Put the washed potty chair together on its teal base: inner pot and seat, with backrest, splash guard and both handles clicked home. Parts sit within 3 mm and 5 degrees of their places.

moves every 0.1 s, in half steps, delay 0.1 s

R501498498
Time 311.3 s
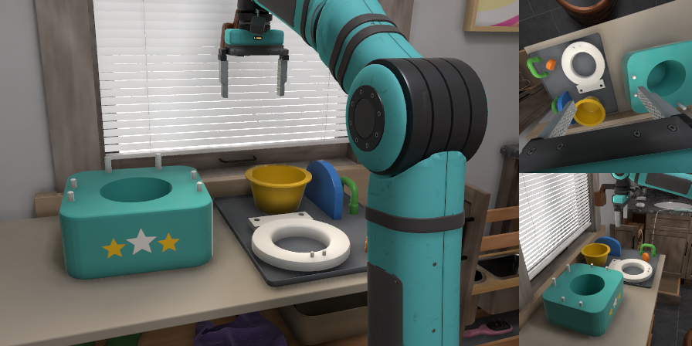C518 R498546499500600500405500470110

R504508508
R509524524
R516544547
R523564566
R528578583502500501500
R530588594502502501470
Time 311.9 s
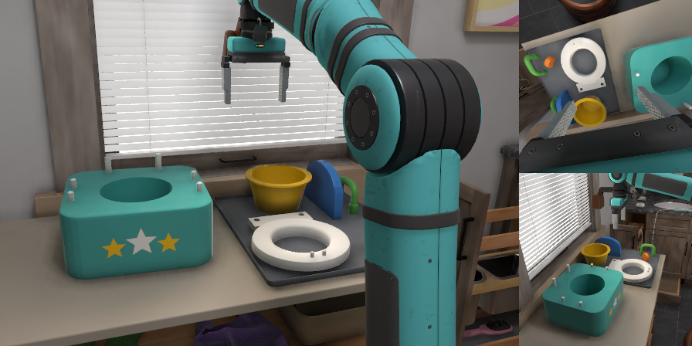C518 R500551505500600500405500470110

R532592601504502501500
R532594603506502502500
R533596605506502500500
R533594605508502501500
R534594608510504501500
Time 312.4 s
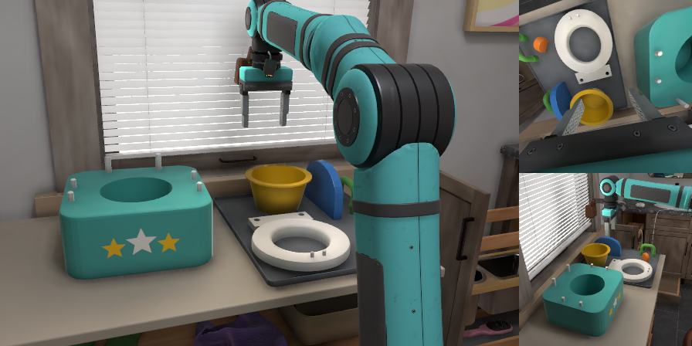C518 R505569523499600502404500471080

R534592610514506502500
R535590612520508504500
R534586614523510506500
R532576609529512507500
R528564602535516507500
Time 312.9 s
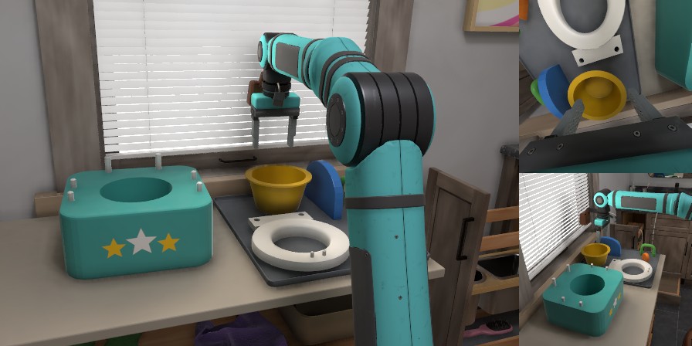C518 R512587545498599510403500475080

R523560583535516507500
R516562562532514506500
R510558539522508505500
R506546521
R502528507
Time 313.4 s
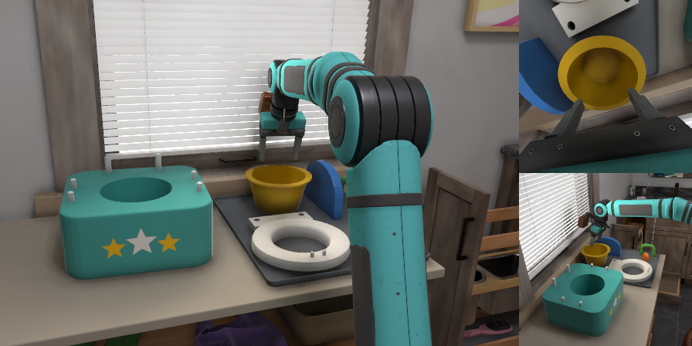C518 R516600560495595529401500483080

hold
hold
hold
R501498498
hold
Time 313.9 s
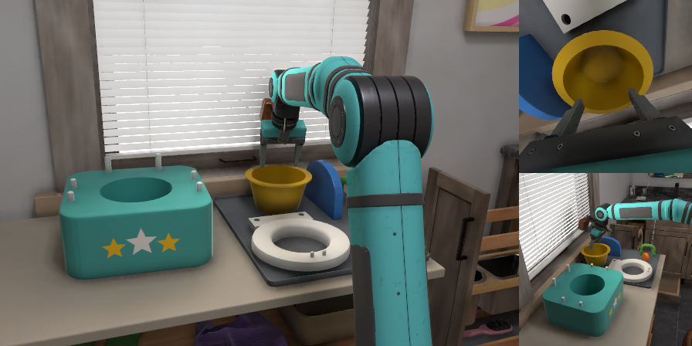C518 R517604561495595532401500484080

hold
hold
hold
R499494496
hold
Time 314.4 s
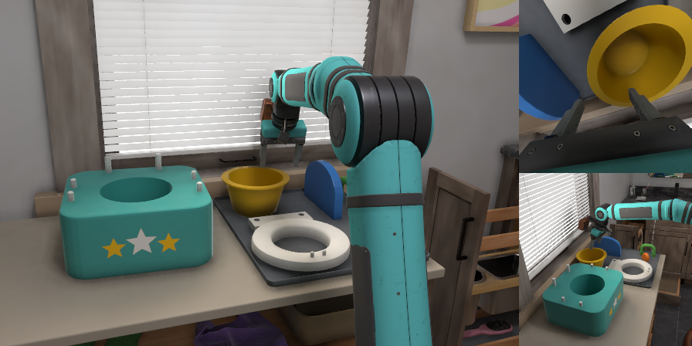C518 R517604562495595532401500484080

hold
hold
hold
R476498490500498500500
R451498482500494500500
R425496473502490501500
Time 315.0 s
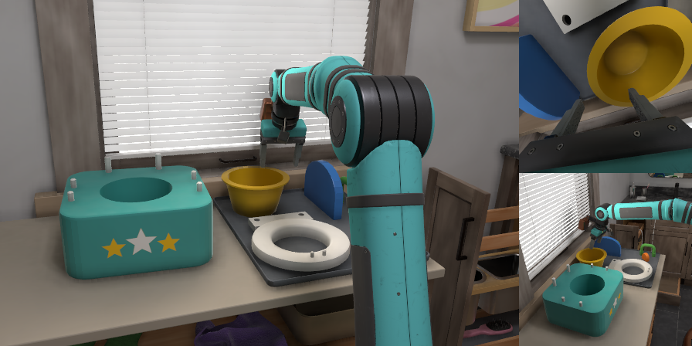C518 R516603561495595532401500484080

R413496470502488501500
R423496473502490501500
R444496480500492500500
hold
R485496493
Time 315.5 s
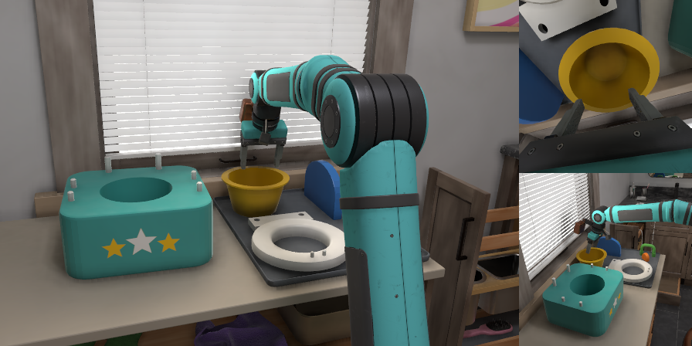C518 R503603557493594532402500478080

hold
hold
hold
hold
R500518500
R500538500
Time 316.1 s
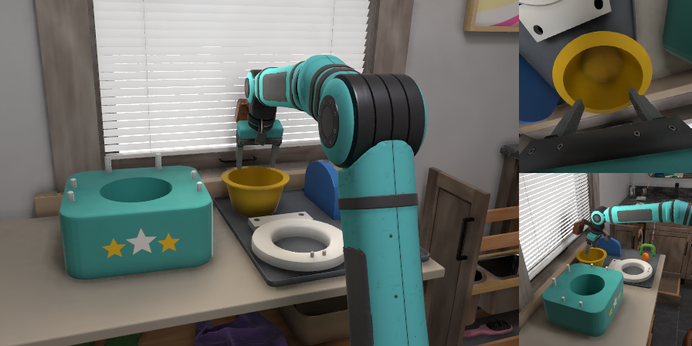C518 R501603556492595532403500477080

R500562500
R500576500
R500582500
R501582498
R499574497
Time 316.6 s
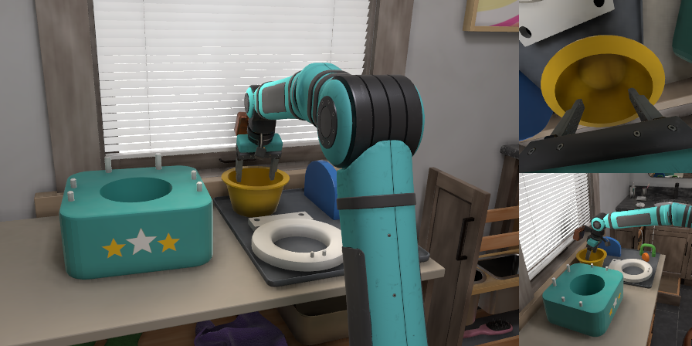C518 R501614557492595532403500477080

R499560497
R499538497
R501520498500500500530
hold
hold
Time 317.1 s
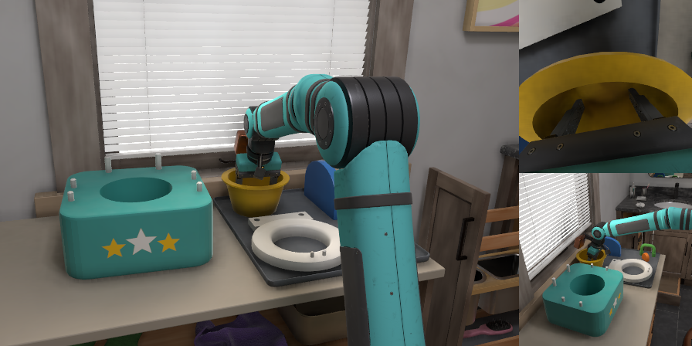C518 R501625557492595532403500477089

hold
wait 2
R501474498
R499448497
R494412494
R487384487500498500500
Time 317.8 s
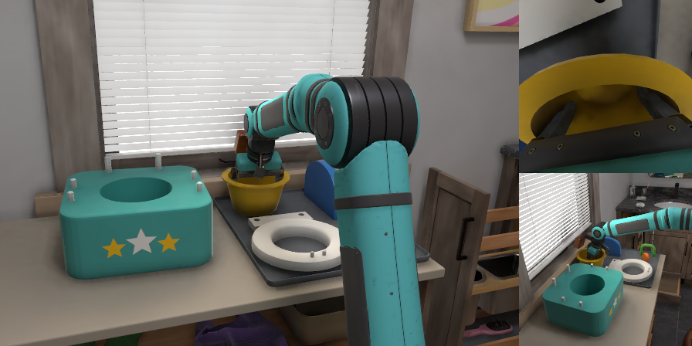C518 R501624557493595532403500477107

R476370477500496500500
R462364469500492500500
R443370454500490500500
R429380441500488500500
R415398430500486500500
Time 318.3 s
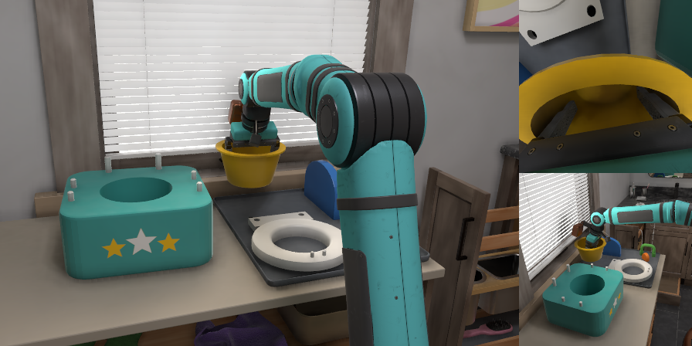C518 R496601553492595531404500474107

R404414420500482500500
R396432413500480500500
R391446410500480500500
R386460406501480503500
R384466405501480503500
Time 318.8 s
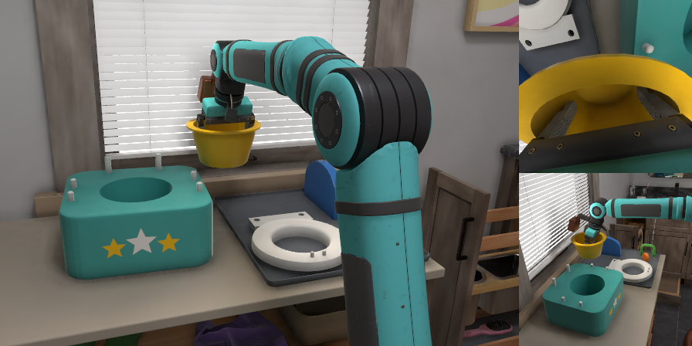C518 R478585539489595530407501463107

R384472403499478502500
R384476403500478500500
R384478403500478500500
R382482403500480500500
R384492405499480502500
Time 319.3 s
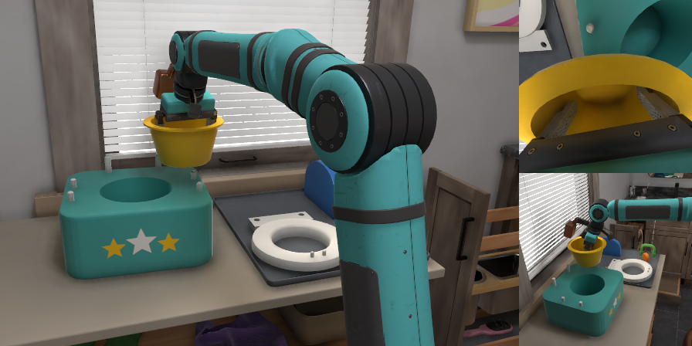C518 R456580521485594529413501451107

R389504407499480502500
R407526423499482502500
R431542440500486500500
R459544464
R481538481
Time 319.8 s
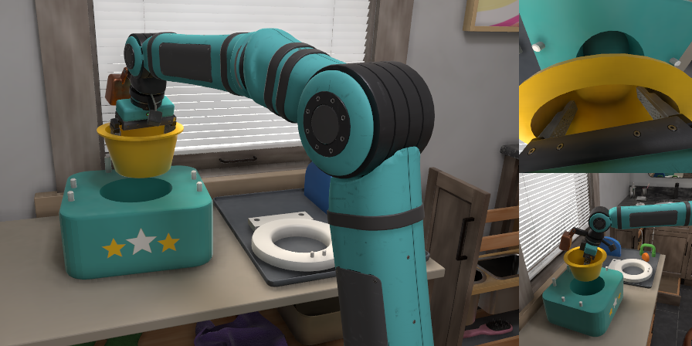C518 R436582505481594527419501441107

hold
hold
R503502499499500502500
hold
hold
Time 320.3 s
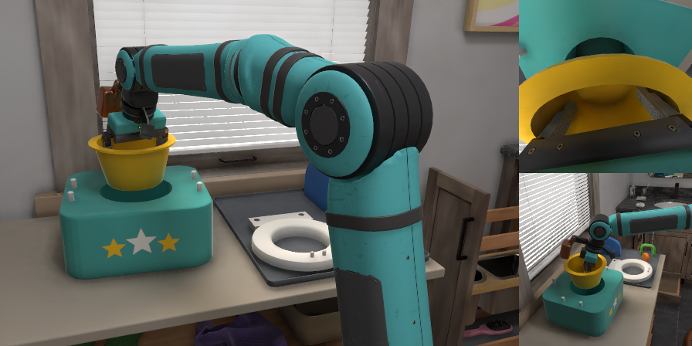C518 R433588503481595526420501439107

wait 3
R504496499
hold
R506494500
hold
hold
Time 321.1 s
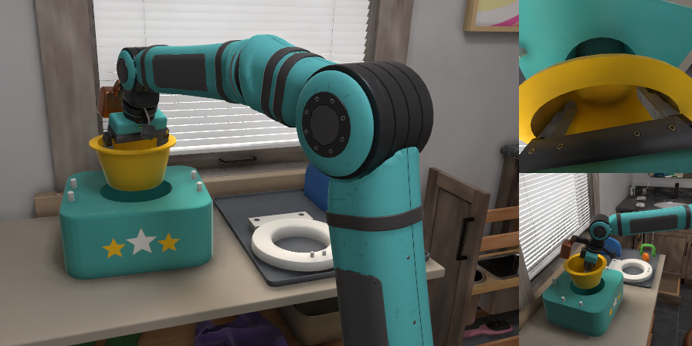C518 R433588503480594526420500439107

R503496499
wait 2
R503520499
R503546499
R503584499
R503608499
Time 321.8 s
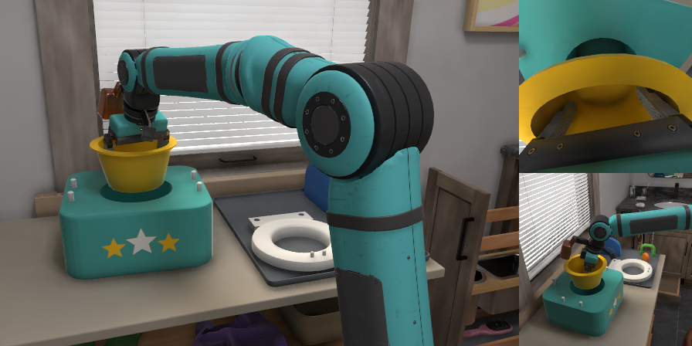C518 R434590503480594526420500439107

R503614497
R503604497
R503582497
R503558497
R503534499
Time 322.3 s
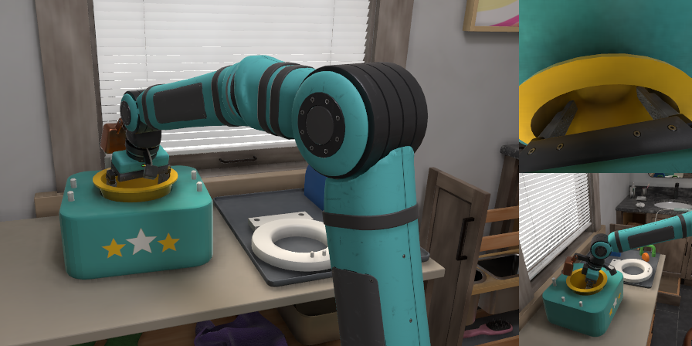C518 R434610503480594526420500439107

hold
hold
hold
hold
R503498499500502500490
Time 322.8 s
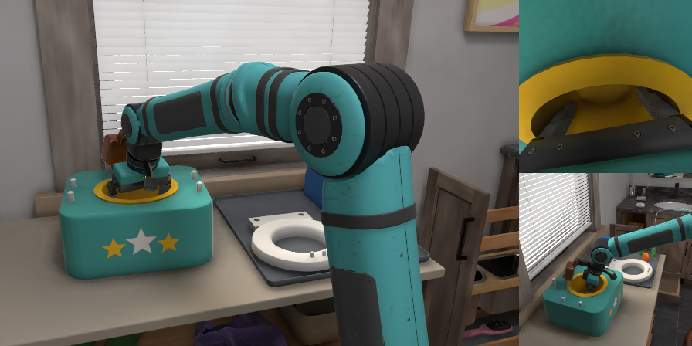C518 R434615503480594526420500439107

R503496499500502500490
R503496499500500500490
R503498499500500500489
hold
hold
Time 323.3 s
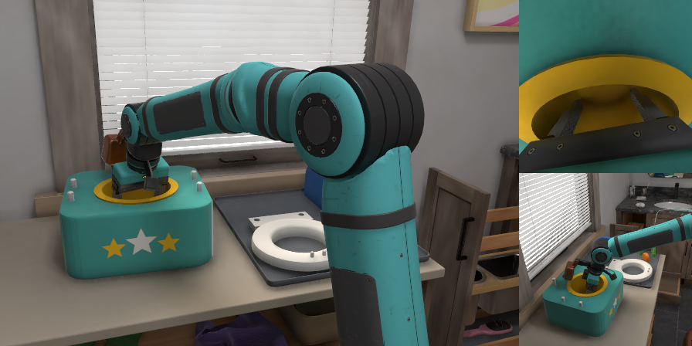C518 R434615503481595526420500440086

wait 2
R503474499
R503446499
R509410497
R521386494502502501500
R548380488502506501500
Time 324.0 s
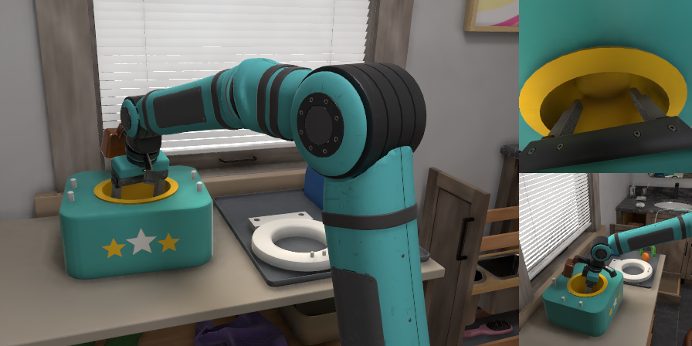C518 R434609503481595526420500440086

R578386481502510501500
R607412476504512501500
R629440471503516503486
R641470468503518503500
R648490466503518503500
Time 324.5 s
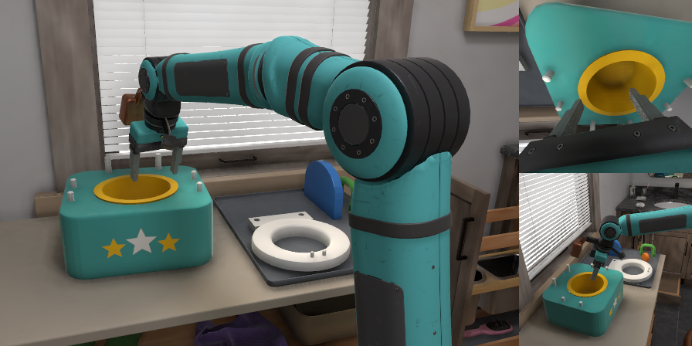C518 R448590500481594529417501444072

R648506464504518501500
R650516465506518502500
R648526464506518502500
R646534464506518502500
R644544465504518501500
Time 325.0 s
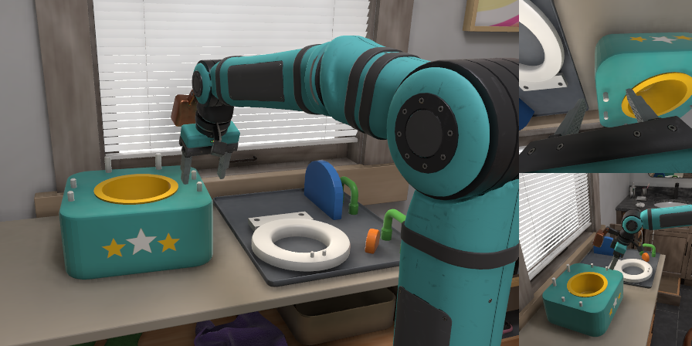C518 R475591494483593534411500455072

R638554465504516501500
R628572468504516501500
R614586472502514501500
R587594478503512499500
R559594486
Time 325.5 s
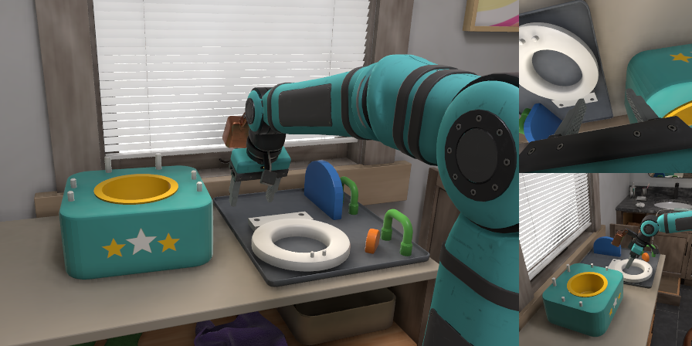C518 R500602488485591538407499464072

R533576490
R517554493
R508530496
hold
hold
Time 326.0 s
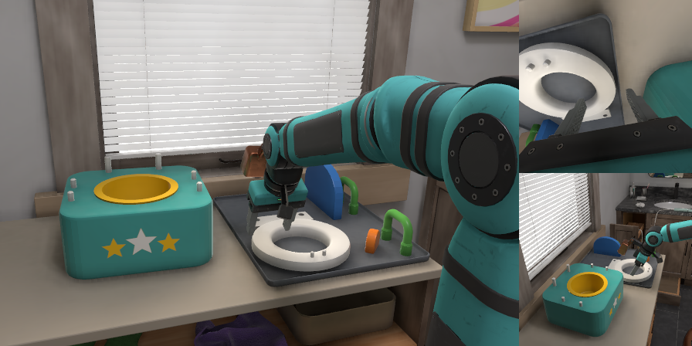C518 R508616486487591539405500468072

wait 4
R499498497
hold
hold
hold
R496514505
R494530513
R491550520
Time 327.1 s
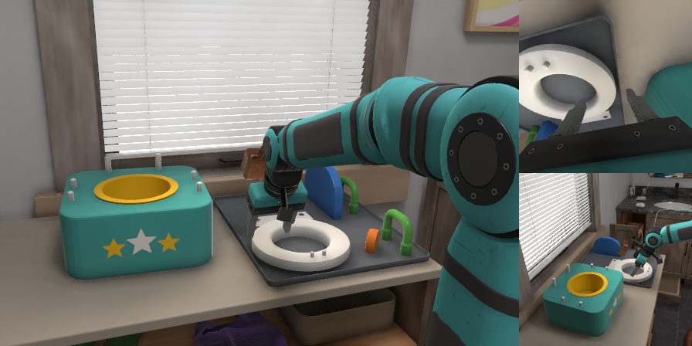C518 R508617486487591539405500468072

R490560524
R493558523
R494548519
R496532513
hold
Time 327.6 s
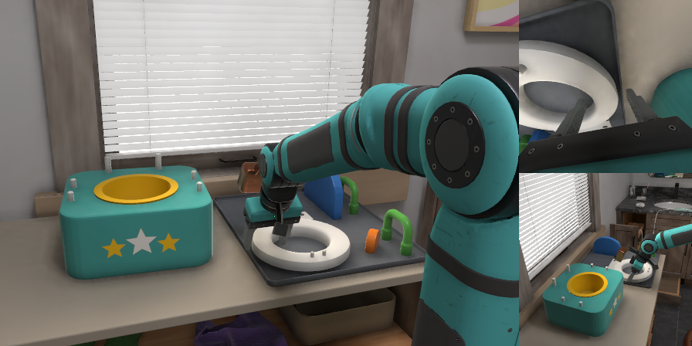C518 R506627490487591538405500468072

hold
R501500498502500501460
R501498498500500500460
R501498498500500500460
R501498498500500500460
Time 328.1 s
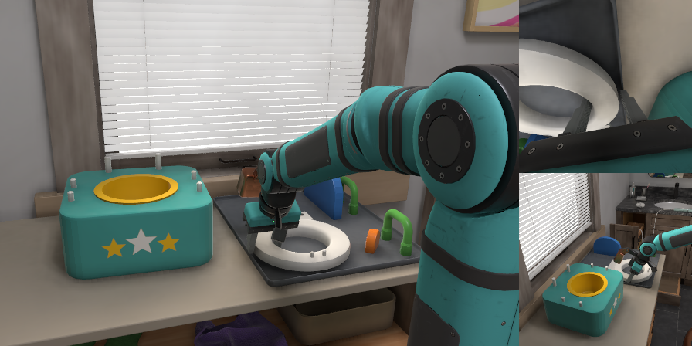C518 R506630491487591539405500468046

R501498498500500500490
R501498498500500500490
R501498498500500500490
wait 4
R501472498
R498444499
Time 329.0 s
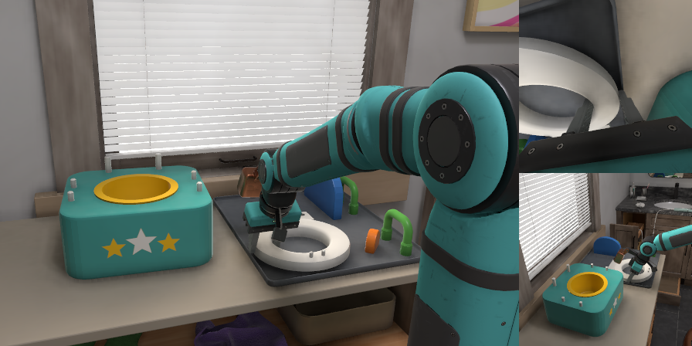C518 R506630491486591538405500468045

R492404499
R484376499
R464360501
R445358501
R421366504503502499500
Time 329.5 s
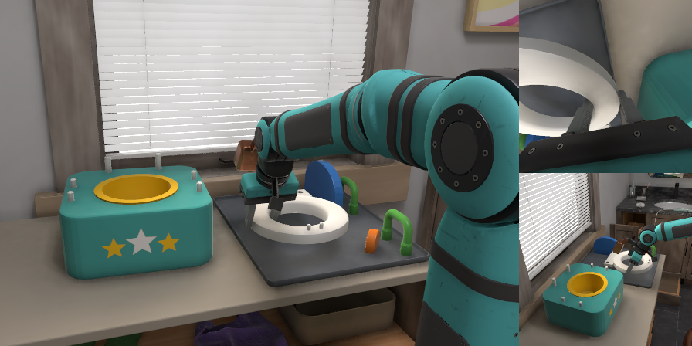C518 R503611491486591538405499468045

R402380504
R383398504
R368416505
R357432506
R349446505501502503500
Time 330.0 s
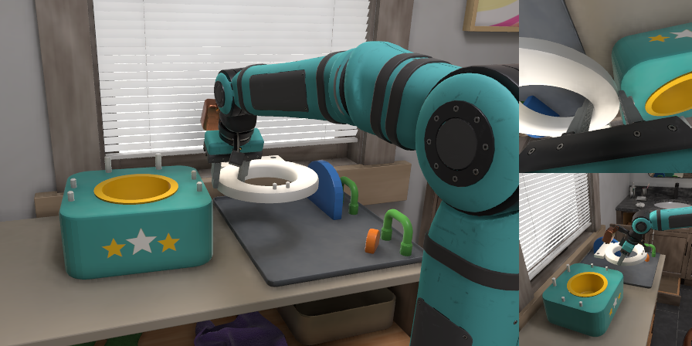C518 R483591493488591539405500469045

R347458505
R344466506
R344470506
R343472506
R343472506
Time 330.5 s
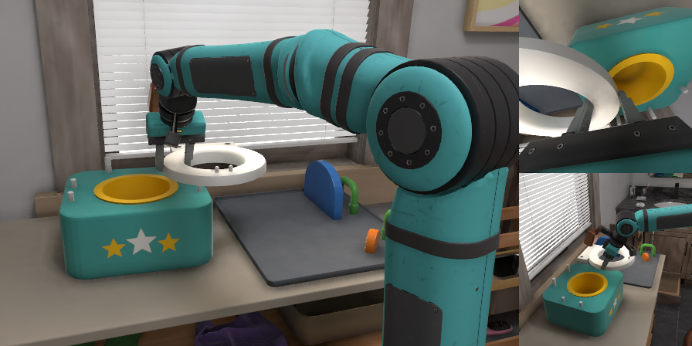C518 R454584494487591539405500470045

R343474506500502500500
R344476506
R349482505
R368500503501502503500
R396516504
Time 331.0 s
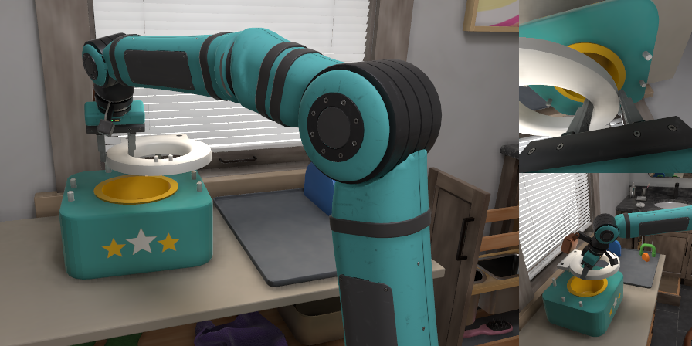C518 R424580496488591539404500471045

R434528502
R466526502
R488518498
hold
R503500499
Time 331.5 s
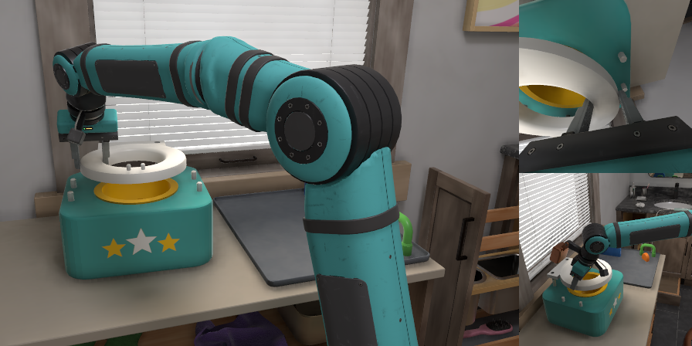C518 R413585496487591539404498471045

hold
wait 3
R506494500
R506494500501500498500
hold
hold
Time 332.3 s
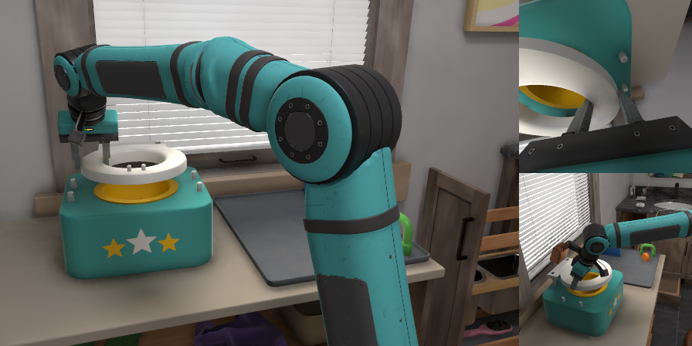C518 R413585496487591539404498471045

hold
R503508497
R503518497503500499500
R503528497
R503534499
R504542499
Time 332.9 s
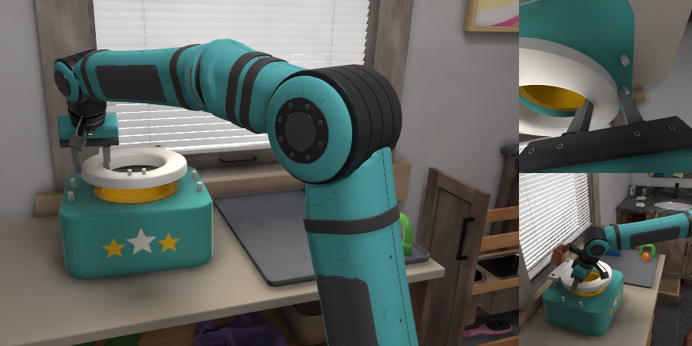C518 R413588496487591539404499471045

R504548499
R504546499
R503540499
R503524499
hold
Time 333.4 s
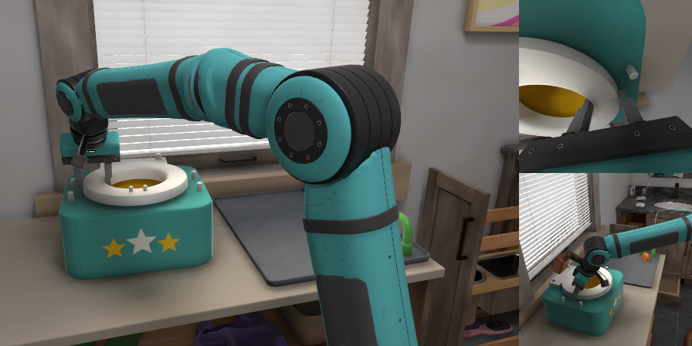C518 R413597496487591540404499471045

hold
hold
R503500499500500500512
hold
R503498499
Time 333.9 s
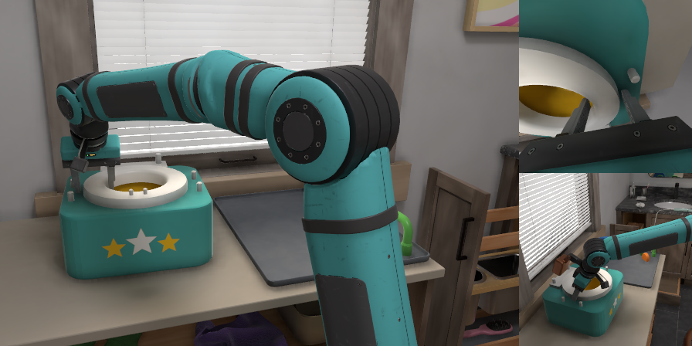C518 R413598496487591539404499471057

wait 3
R503476499
R506458500
R517448506
R538454512
R569466527502498501500
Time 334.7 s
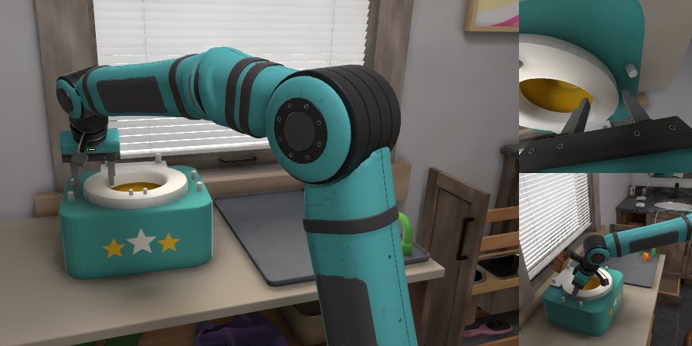C518 R414594496488591539404499471057

R600478537
R624486547
R638490553502500501496
R644490555
R646492556502500501500
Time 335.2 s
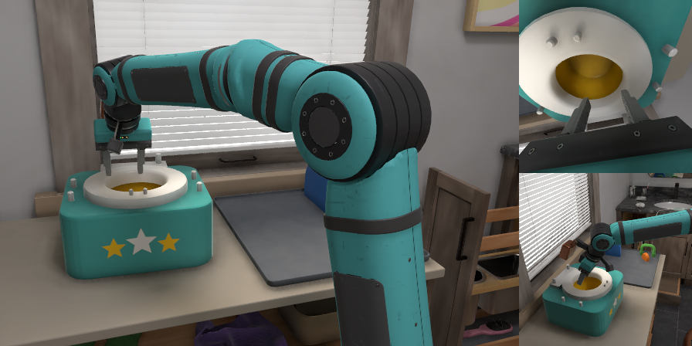C518 R431590503487591540404499471053

R648492557
R648492557503498499500
R648492557504498499500
R648490557
R648490557
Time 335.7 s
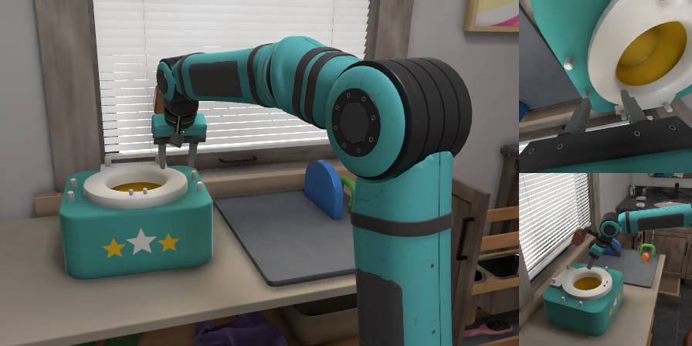C518 R458589514486590540405499470053

R646492556
R646492556
R646490556502500501500
R648490557
R648492557504498499500
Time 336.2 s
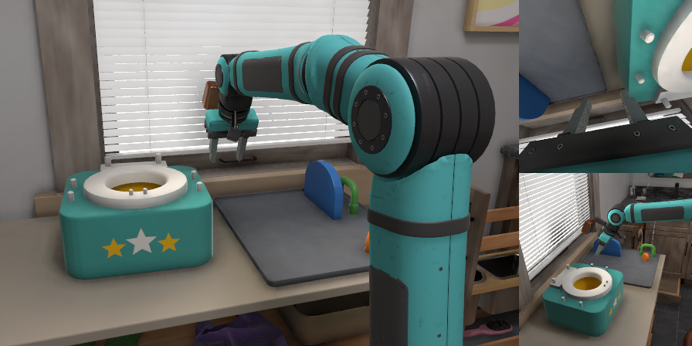C518 R485588525486590541405499469053

R646492556
R646492556
R646492556
R646492556503500499500
R645494558
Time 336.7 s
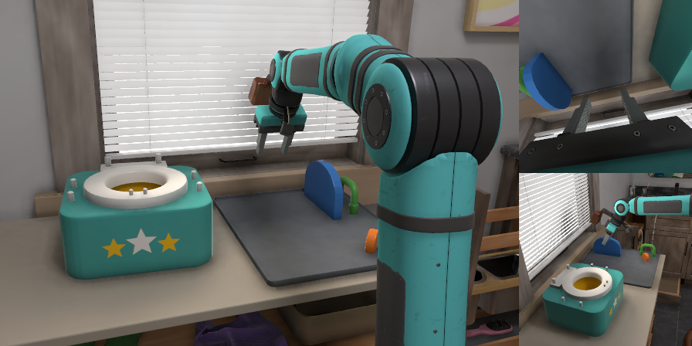C518 R513587536485589543405499468053

R645496558
R642502561502500501500
R635514565
R610532563502498501500
R580544558
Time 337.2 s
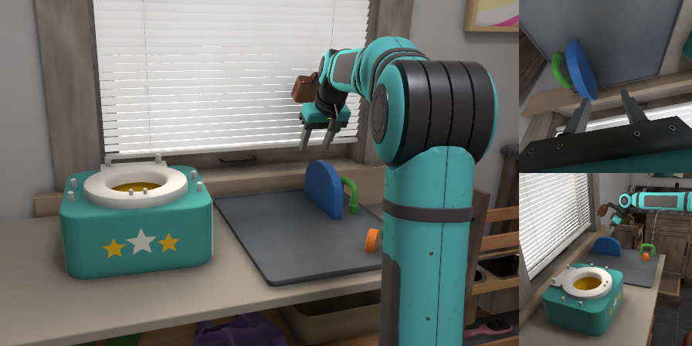C518 R540587548485589543405499468053

R545546544503500499500
R520536530
R506520515
hold
R500502500
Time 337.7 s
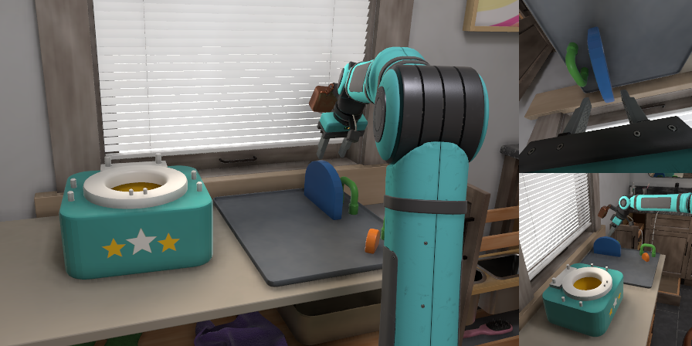C518 R550595556485588544405500468053

hold
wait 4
R497496497
R495496496
hold
hold
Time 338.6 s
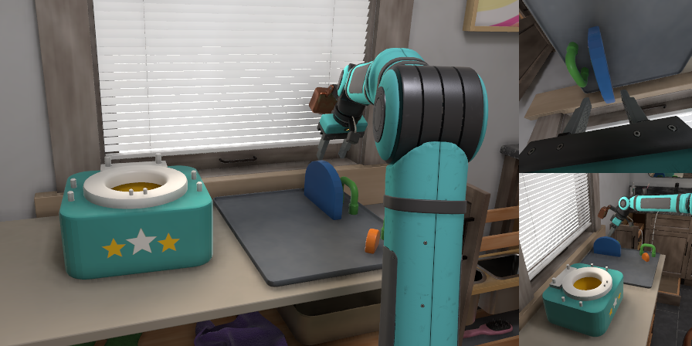C518 R550595556485588544405500468053

R497498497
hold
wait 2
R496514507
R493534516
R489556528
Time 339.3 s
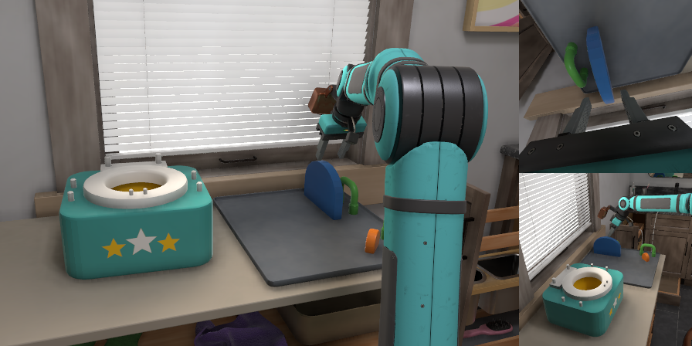C518 R550596557485588544405500468053

R487566534
R488564530
R489554526
R493536516
R495518509
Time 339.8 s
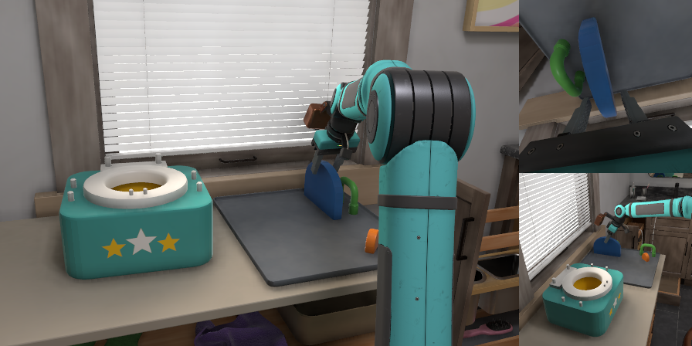C518 R548608563485588544405500468053

hold
R499500497500500500460
R499498497500500500460
R499496497500500500460
R499496497500500500470
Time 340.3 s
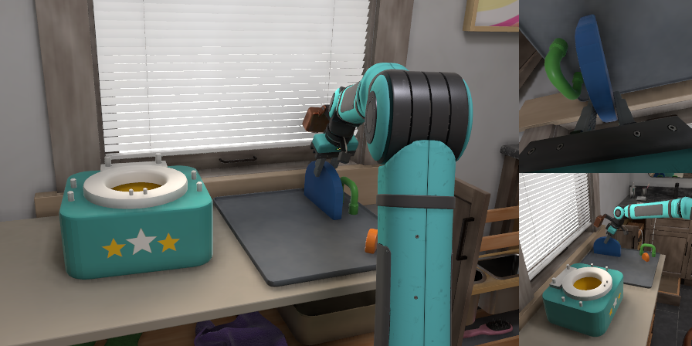C518 R547610563485588544405500468025

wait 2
R499474497
R499450497
R495422496500498500500
R485410493500496500500
R456408488500484500500
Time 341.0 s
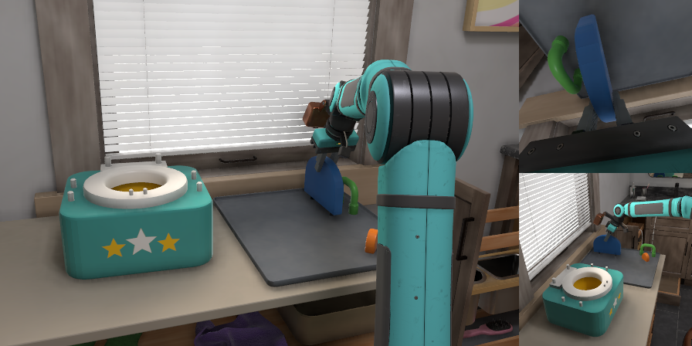C518 R547605563485589544405500468025

R422416481500474500500
R389426474502462501500
R368436467502456501500
R356442464502450501500
R352446462500448500500
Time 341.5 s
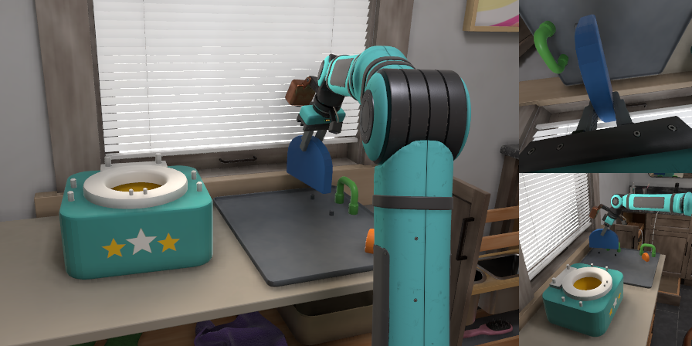C518 R533590561478588541412500453025

R352446462500448500500
R350448462499448502500
R352446462499448502500
R353446461499448502500
R353446461500448500500
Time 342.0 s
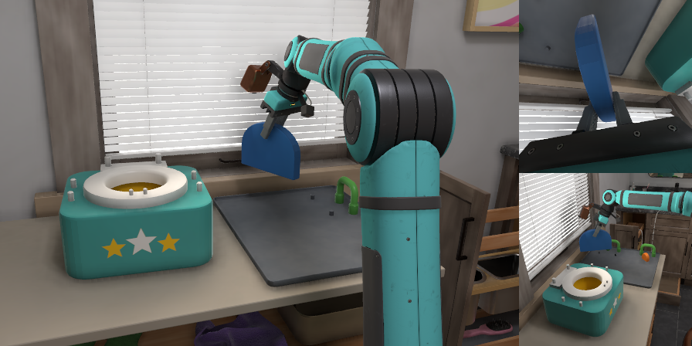C518 R506581554466589532432500426025

R351446460500448500500
R353446461499448502500
R353448461499448502500
R353448461499448502500
R353446461499448502500
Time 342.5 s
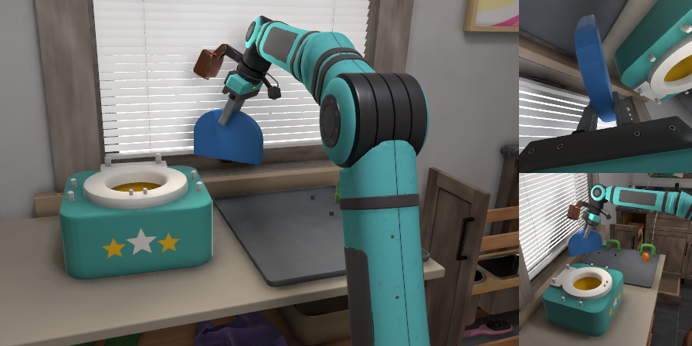C518 R479571547458589518460500408025

R355446461499448502500
R355448461499448502500
R357450460499448502500
R357452460500448500500
R357462460499448502500
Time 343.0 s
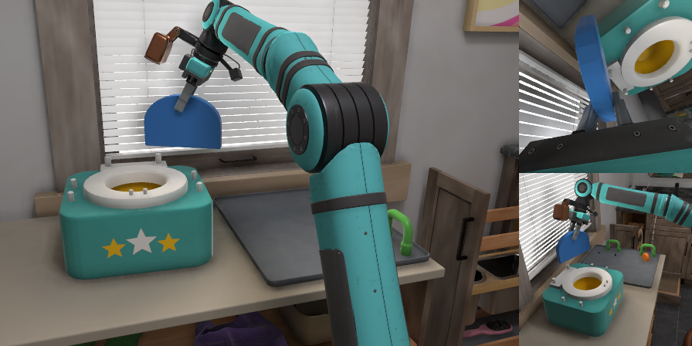C518 R451561540454589503493500400025

R363476462499450502500
R387502467499458502500
R414524474499468502500
R449534483
R475532492
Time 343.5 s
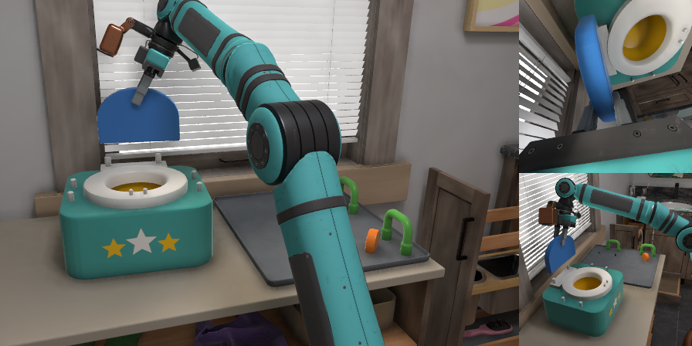C518 R427559534455588489523500403025

R492520498500496500500
R501510498
hold
hold
hold
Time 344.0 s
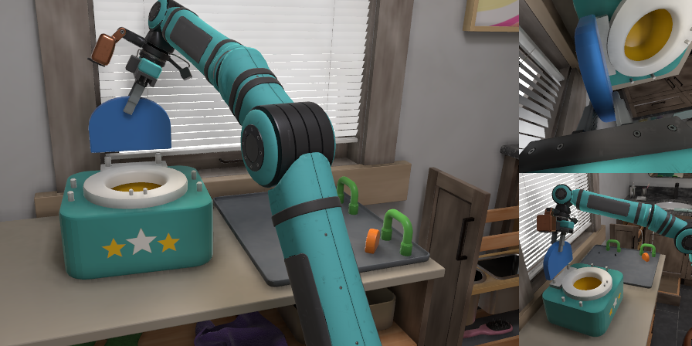C518 R424563533455588487527500404025

hold
hold
hold
R506496500
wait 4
R503504497501502498500
R501512496502502494500
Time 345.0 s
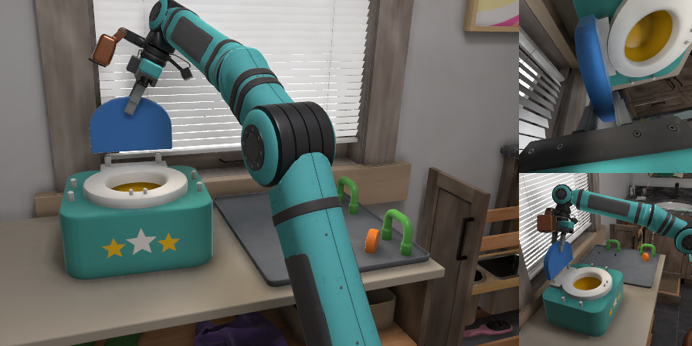C518 R424563533455588487527500404025

R501518496
R501522498
R503522499
R503520499
R503514497
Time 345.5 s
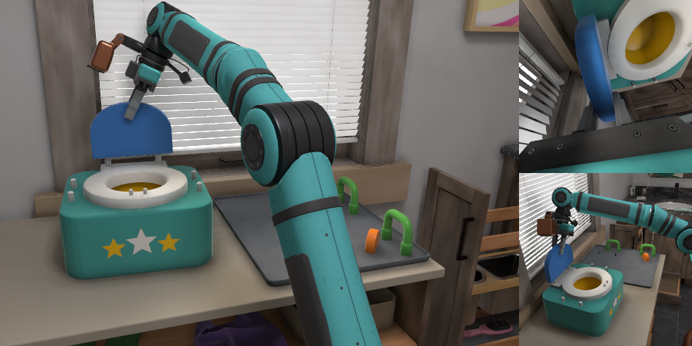C518 R424567533457589488526500404025

hold
hold
hold
hold
R504506499
R503516499
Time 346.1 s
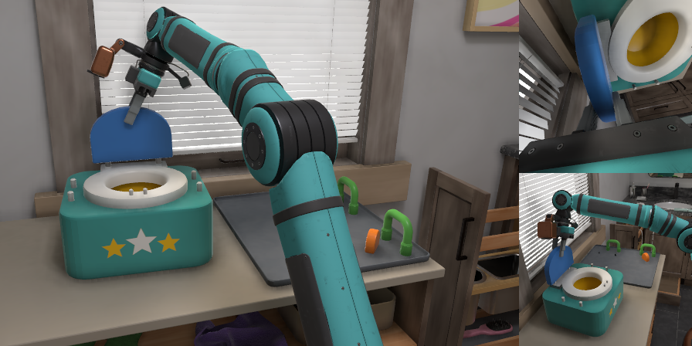C518 R424569533457590488527500404025

R503524499
R499528496
R499528496
R497530497
hold
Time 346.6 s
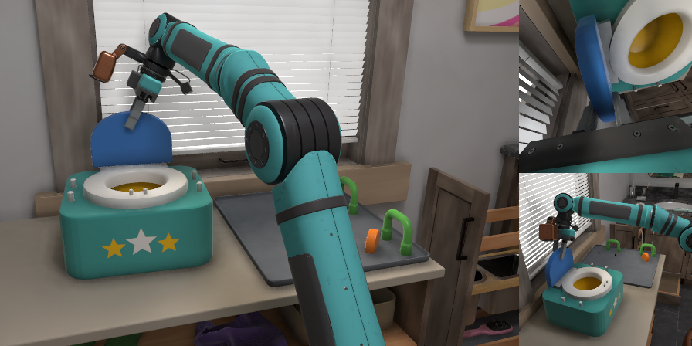C518 R424572533455589488527501404025

hold
R497518497
R499508497
R501500498
R501492498
hold
R501490496
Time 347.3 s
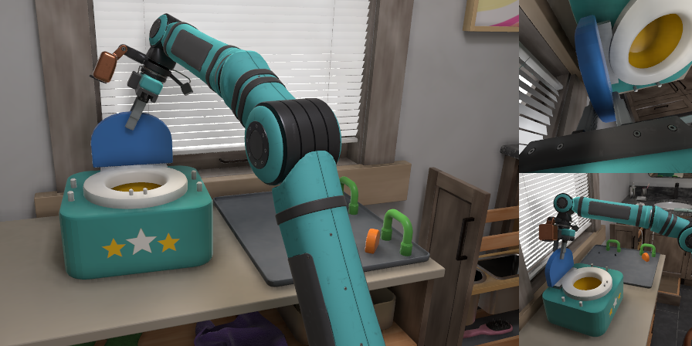C518 R424572533456589488527500404025

hold
hold
R502492494501500496521
hold
hold
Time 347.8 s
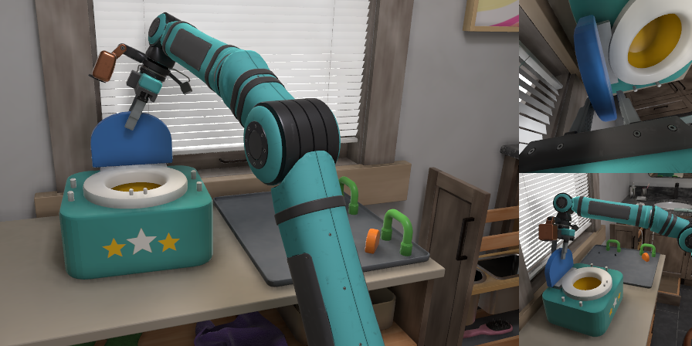C518 R424572533456589488527500404046

R502498501
hold
hold
hold
hold
R513476500
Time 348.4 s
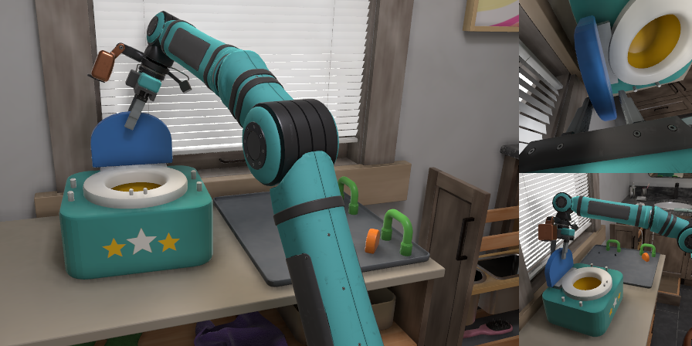C518 R424572533457590488527500404046

R524452504500502500500
R541432505500504500500
R555428505500508500500
R573450496500520500500
R590478487500532500500
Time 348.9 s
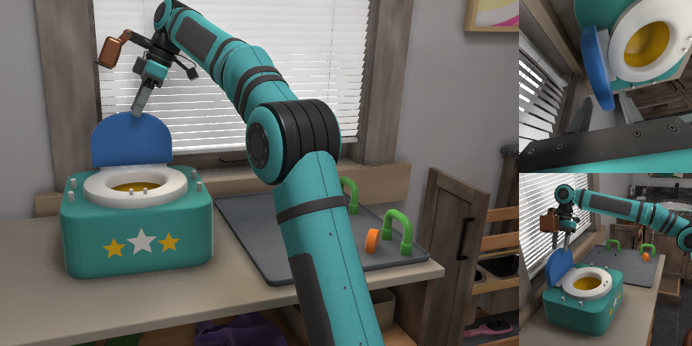C518 R429563534457590489525500403046

R604506477498544499500
R610522471498550499496
R614534472498554499500
R615538470501554498500
R617540469501556498500
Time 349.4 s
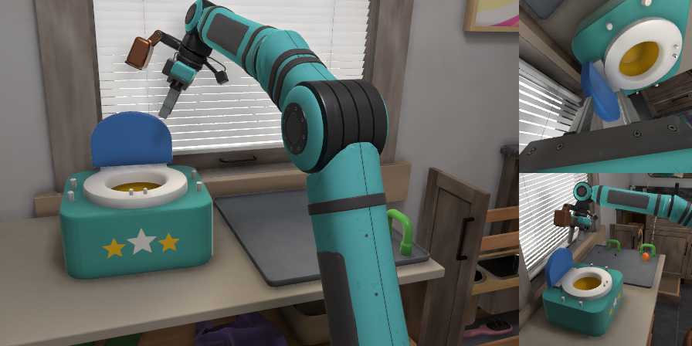C518 R448565530456590500496499400042

R616540468501556498500
R616540468499556497500
R616540468499556497500
R616540466499556497500
R618538467501556498500
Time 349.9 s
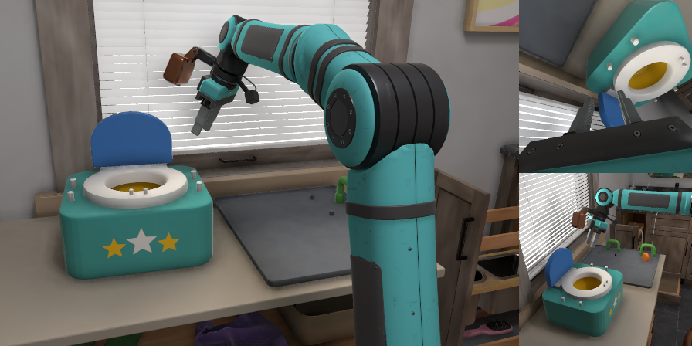C518 R470573525459590515461498408042

R618538467501554498500
R618540467501554498500
R616540466499554497500
R618540467499556497500
R616538466499556497500
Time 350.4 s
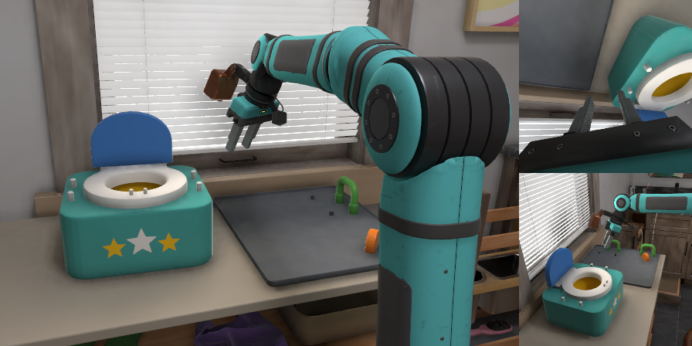C518 R492581519468590528431498428042

R618540467499556497500
R619540465499556497500
R619540465499556497500
R619540465499556497500
R619540465499556497500
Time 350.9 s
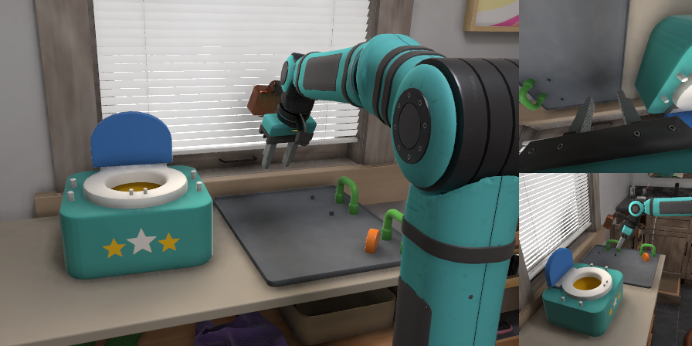C518 R514589513481591537410498457042

R619540465499554497500
R617540463499554497500
R619540463499556497500
R617538463499556497500
R619538463499556497500
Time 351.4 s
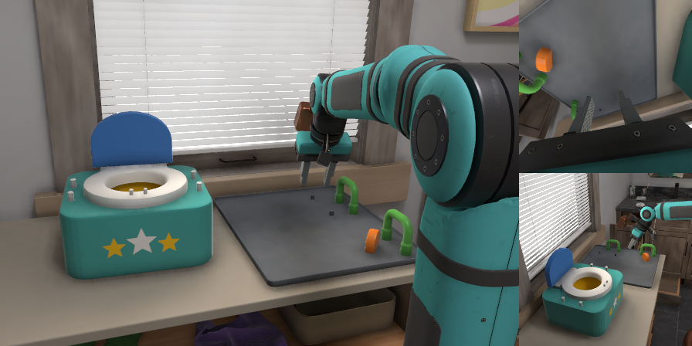C518 R536597506495591540400498492042

R619540463499556497500
R620542461499556497500
R617546463499554497500
R603558466499548497500
R585564471499540497500
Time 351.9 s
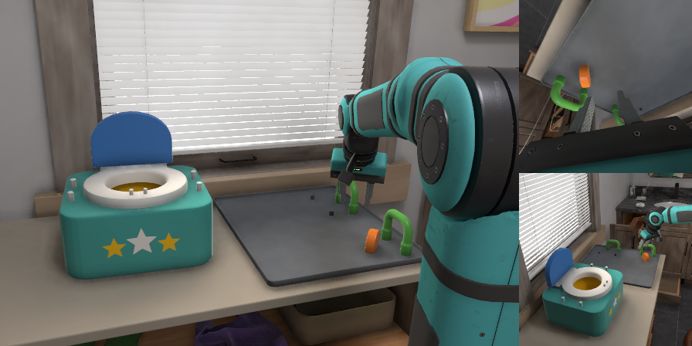C518 R558605499510592539404498528042

R557560479499526497500
R531546489
R513528494499506497500
hold
hold
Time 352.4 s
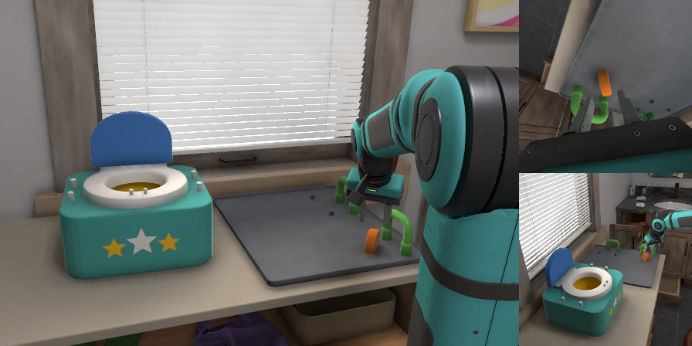C518 R568615496516592536409500542042

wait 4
R498498499
R496500499
hold
hold
R499498497
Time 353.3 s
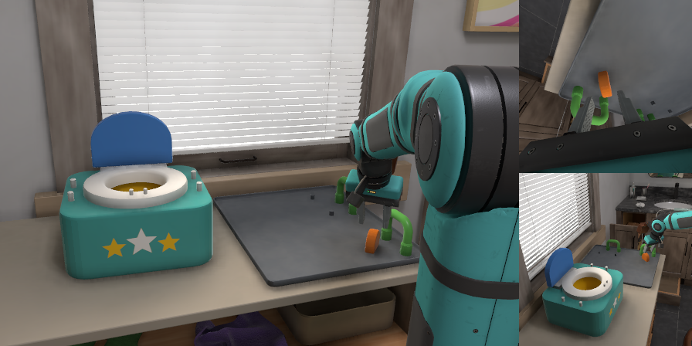C518 R567616496517592536409500542042

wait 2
R503512503
R505530510
R509550518500502500500
R512560523
R510556520
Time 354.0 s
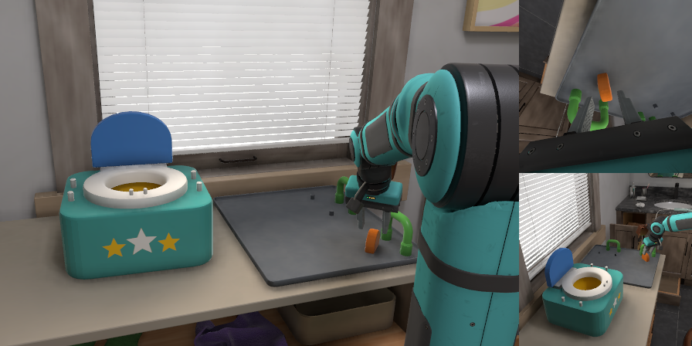C518 R568620498517592535409500542042

R509548518
R505530510
hold
R502504501
R500500500502500501460
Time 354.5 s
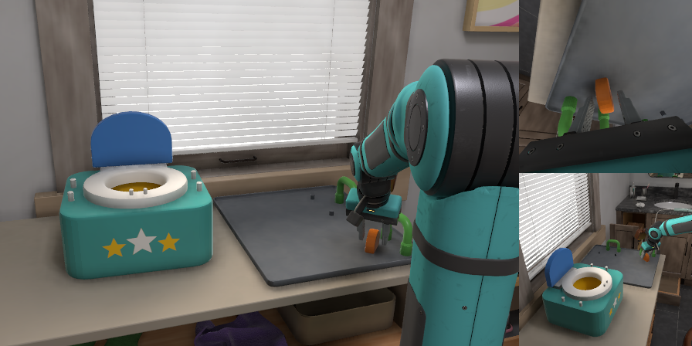C518 R569628501517592535409500543042

R500498500502500501460
R499498497500500500468
hold
R499498497500500500500
hold
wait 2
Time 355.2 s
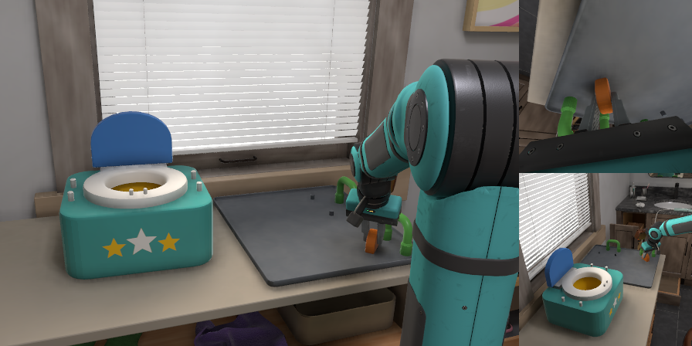C518 R569628501517592536409500543021

R499476497
R492456498500496500500
R472438495500486500500
R448436492500474500500
R424442488500462500500
R408448487502454501500
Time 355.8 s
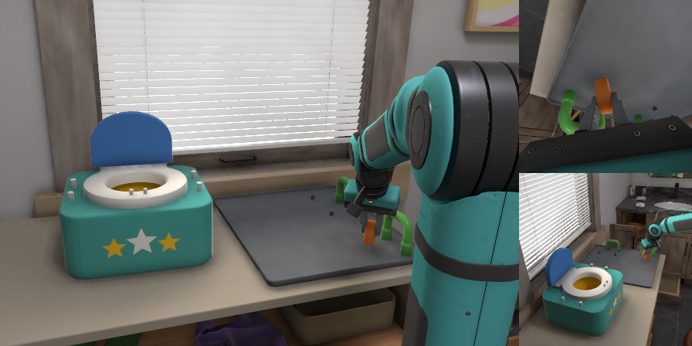C518 R567621501515592536407500538021

R397454486500450500500
R392456484502446501500
R390456483499446502500
R390458481499446502500
R390458483499446502500
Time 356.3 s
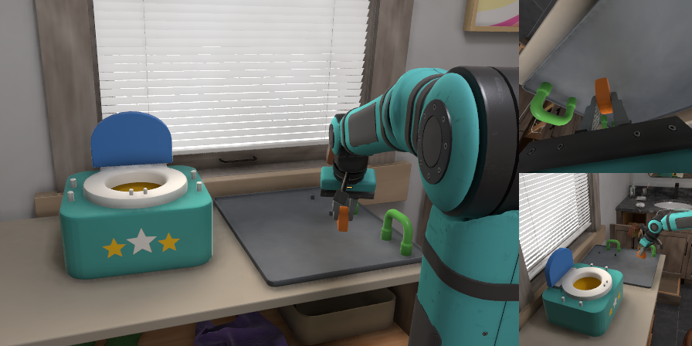C518 R548613498504592540400501507021

R390458483501446503500
R390456481501446503500
R390458481499446502500
R390456481499446502500
R390458481499446502500
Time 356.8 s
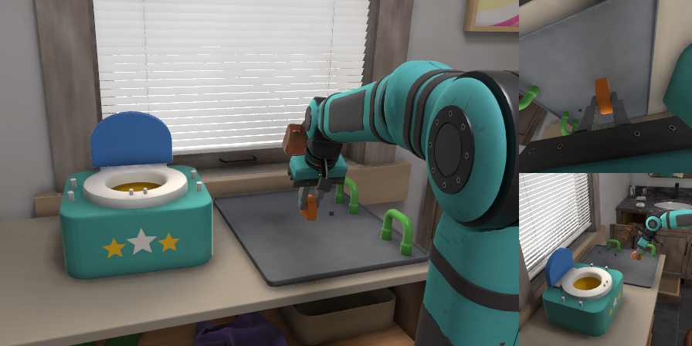C518 R528605495489592538404500472021

R391458479499446502500
R393458480499446502500
R393456480499444502500
R391458479499444502500
R391456479499444502500
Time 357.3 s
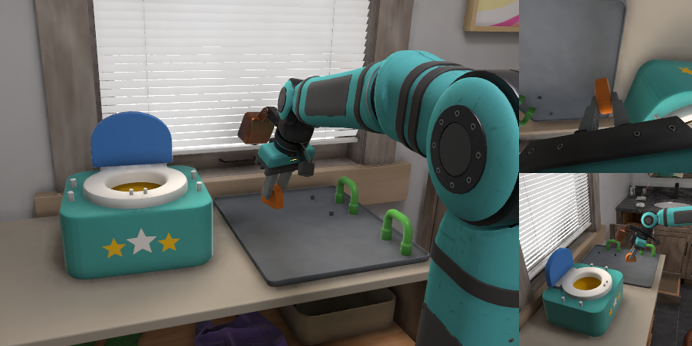C518 R507598492477592532419500441021

R392458477499446502500
R394458478499446502500
R394458478499446502500
R394458478499446502500
R394456478499446502500
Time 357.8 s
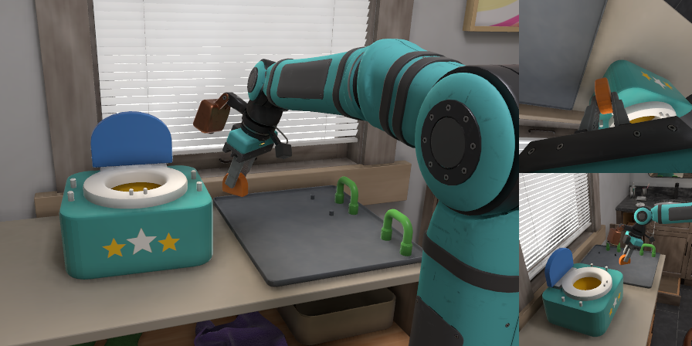C518 R487590488467592522445500417021

R394458478499446502500
R395458479499446502500
R395458479499446502500
R395458479500446500500
R396460477500446500500
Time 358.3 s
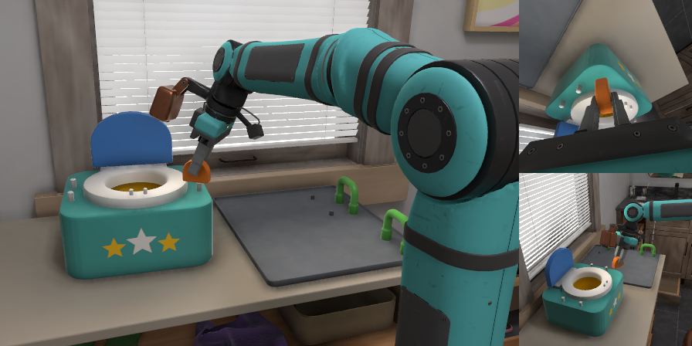C518 R467582485461592509477500403021

R396462477500446500500
R400472478499448502500
R406484480499450502500
R421508483499458502500
R439530487499466502500
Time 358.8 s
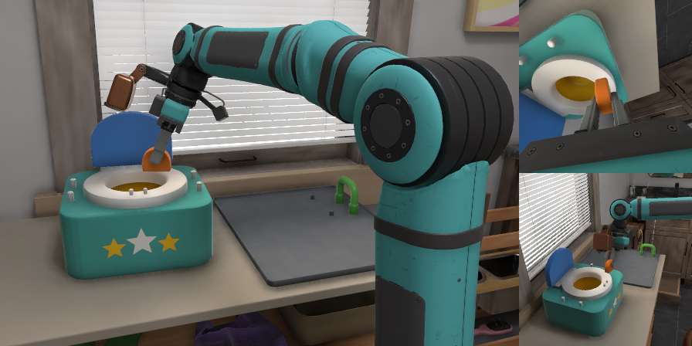C518 R448576481461592496512500401021

R464540488
R481536494
R495522496
R501510498500498500500
hold
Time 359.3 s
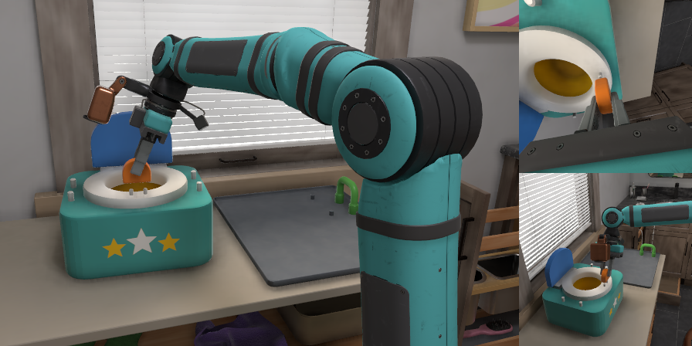C518 R440582479462592489526500403021

hold
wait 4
R504496499
hold
hold
R503508499
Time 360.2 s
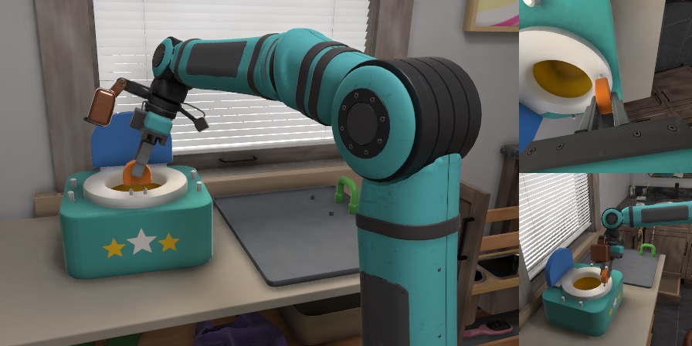C518 R440583479462592489527500404021

R502520501
R502528501
R502528501
R503520499
hold
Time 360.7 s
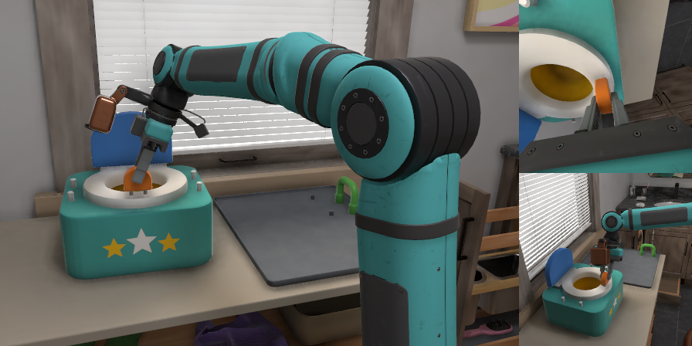C518 R440587480462592489527500404021

R501504496
hold
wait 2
R499508497
R499518497
R497526497
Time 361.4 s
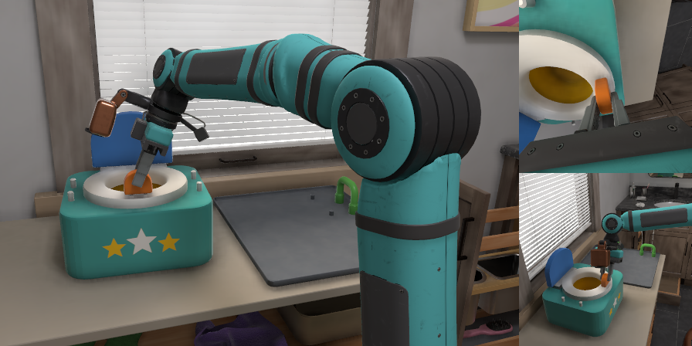C518 R440588480462592490527500404021

R494530498
R494530498
hold
R497520497
R499510497
R499502497
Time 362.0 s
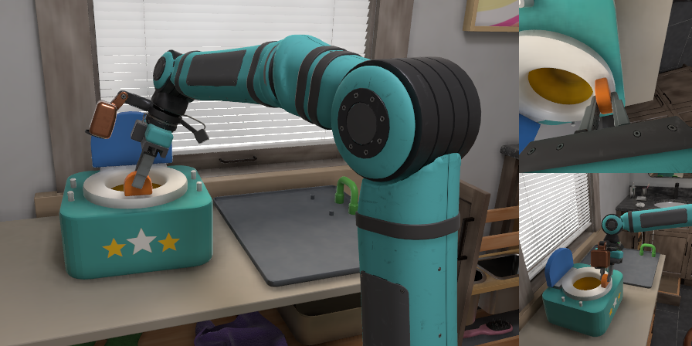C518 R440589480462592490527500404021

R501496498
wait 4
R501494498500500500519
hold
hold
R503498499
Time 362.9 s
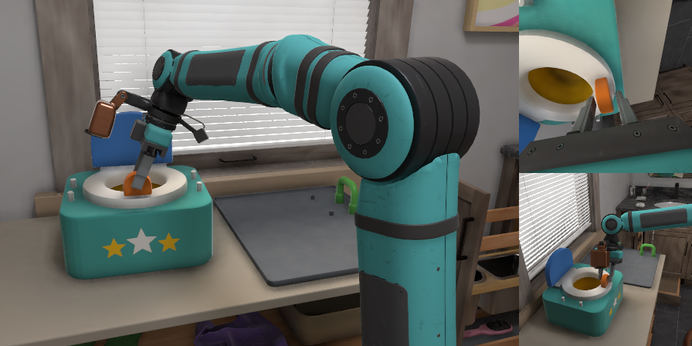C518 R440589480462592490526500404040

R503498499
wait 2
R510476501
R520456504
R527444507
R535444509500502500500
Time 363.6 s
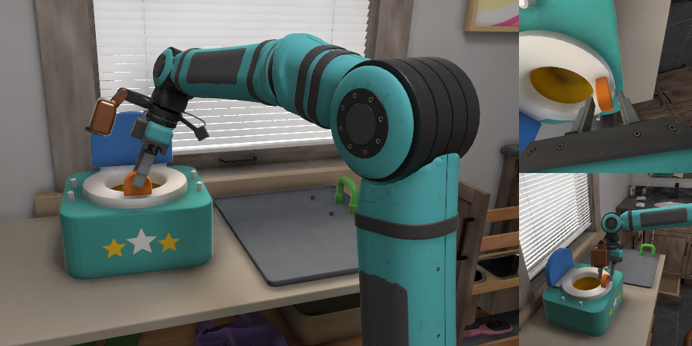C518 R440587480462592490526500404040

R550464521500510500500
R570482536500520500500
R594500554499532502500
R615510567501540503500
R626516572501544503500
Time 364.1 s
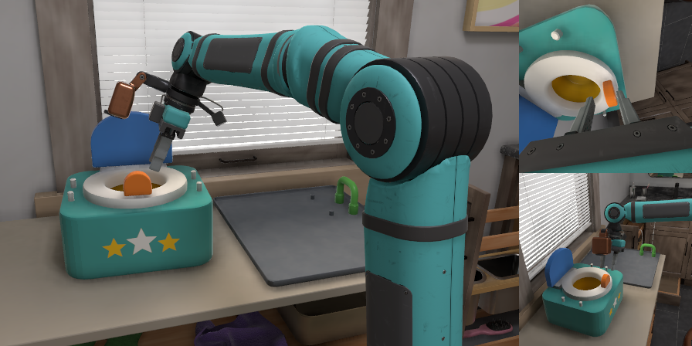C518 R450581485461592492519500402040

R633518577502546501506
R635518577502548501500
R634518579502548501500
R637518578502548501500
R637518578502548501500
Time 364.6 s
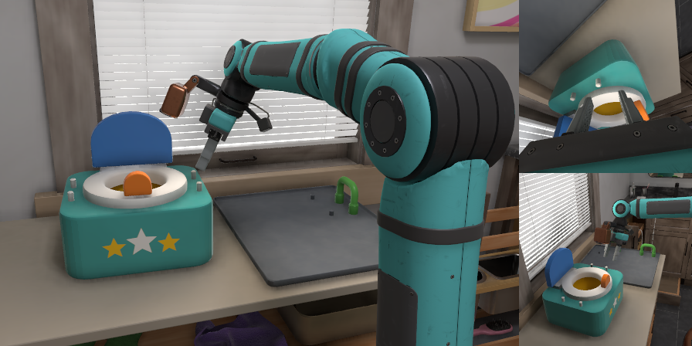C518 R474584499459591505489500401046

R637518578502548501500
R637518578502548501500
R637520578504548501500
R637520578502548501500
R637520578502548501500
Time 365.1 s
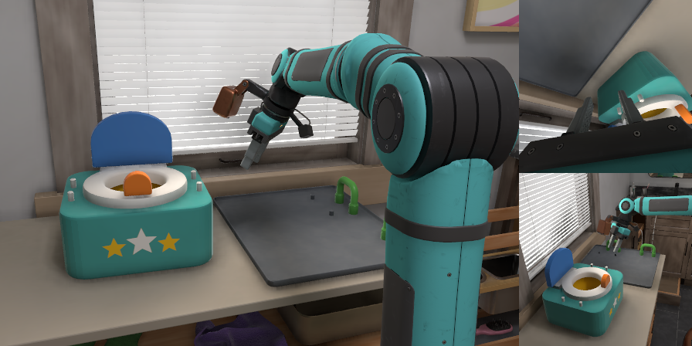C518 R499588514461591517460500409046

R637518578502548501500
R638518579502548501500
R639518577502548501500
R639518577502548501500
R637520576502548501500
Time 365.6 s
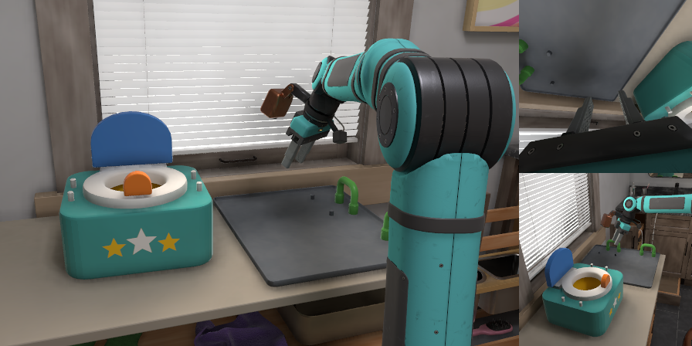C518 R525592529467590529434500425046

R637520578502548501500
R637520578502548501500
R637522578503548499500
R630526578503546499500
R609536573503540499500
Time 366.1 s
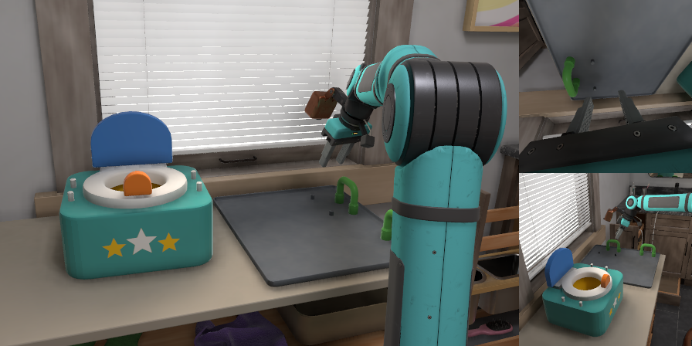C518 R551596544477589538414499449046

R584544565502532501500
R552544548
R524534531503512499500
R508520515
hold
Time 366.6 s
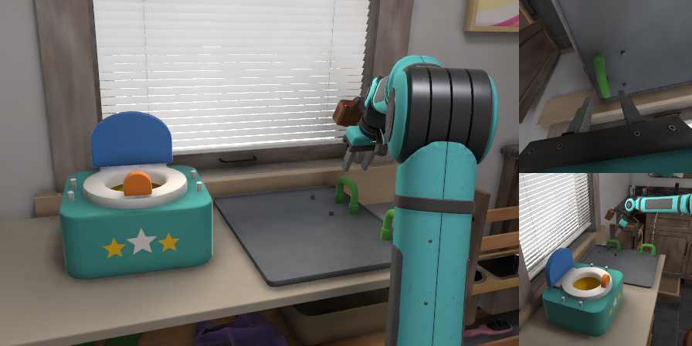C518 R567604556484589542406499467046

hold
R498500499500500500500
hold
hold
R499496497
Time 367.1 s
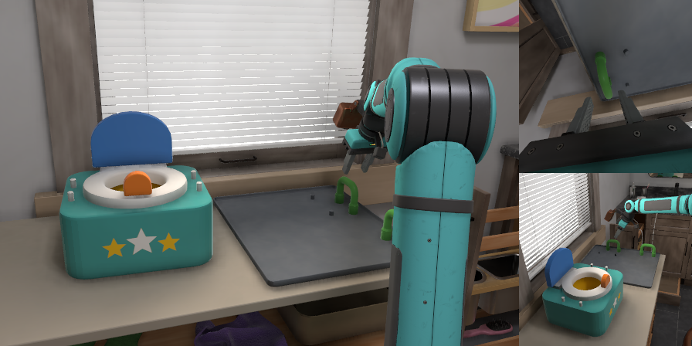C518 R567605557485589543405500468046

hold
R497494497
hold
R495496496
R497496497
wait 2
R496514505
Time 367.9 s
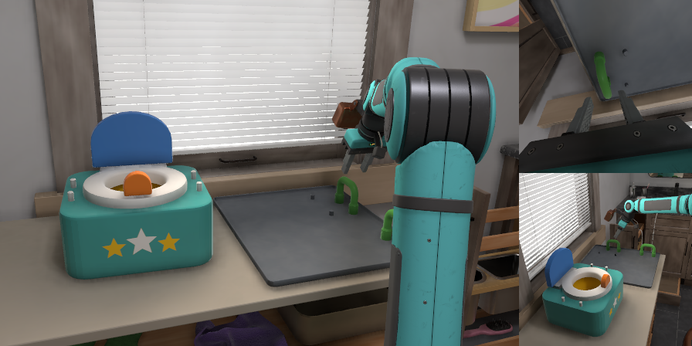C518 R567605556485589543405500468046

R493530515
R490552524
R488562530
R489560528
R491550522
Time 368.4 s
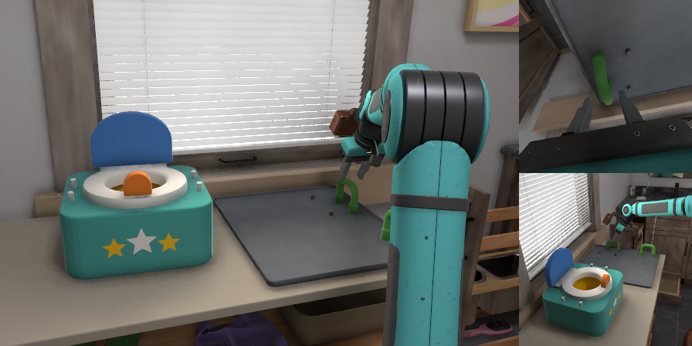C518 R565612560485589543405500468046

R493530515
R496516507
hold
R498498499500500500460
R499496497500500500460
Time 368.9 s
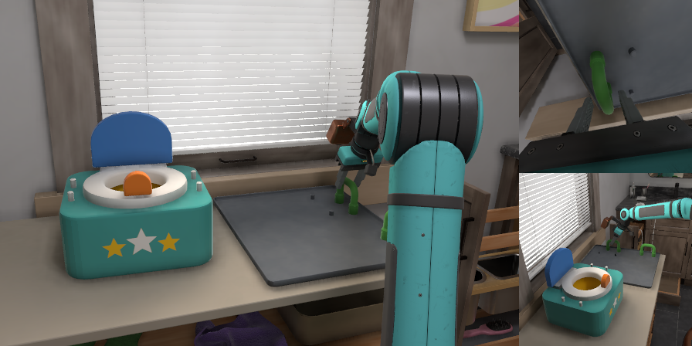C518 R564618563485589543405500468045

R499496497500500500465
hold
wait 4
R499472497
R499448497
R493416496
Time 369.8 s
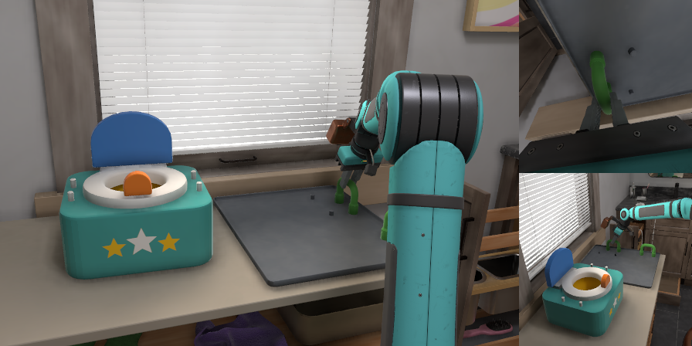C518 R564618563485589543405500468018

R482398490
R454394479
R423402464
R392418452
R373434444
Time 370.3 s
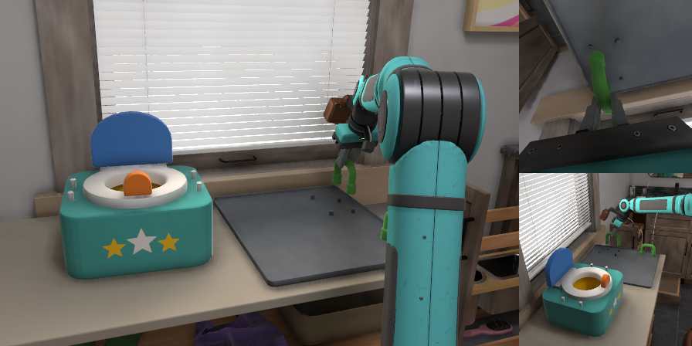C518 R560601561485589543405500468018

R364450441
R362458438500502500500
R359464437
R359464437
R357466436
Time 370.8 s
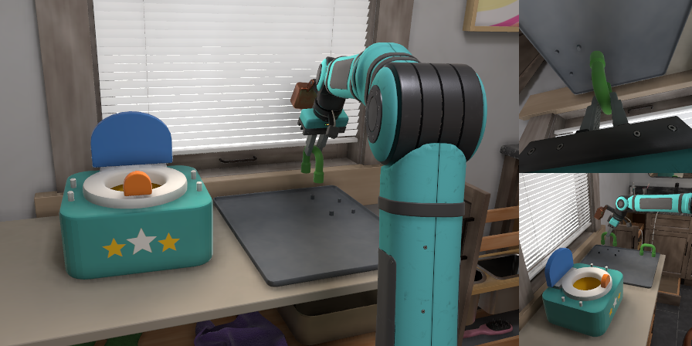C518 R535591550486589543405500469018

R359464437
R359466437
R359466437
R359466437502502501500
R359466437
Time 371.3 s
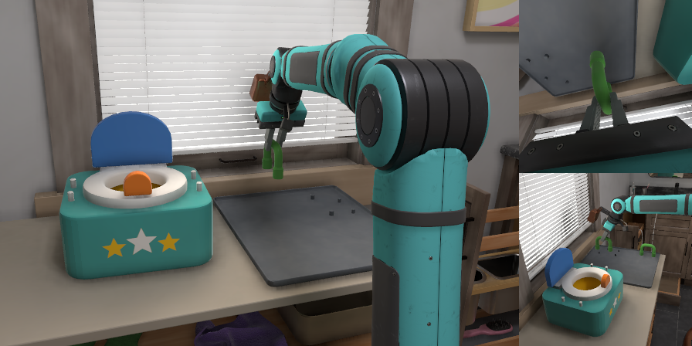C518 R508585539486589543405500469018

R359466437
R360464438
R360466438499500502500
R360466440
R360466438
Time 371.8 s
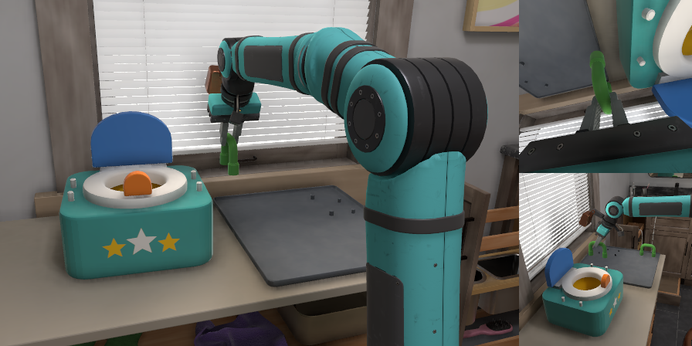C518 R482579528487589544405501470018

R359466437499502502500
R360466438
R360464438
R360466438
R360466438
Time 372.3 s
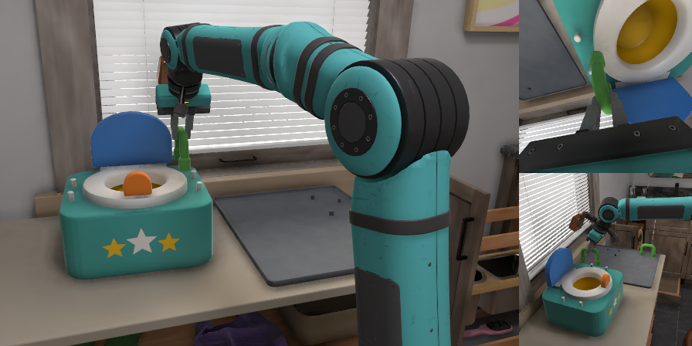C518 R455573517487589544404500471018

R360468438
R360468438
R360472438500502500500
R360476438
R360492438
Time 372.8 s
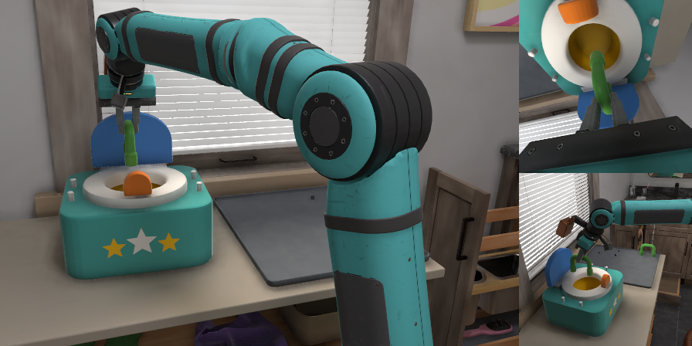C518 R428568505487589544404500472018

R366508440
R390534450499500502500
R419552463
R454554479
R478542489
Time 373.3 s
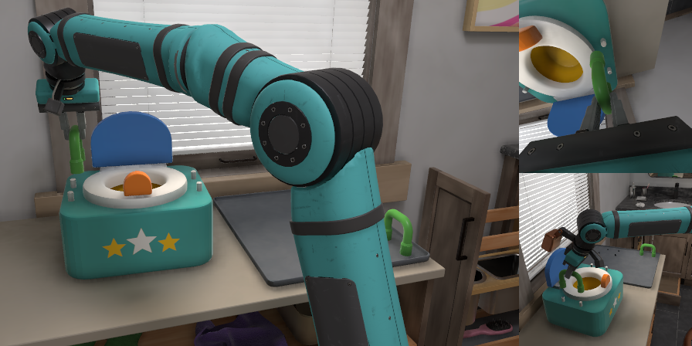C518 R404570495488589544404500472018

R494524494
hold
hold
hold
hold
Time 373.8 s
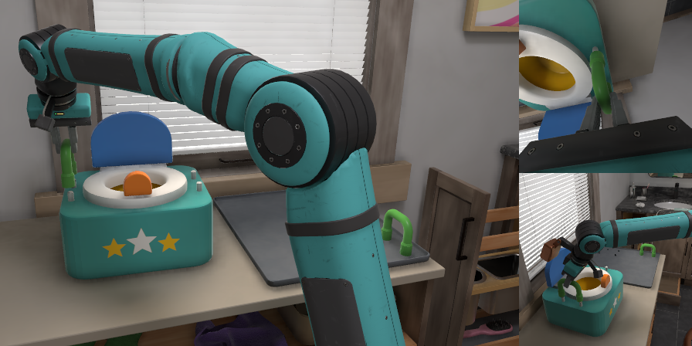C518 R401576494487589544404500472018

hold
hold
R504498499
R506498500
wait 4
R503506499500502500500
R503514499
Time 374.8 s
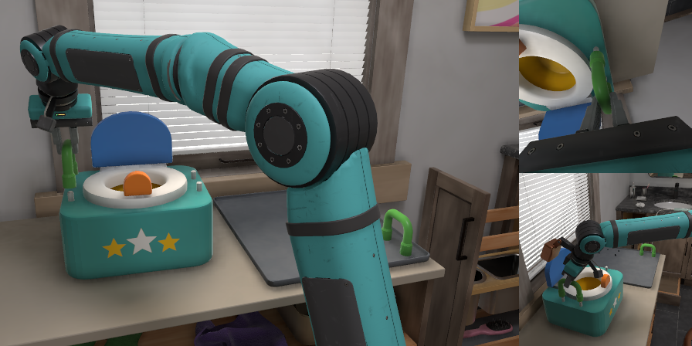C518 R402577494487589544404500472018

R503522499
R503522499
R503520499
R503518499
hold
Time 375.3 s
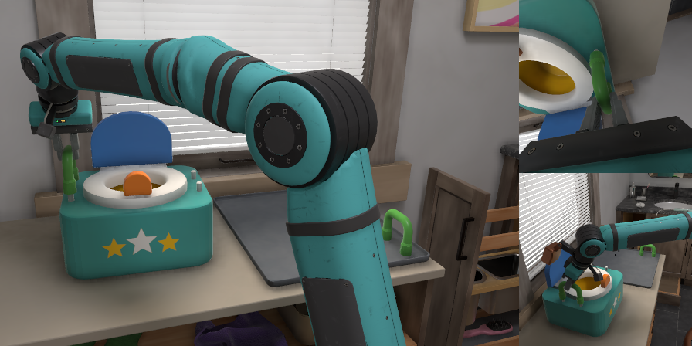C518 R402580494488589544404500473018

R503506499
R503500499500500500500
hold
R503496499
hold
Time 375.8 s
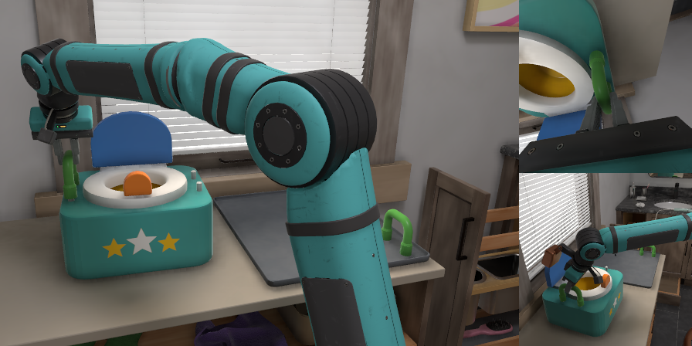C518 R402583494488589544404500473018

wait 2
R503506499
R503514499
R502522501
R501524503
R501526504
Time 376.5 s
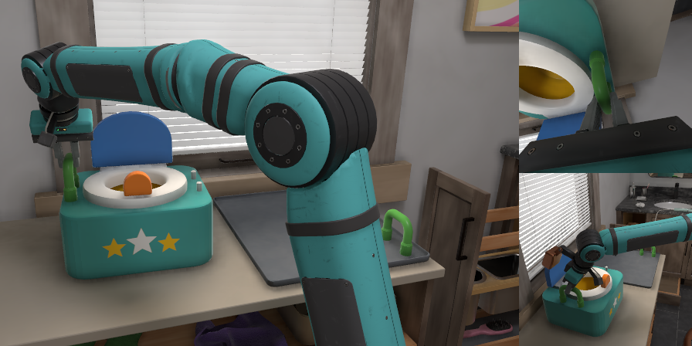C518 R402584494488589544404500473018

R500534506
R500534506
hold
R501522504
R501512503
R502504501
R502496501
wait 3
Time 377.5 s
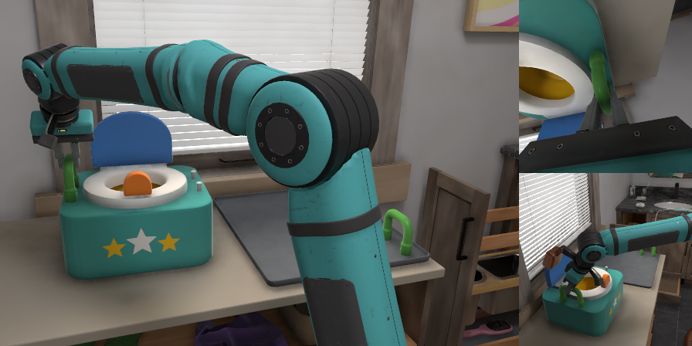C518 R402584494487589544404500473018

hold
R503494499
R503492499
hold
hold
R504492499498500499524
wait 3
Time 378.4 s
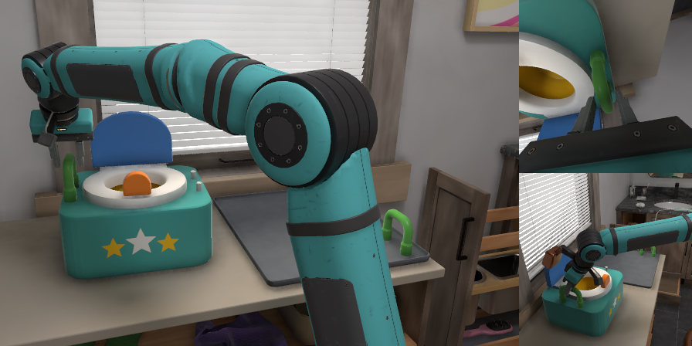C518 R402584494488589544404500473042

hold
hold
R504476489
R509458478
R524444472
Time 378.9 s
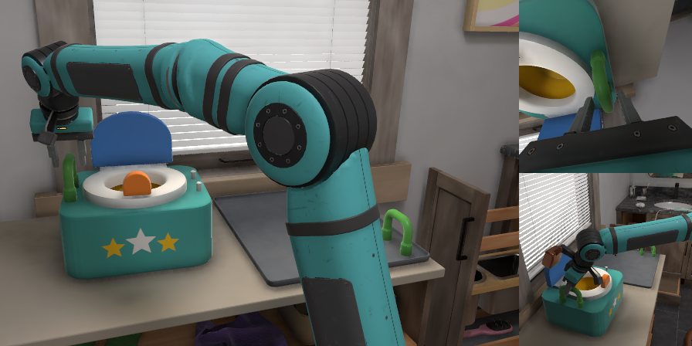C518 R402583494488589543404500473042

R545444472
R577462483500498500500
R608482491
R635498500
R648508504498498499504
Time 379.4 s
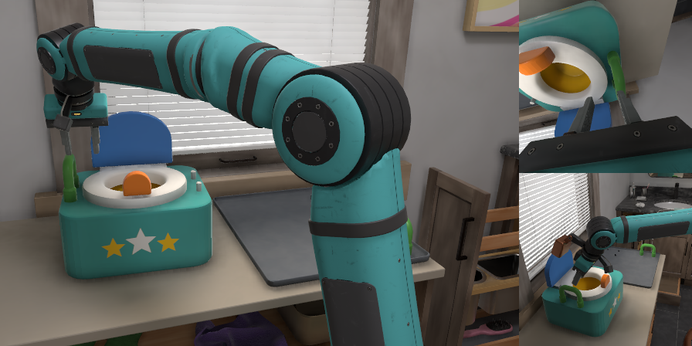C518 R413576490488589543404500473042

R653514508
R655516508
R656516507
R656516507
R656516507
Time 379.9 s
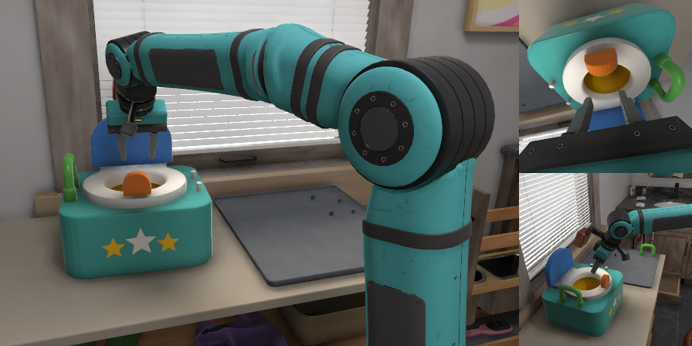C518 R442579492487590542404500472046

R657518509
R657518509499498497500
R657516509
R656516507
R656516507
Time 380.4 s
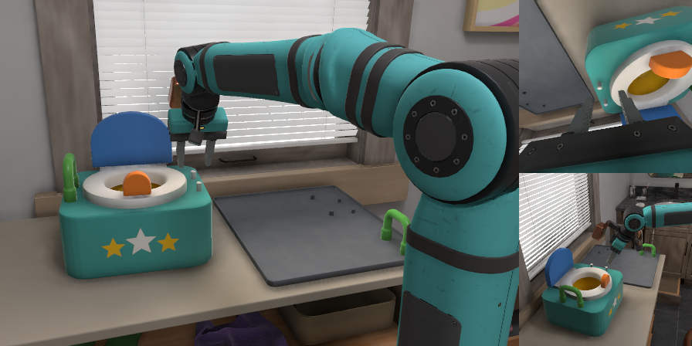C518 R471582494487590542404500471046

R656518507498500499500
R655518508
R655518508
R655516508499498497500
R654516506
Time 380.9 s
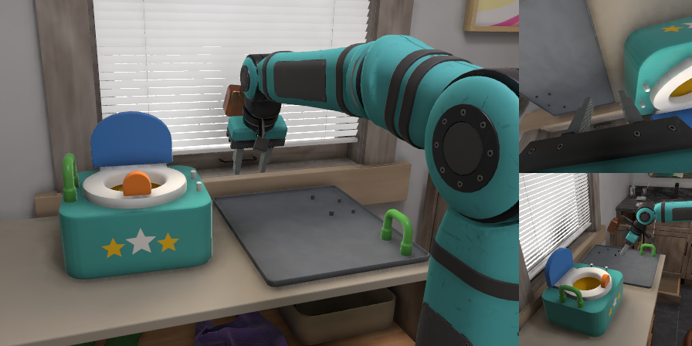C518 R500586495487590541404499470046

R654518506
R656518507
R655518508
R655518508498500499500
R655518508
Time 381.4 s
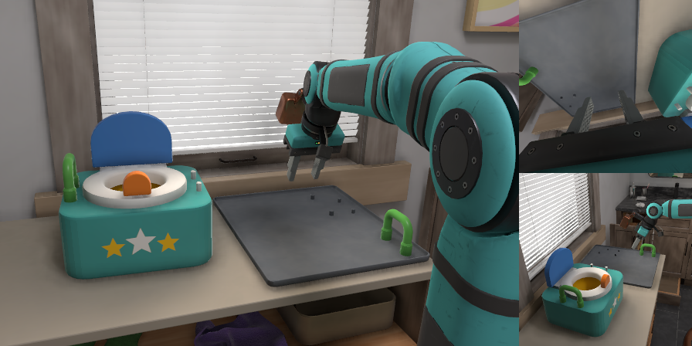C518 R529590497487591540405500469046

R655516508498498499500
R655518508
R653518508
R653518508
R653520508499500497500
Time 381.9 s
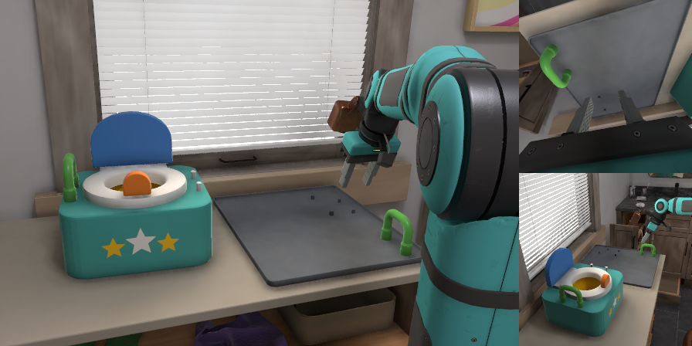C518 R558593499486591539405499468046

R649524508
R630538507
R604550504
R566548503
R535540501
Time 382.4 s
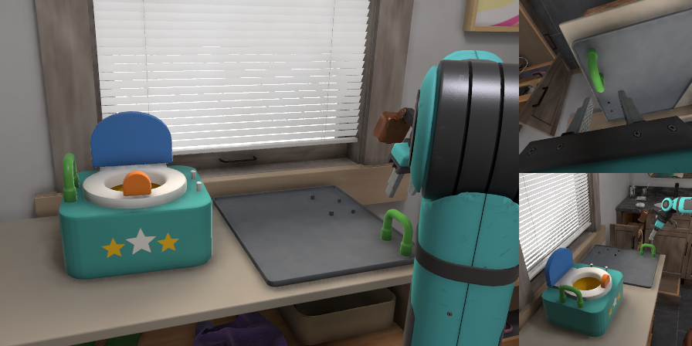C518 R583600500486591539405499468046

R513524500501498498500
hold
hold
hold
hold
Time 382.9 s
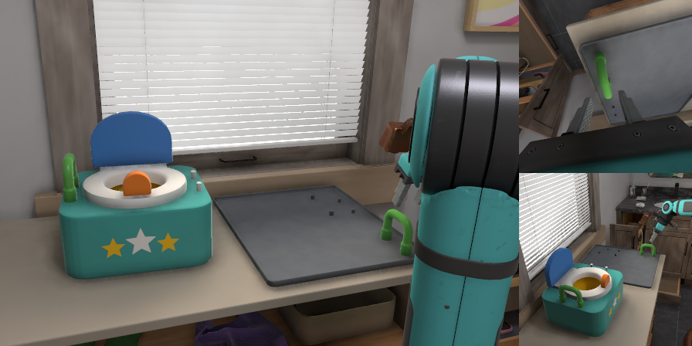C518 R586604501487591539405500467046

hold
hold
R497496497
R495498496
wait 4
R496514505500502500500
R494532513
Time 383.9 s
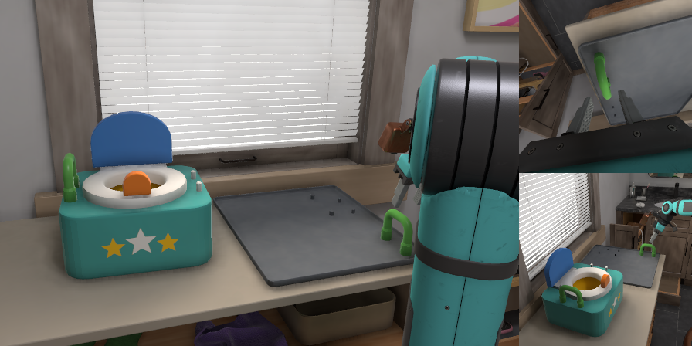C518 R585605500487591539405500467046

R491552520
R489562526
R490562524
R491552520
R494534513
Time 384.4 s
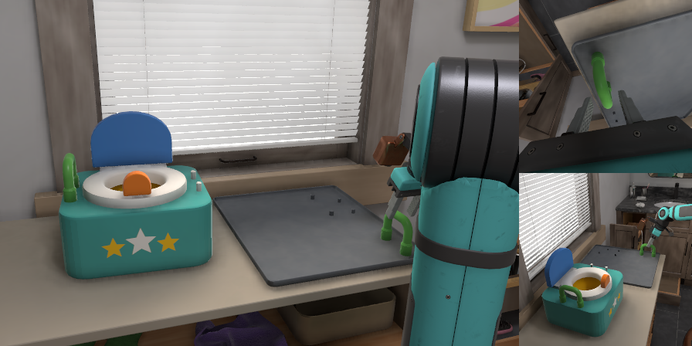C518 R584615505487591538405500468046

hold
hold
R498500499500500500460
R499498497500500500460
R499498497500500500469
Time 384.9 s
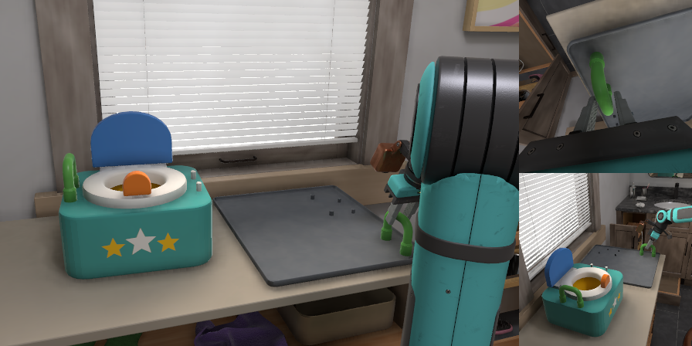C518 R583618506487591538405500468021

hold
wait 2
R499472497
R499450497
R498430499
R492430498
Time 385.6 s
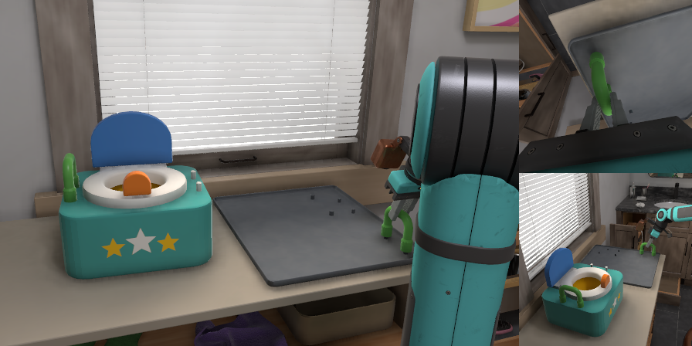C518 R583614506487591538405500468018

R470440501
R441450500
R405454503
R377452504500502500500
R358448504
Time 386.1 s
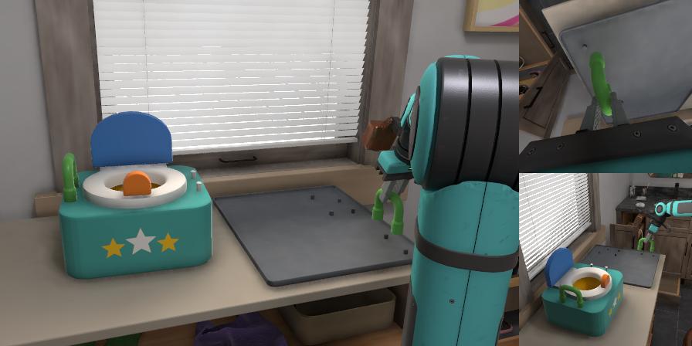C518 R575604507487591538405500468018

R349448505
R345448504501502503500
R344448506
R343446506
R344446506
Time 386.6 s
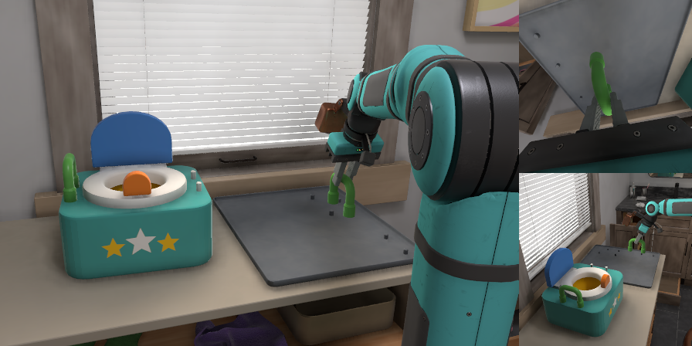C518 R547595508488591539405500470018

R343448506499502502500
R344448506
R344448506
R344446506
R345448504501502503500
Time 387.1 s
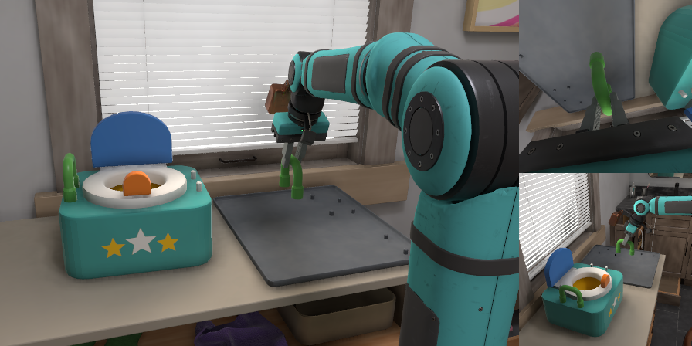C518 R517586510488592538404500471018

R345448504
R345448504
R344448506499502502500
R344452506
R349458505
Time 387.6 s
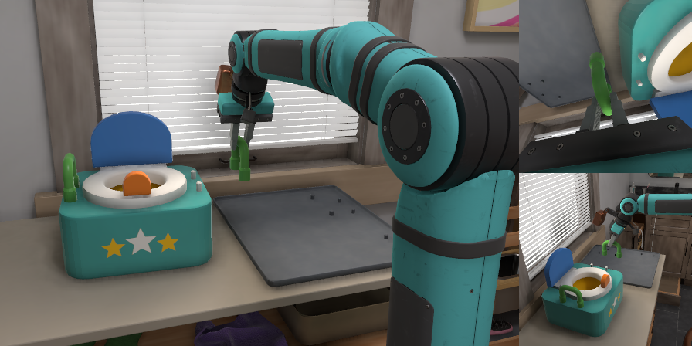C518 R488576511488591539404499472018

R370478504
R396500502
R434518502501500503500
R464524501
hold
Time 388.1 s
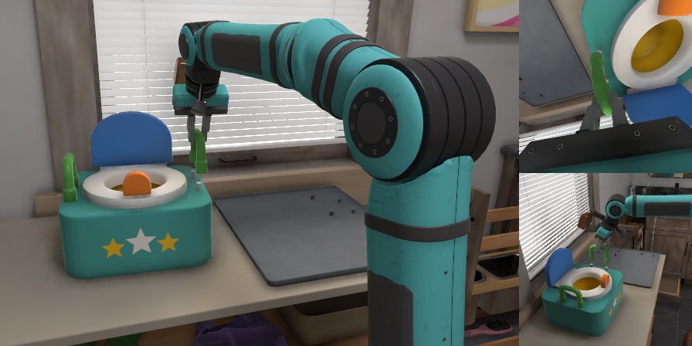C518 R467574512488591539404499473018

R496510499
R501502498
hold
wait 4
R504496499
R506496500
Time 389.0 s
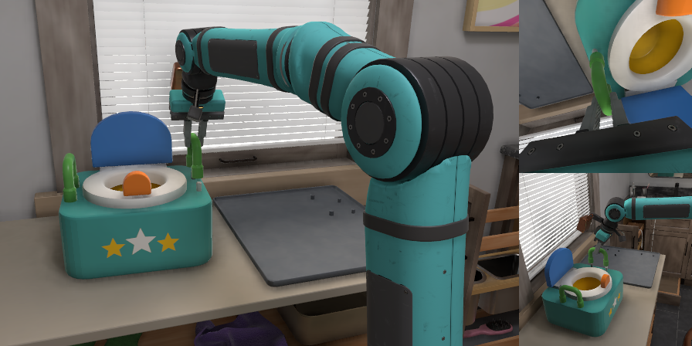C518 R465577512487591539404498473018

hold
hold
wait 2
R501506496
R501516496500502500500
R501522496
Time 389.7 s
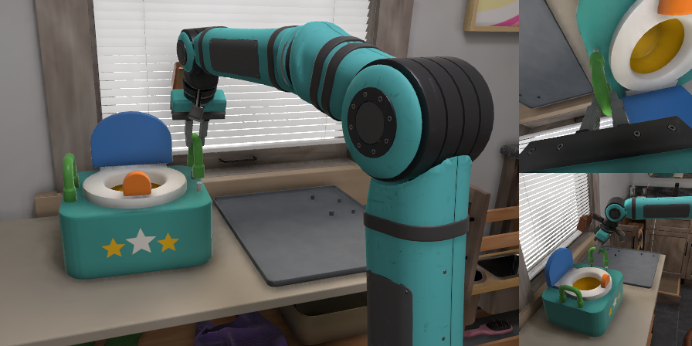C518 R466577513487591539404498473018

R503524497
R503522497
R503520499
hold
R501506498
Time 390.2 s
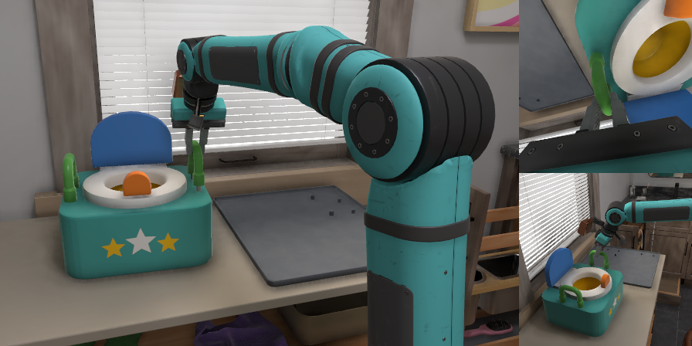C518 R466581512488591539404498473018

hold
hold
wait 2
R503506499
R503516499
R502524501
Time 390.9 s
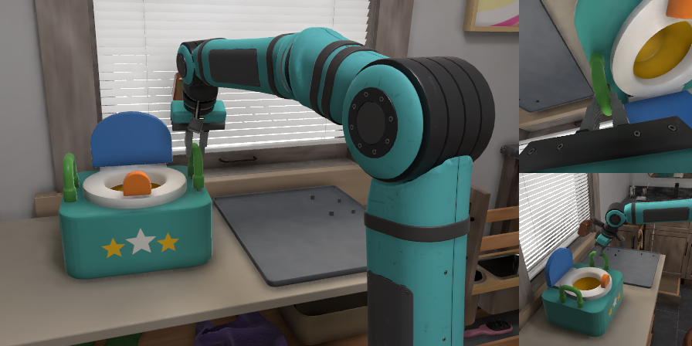C518 R466582512488591539404498473018

R499526502
R499524504
R498530506
R498532506
hold
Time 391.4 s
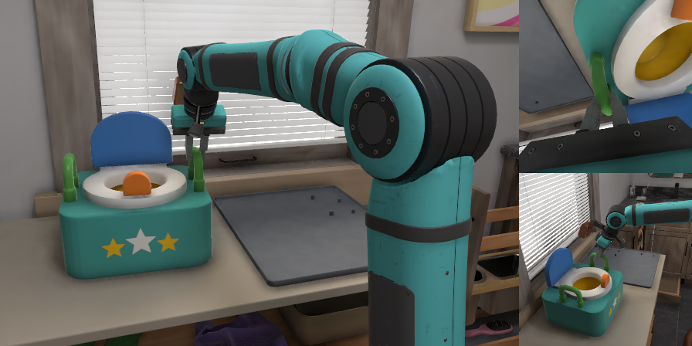C518 R466584512487591540404498473018

R499520502
R500510500
R500502500
R501494498
hold
R501492498
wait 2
R501492496498500499524
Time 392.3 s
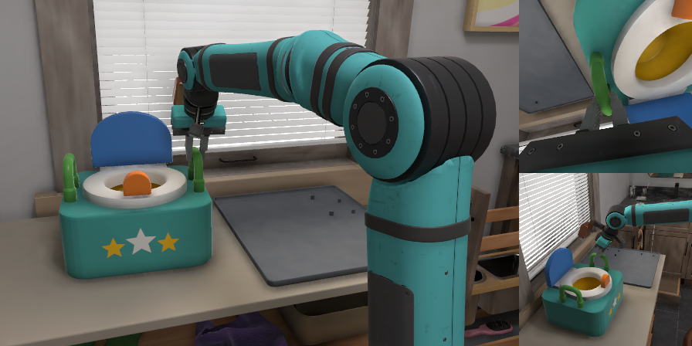C518 R466585512487591540404498473018

hold
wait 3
R503498499
hold
hold
R503480490
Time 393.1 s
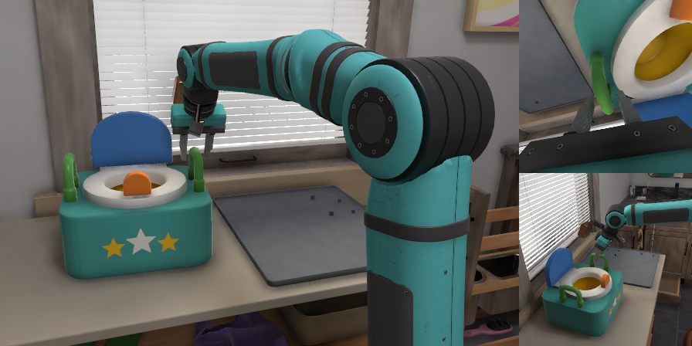C518 R466584512488591539404498473042

R506460483
R509432471
R514410464500500500540
R515392461500500500540
R513382460500500500540
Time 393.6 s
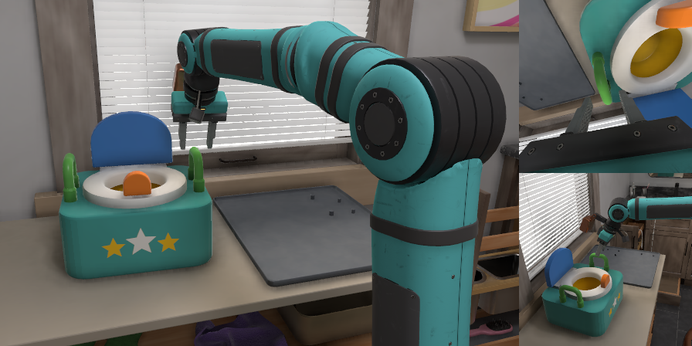C518 R467575509488591539404498473059

R511392466500500500540
R509408471
R506432481
R504454487
R502474492
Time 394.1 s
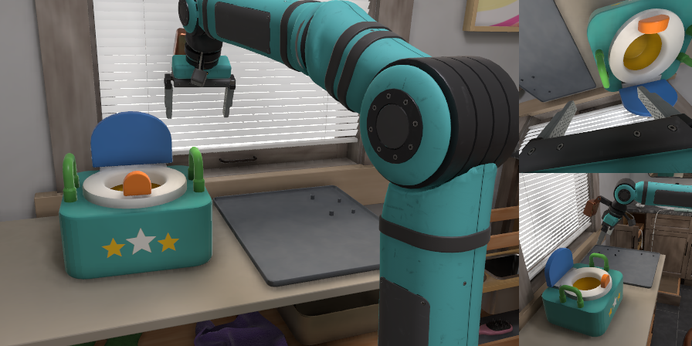C518 R469557503488591539404498473110

hold
hold
hold
R503496499
hold
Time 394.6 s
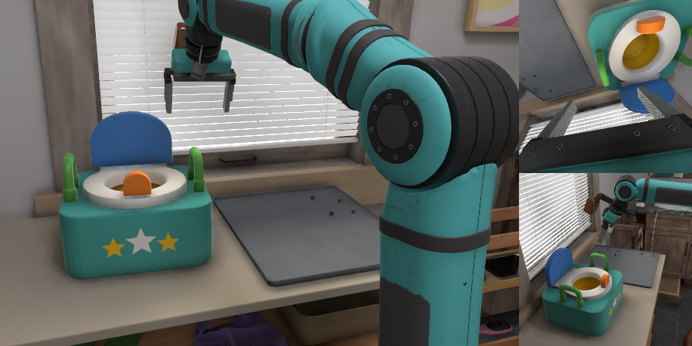C518 R469555503488591539404498473110

hold
hold
hold
hold
hold
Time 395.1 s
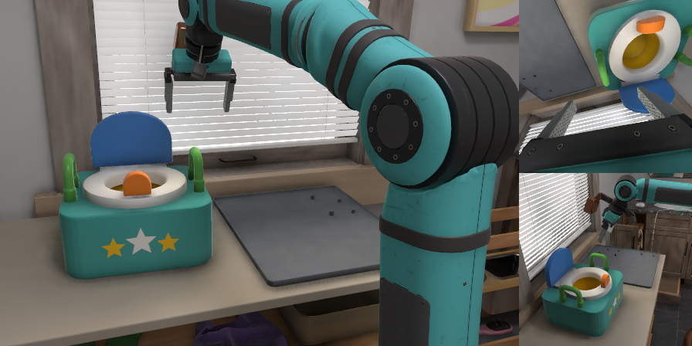C518 R469555503488591539404498473110

done
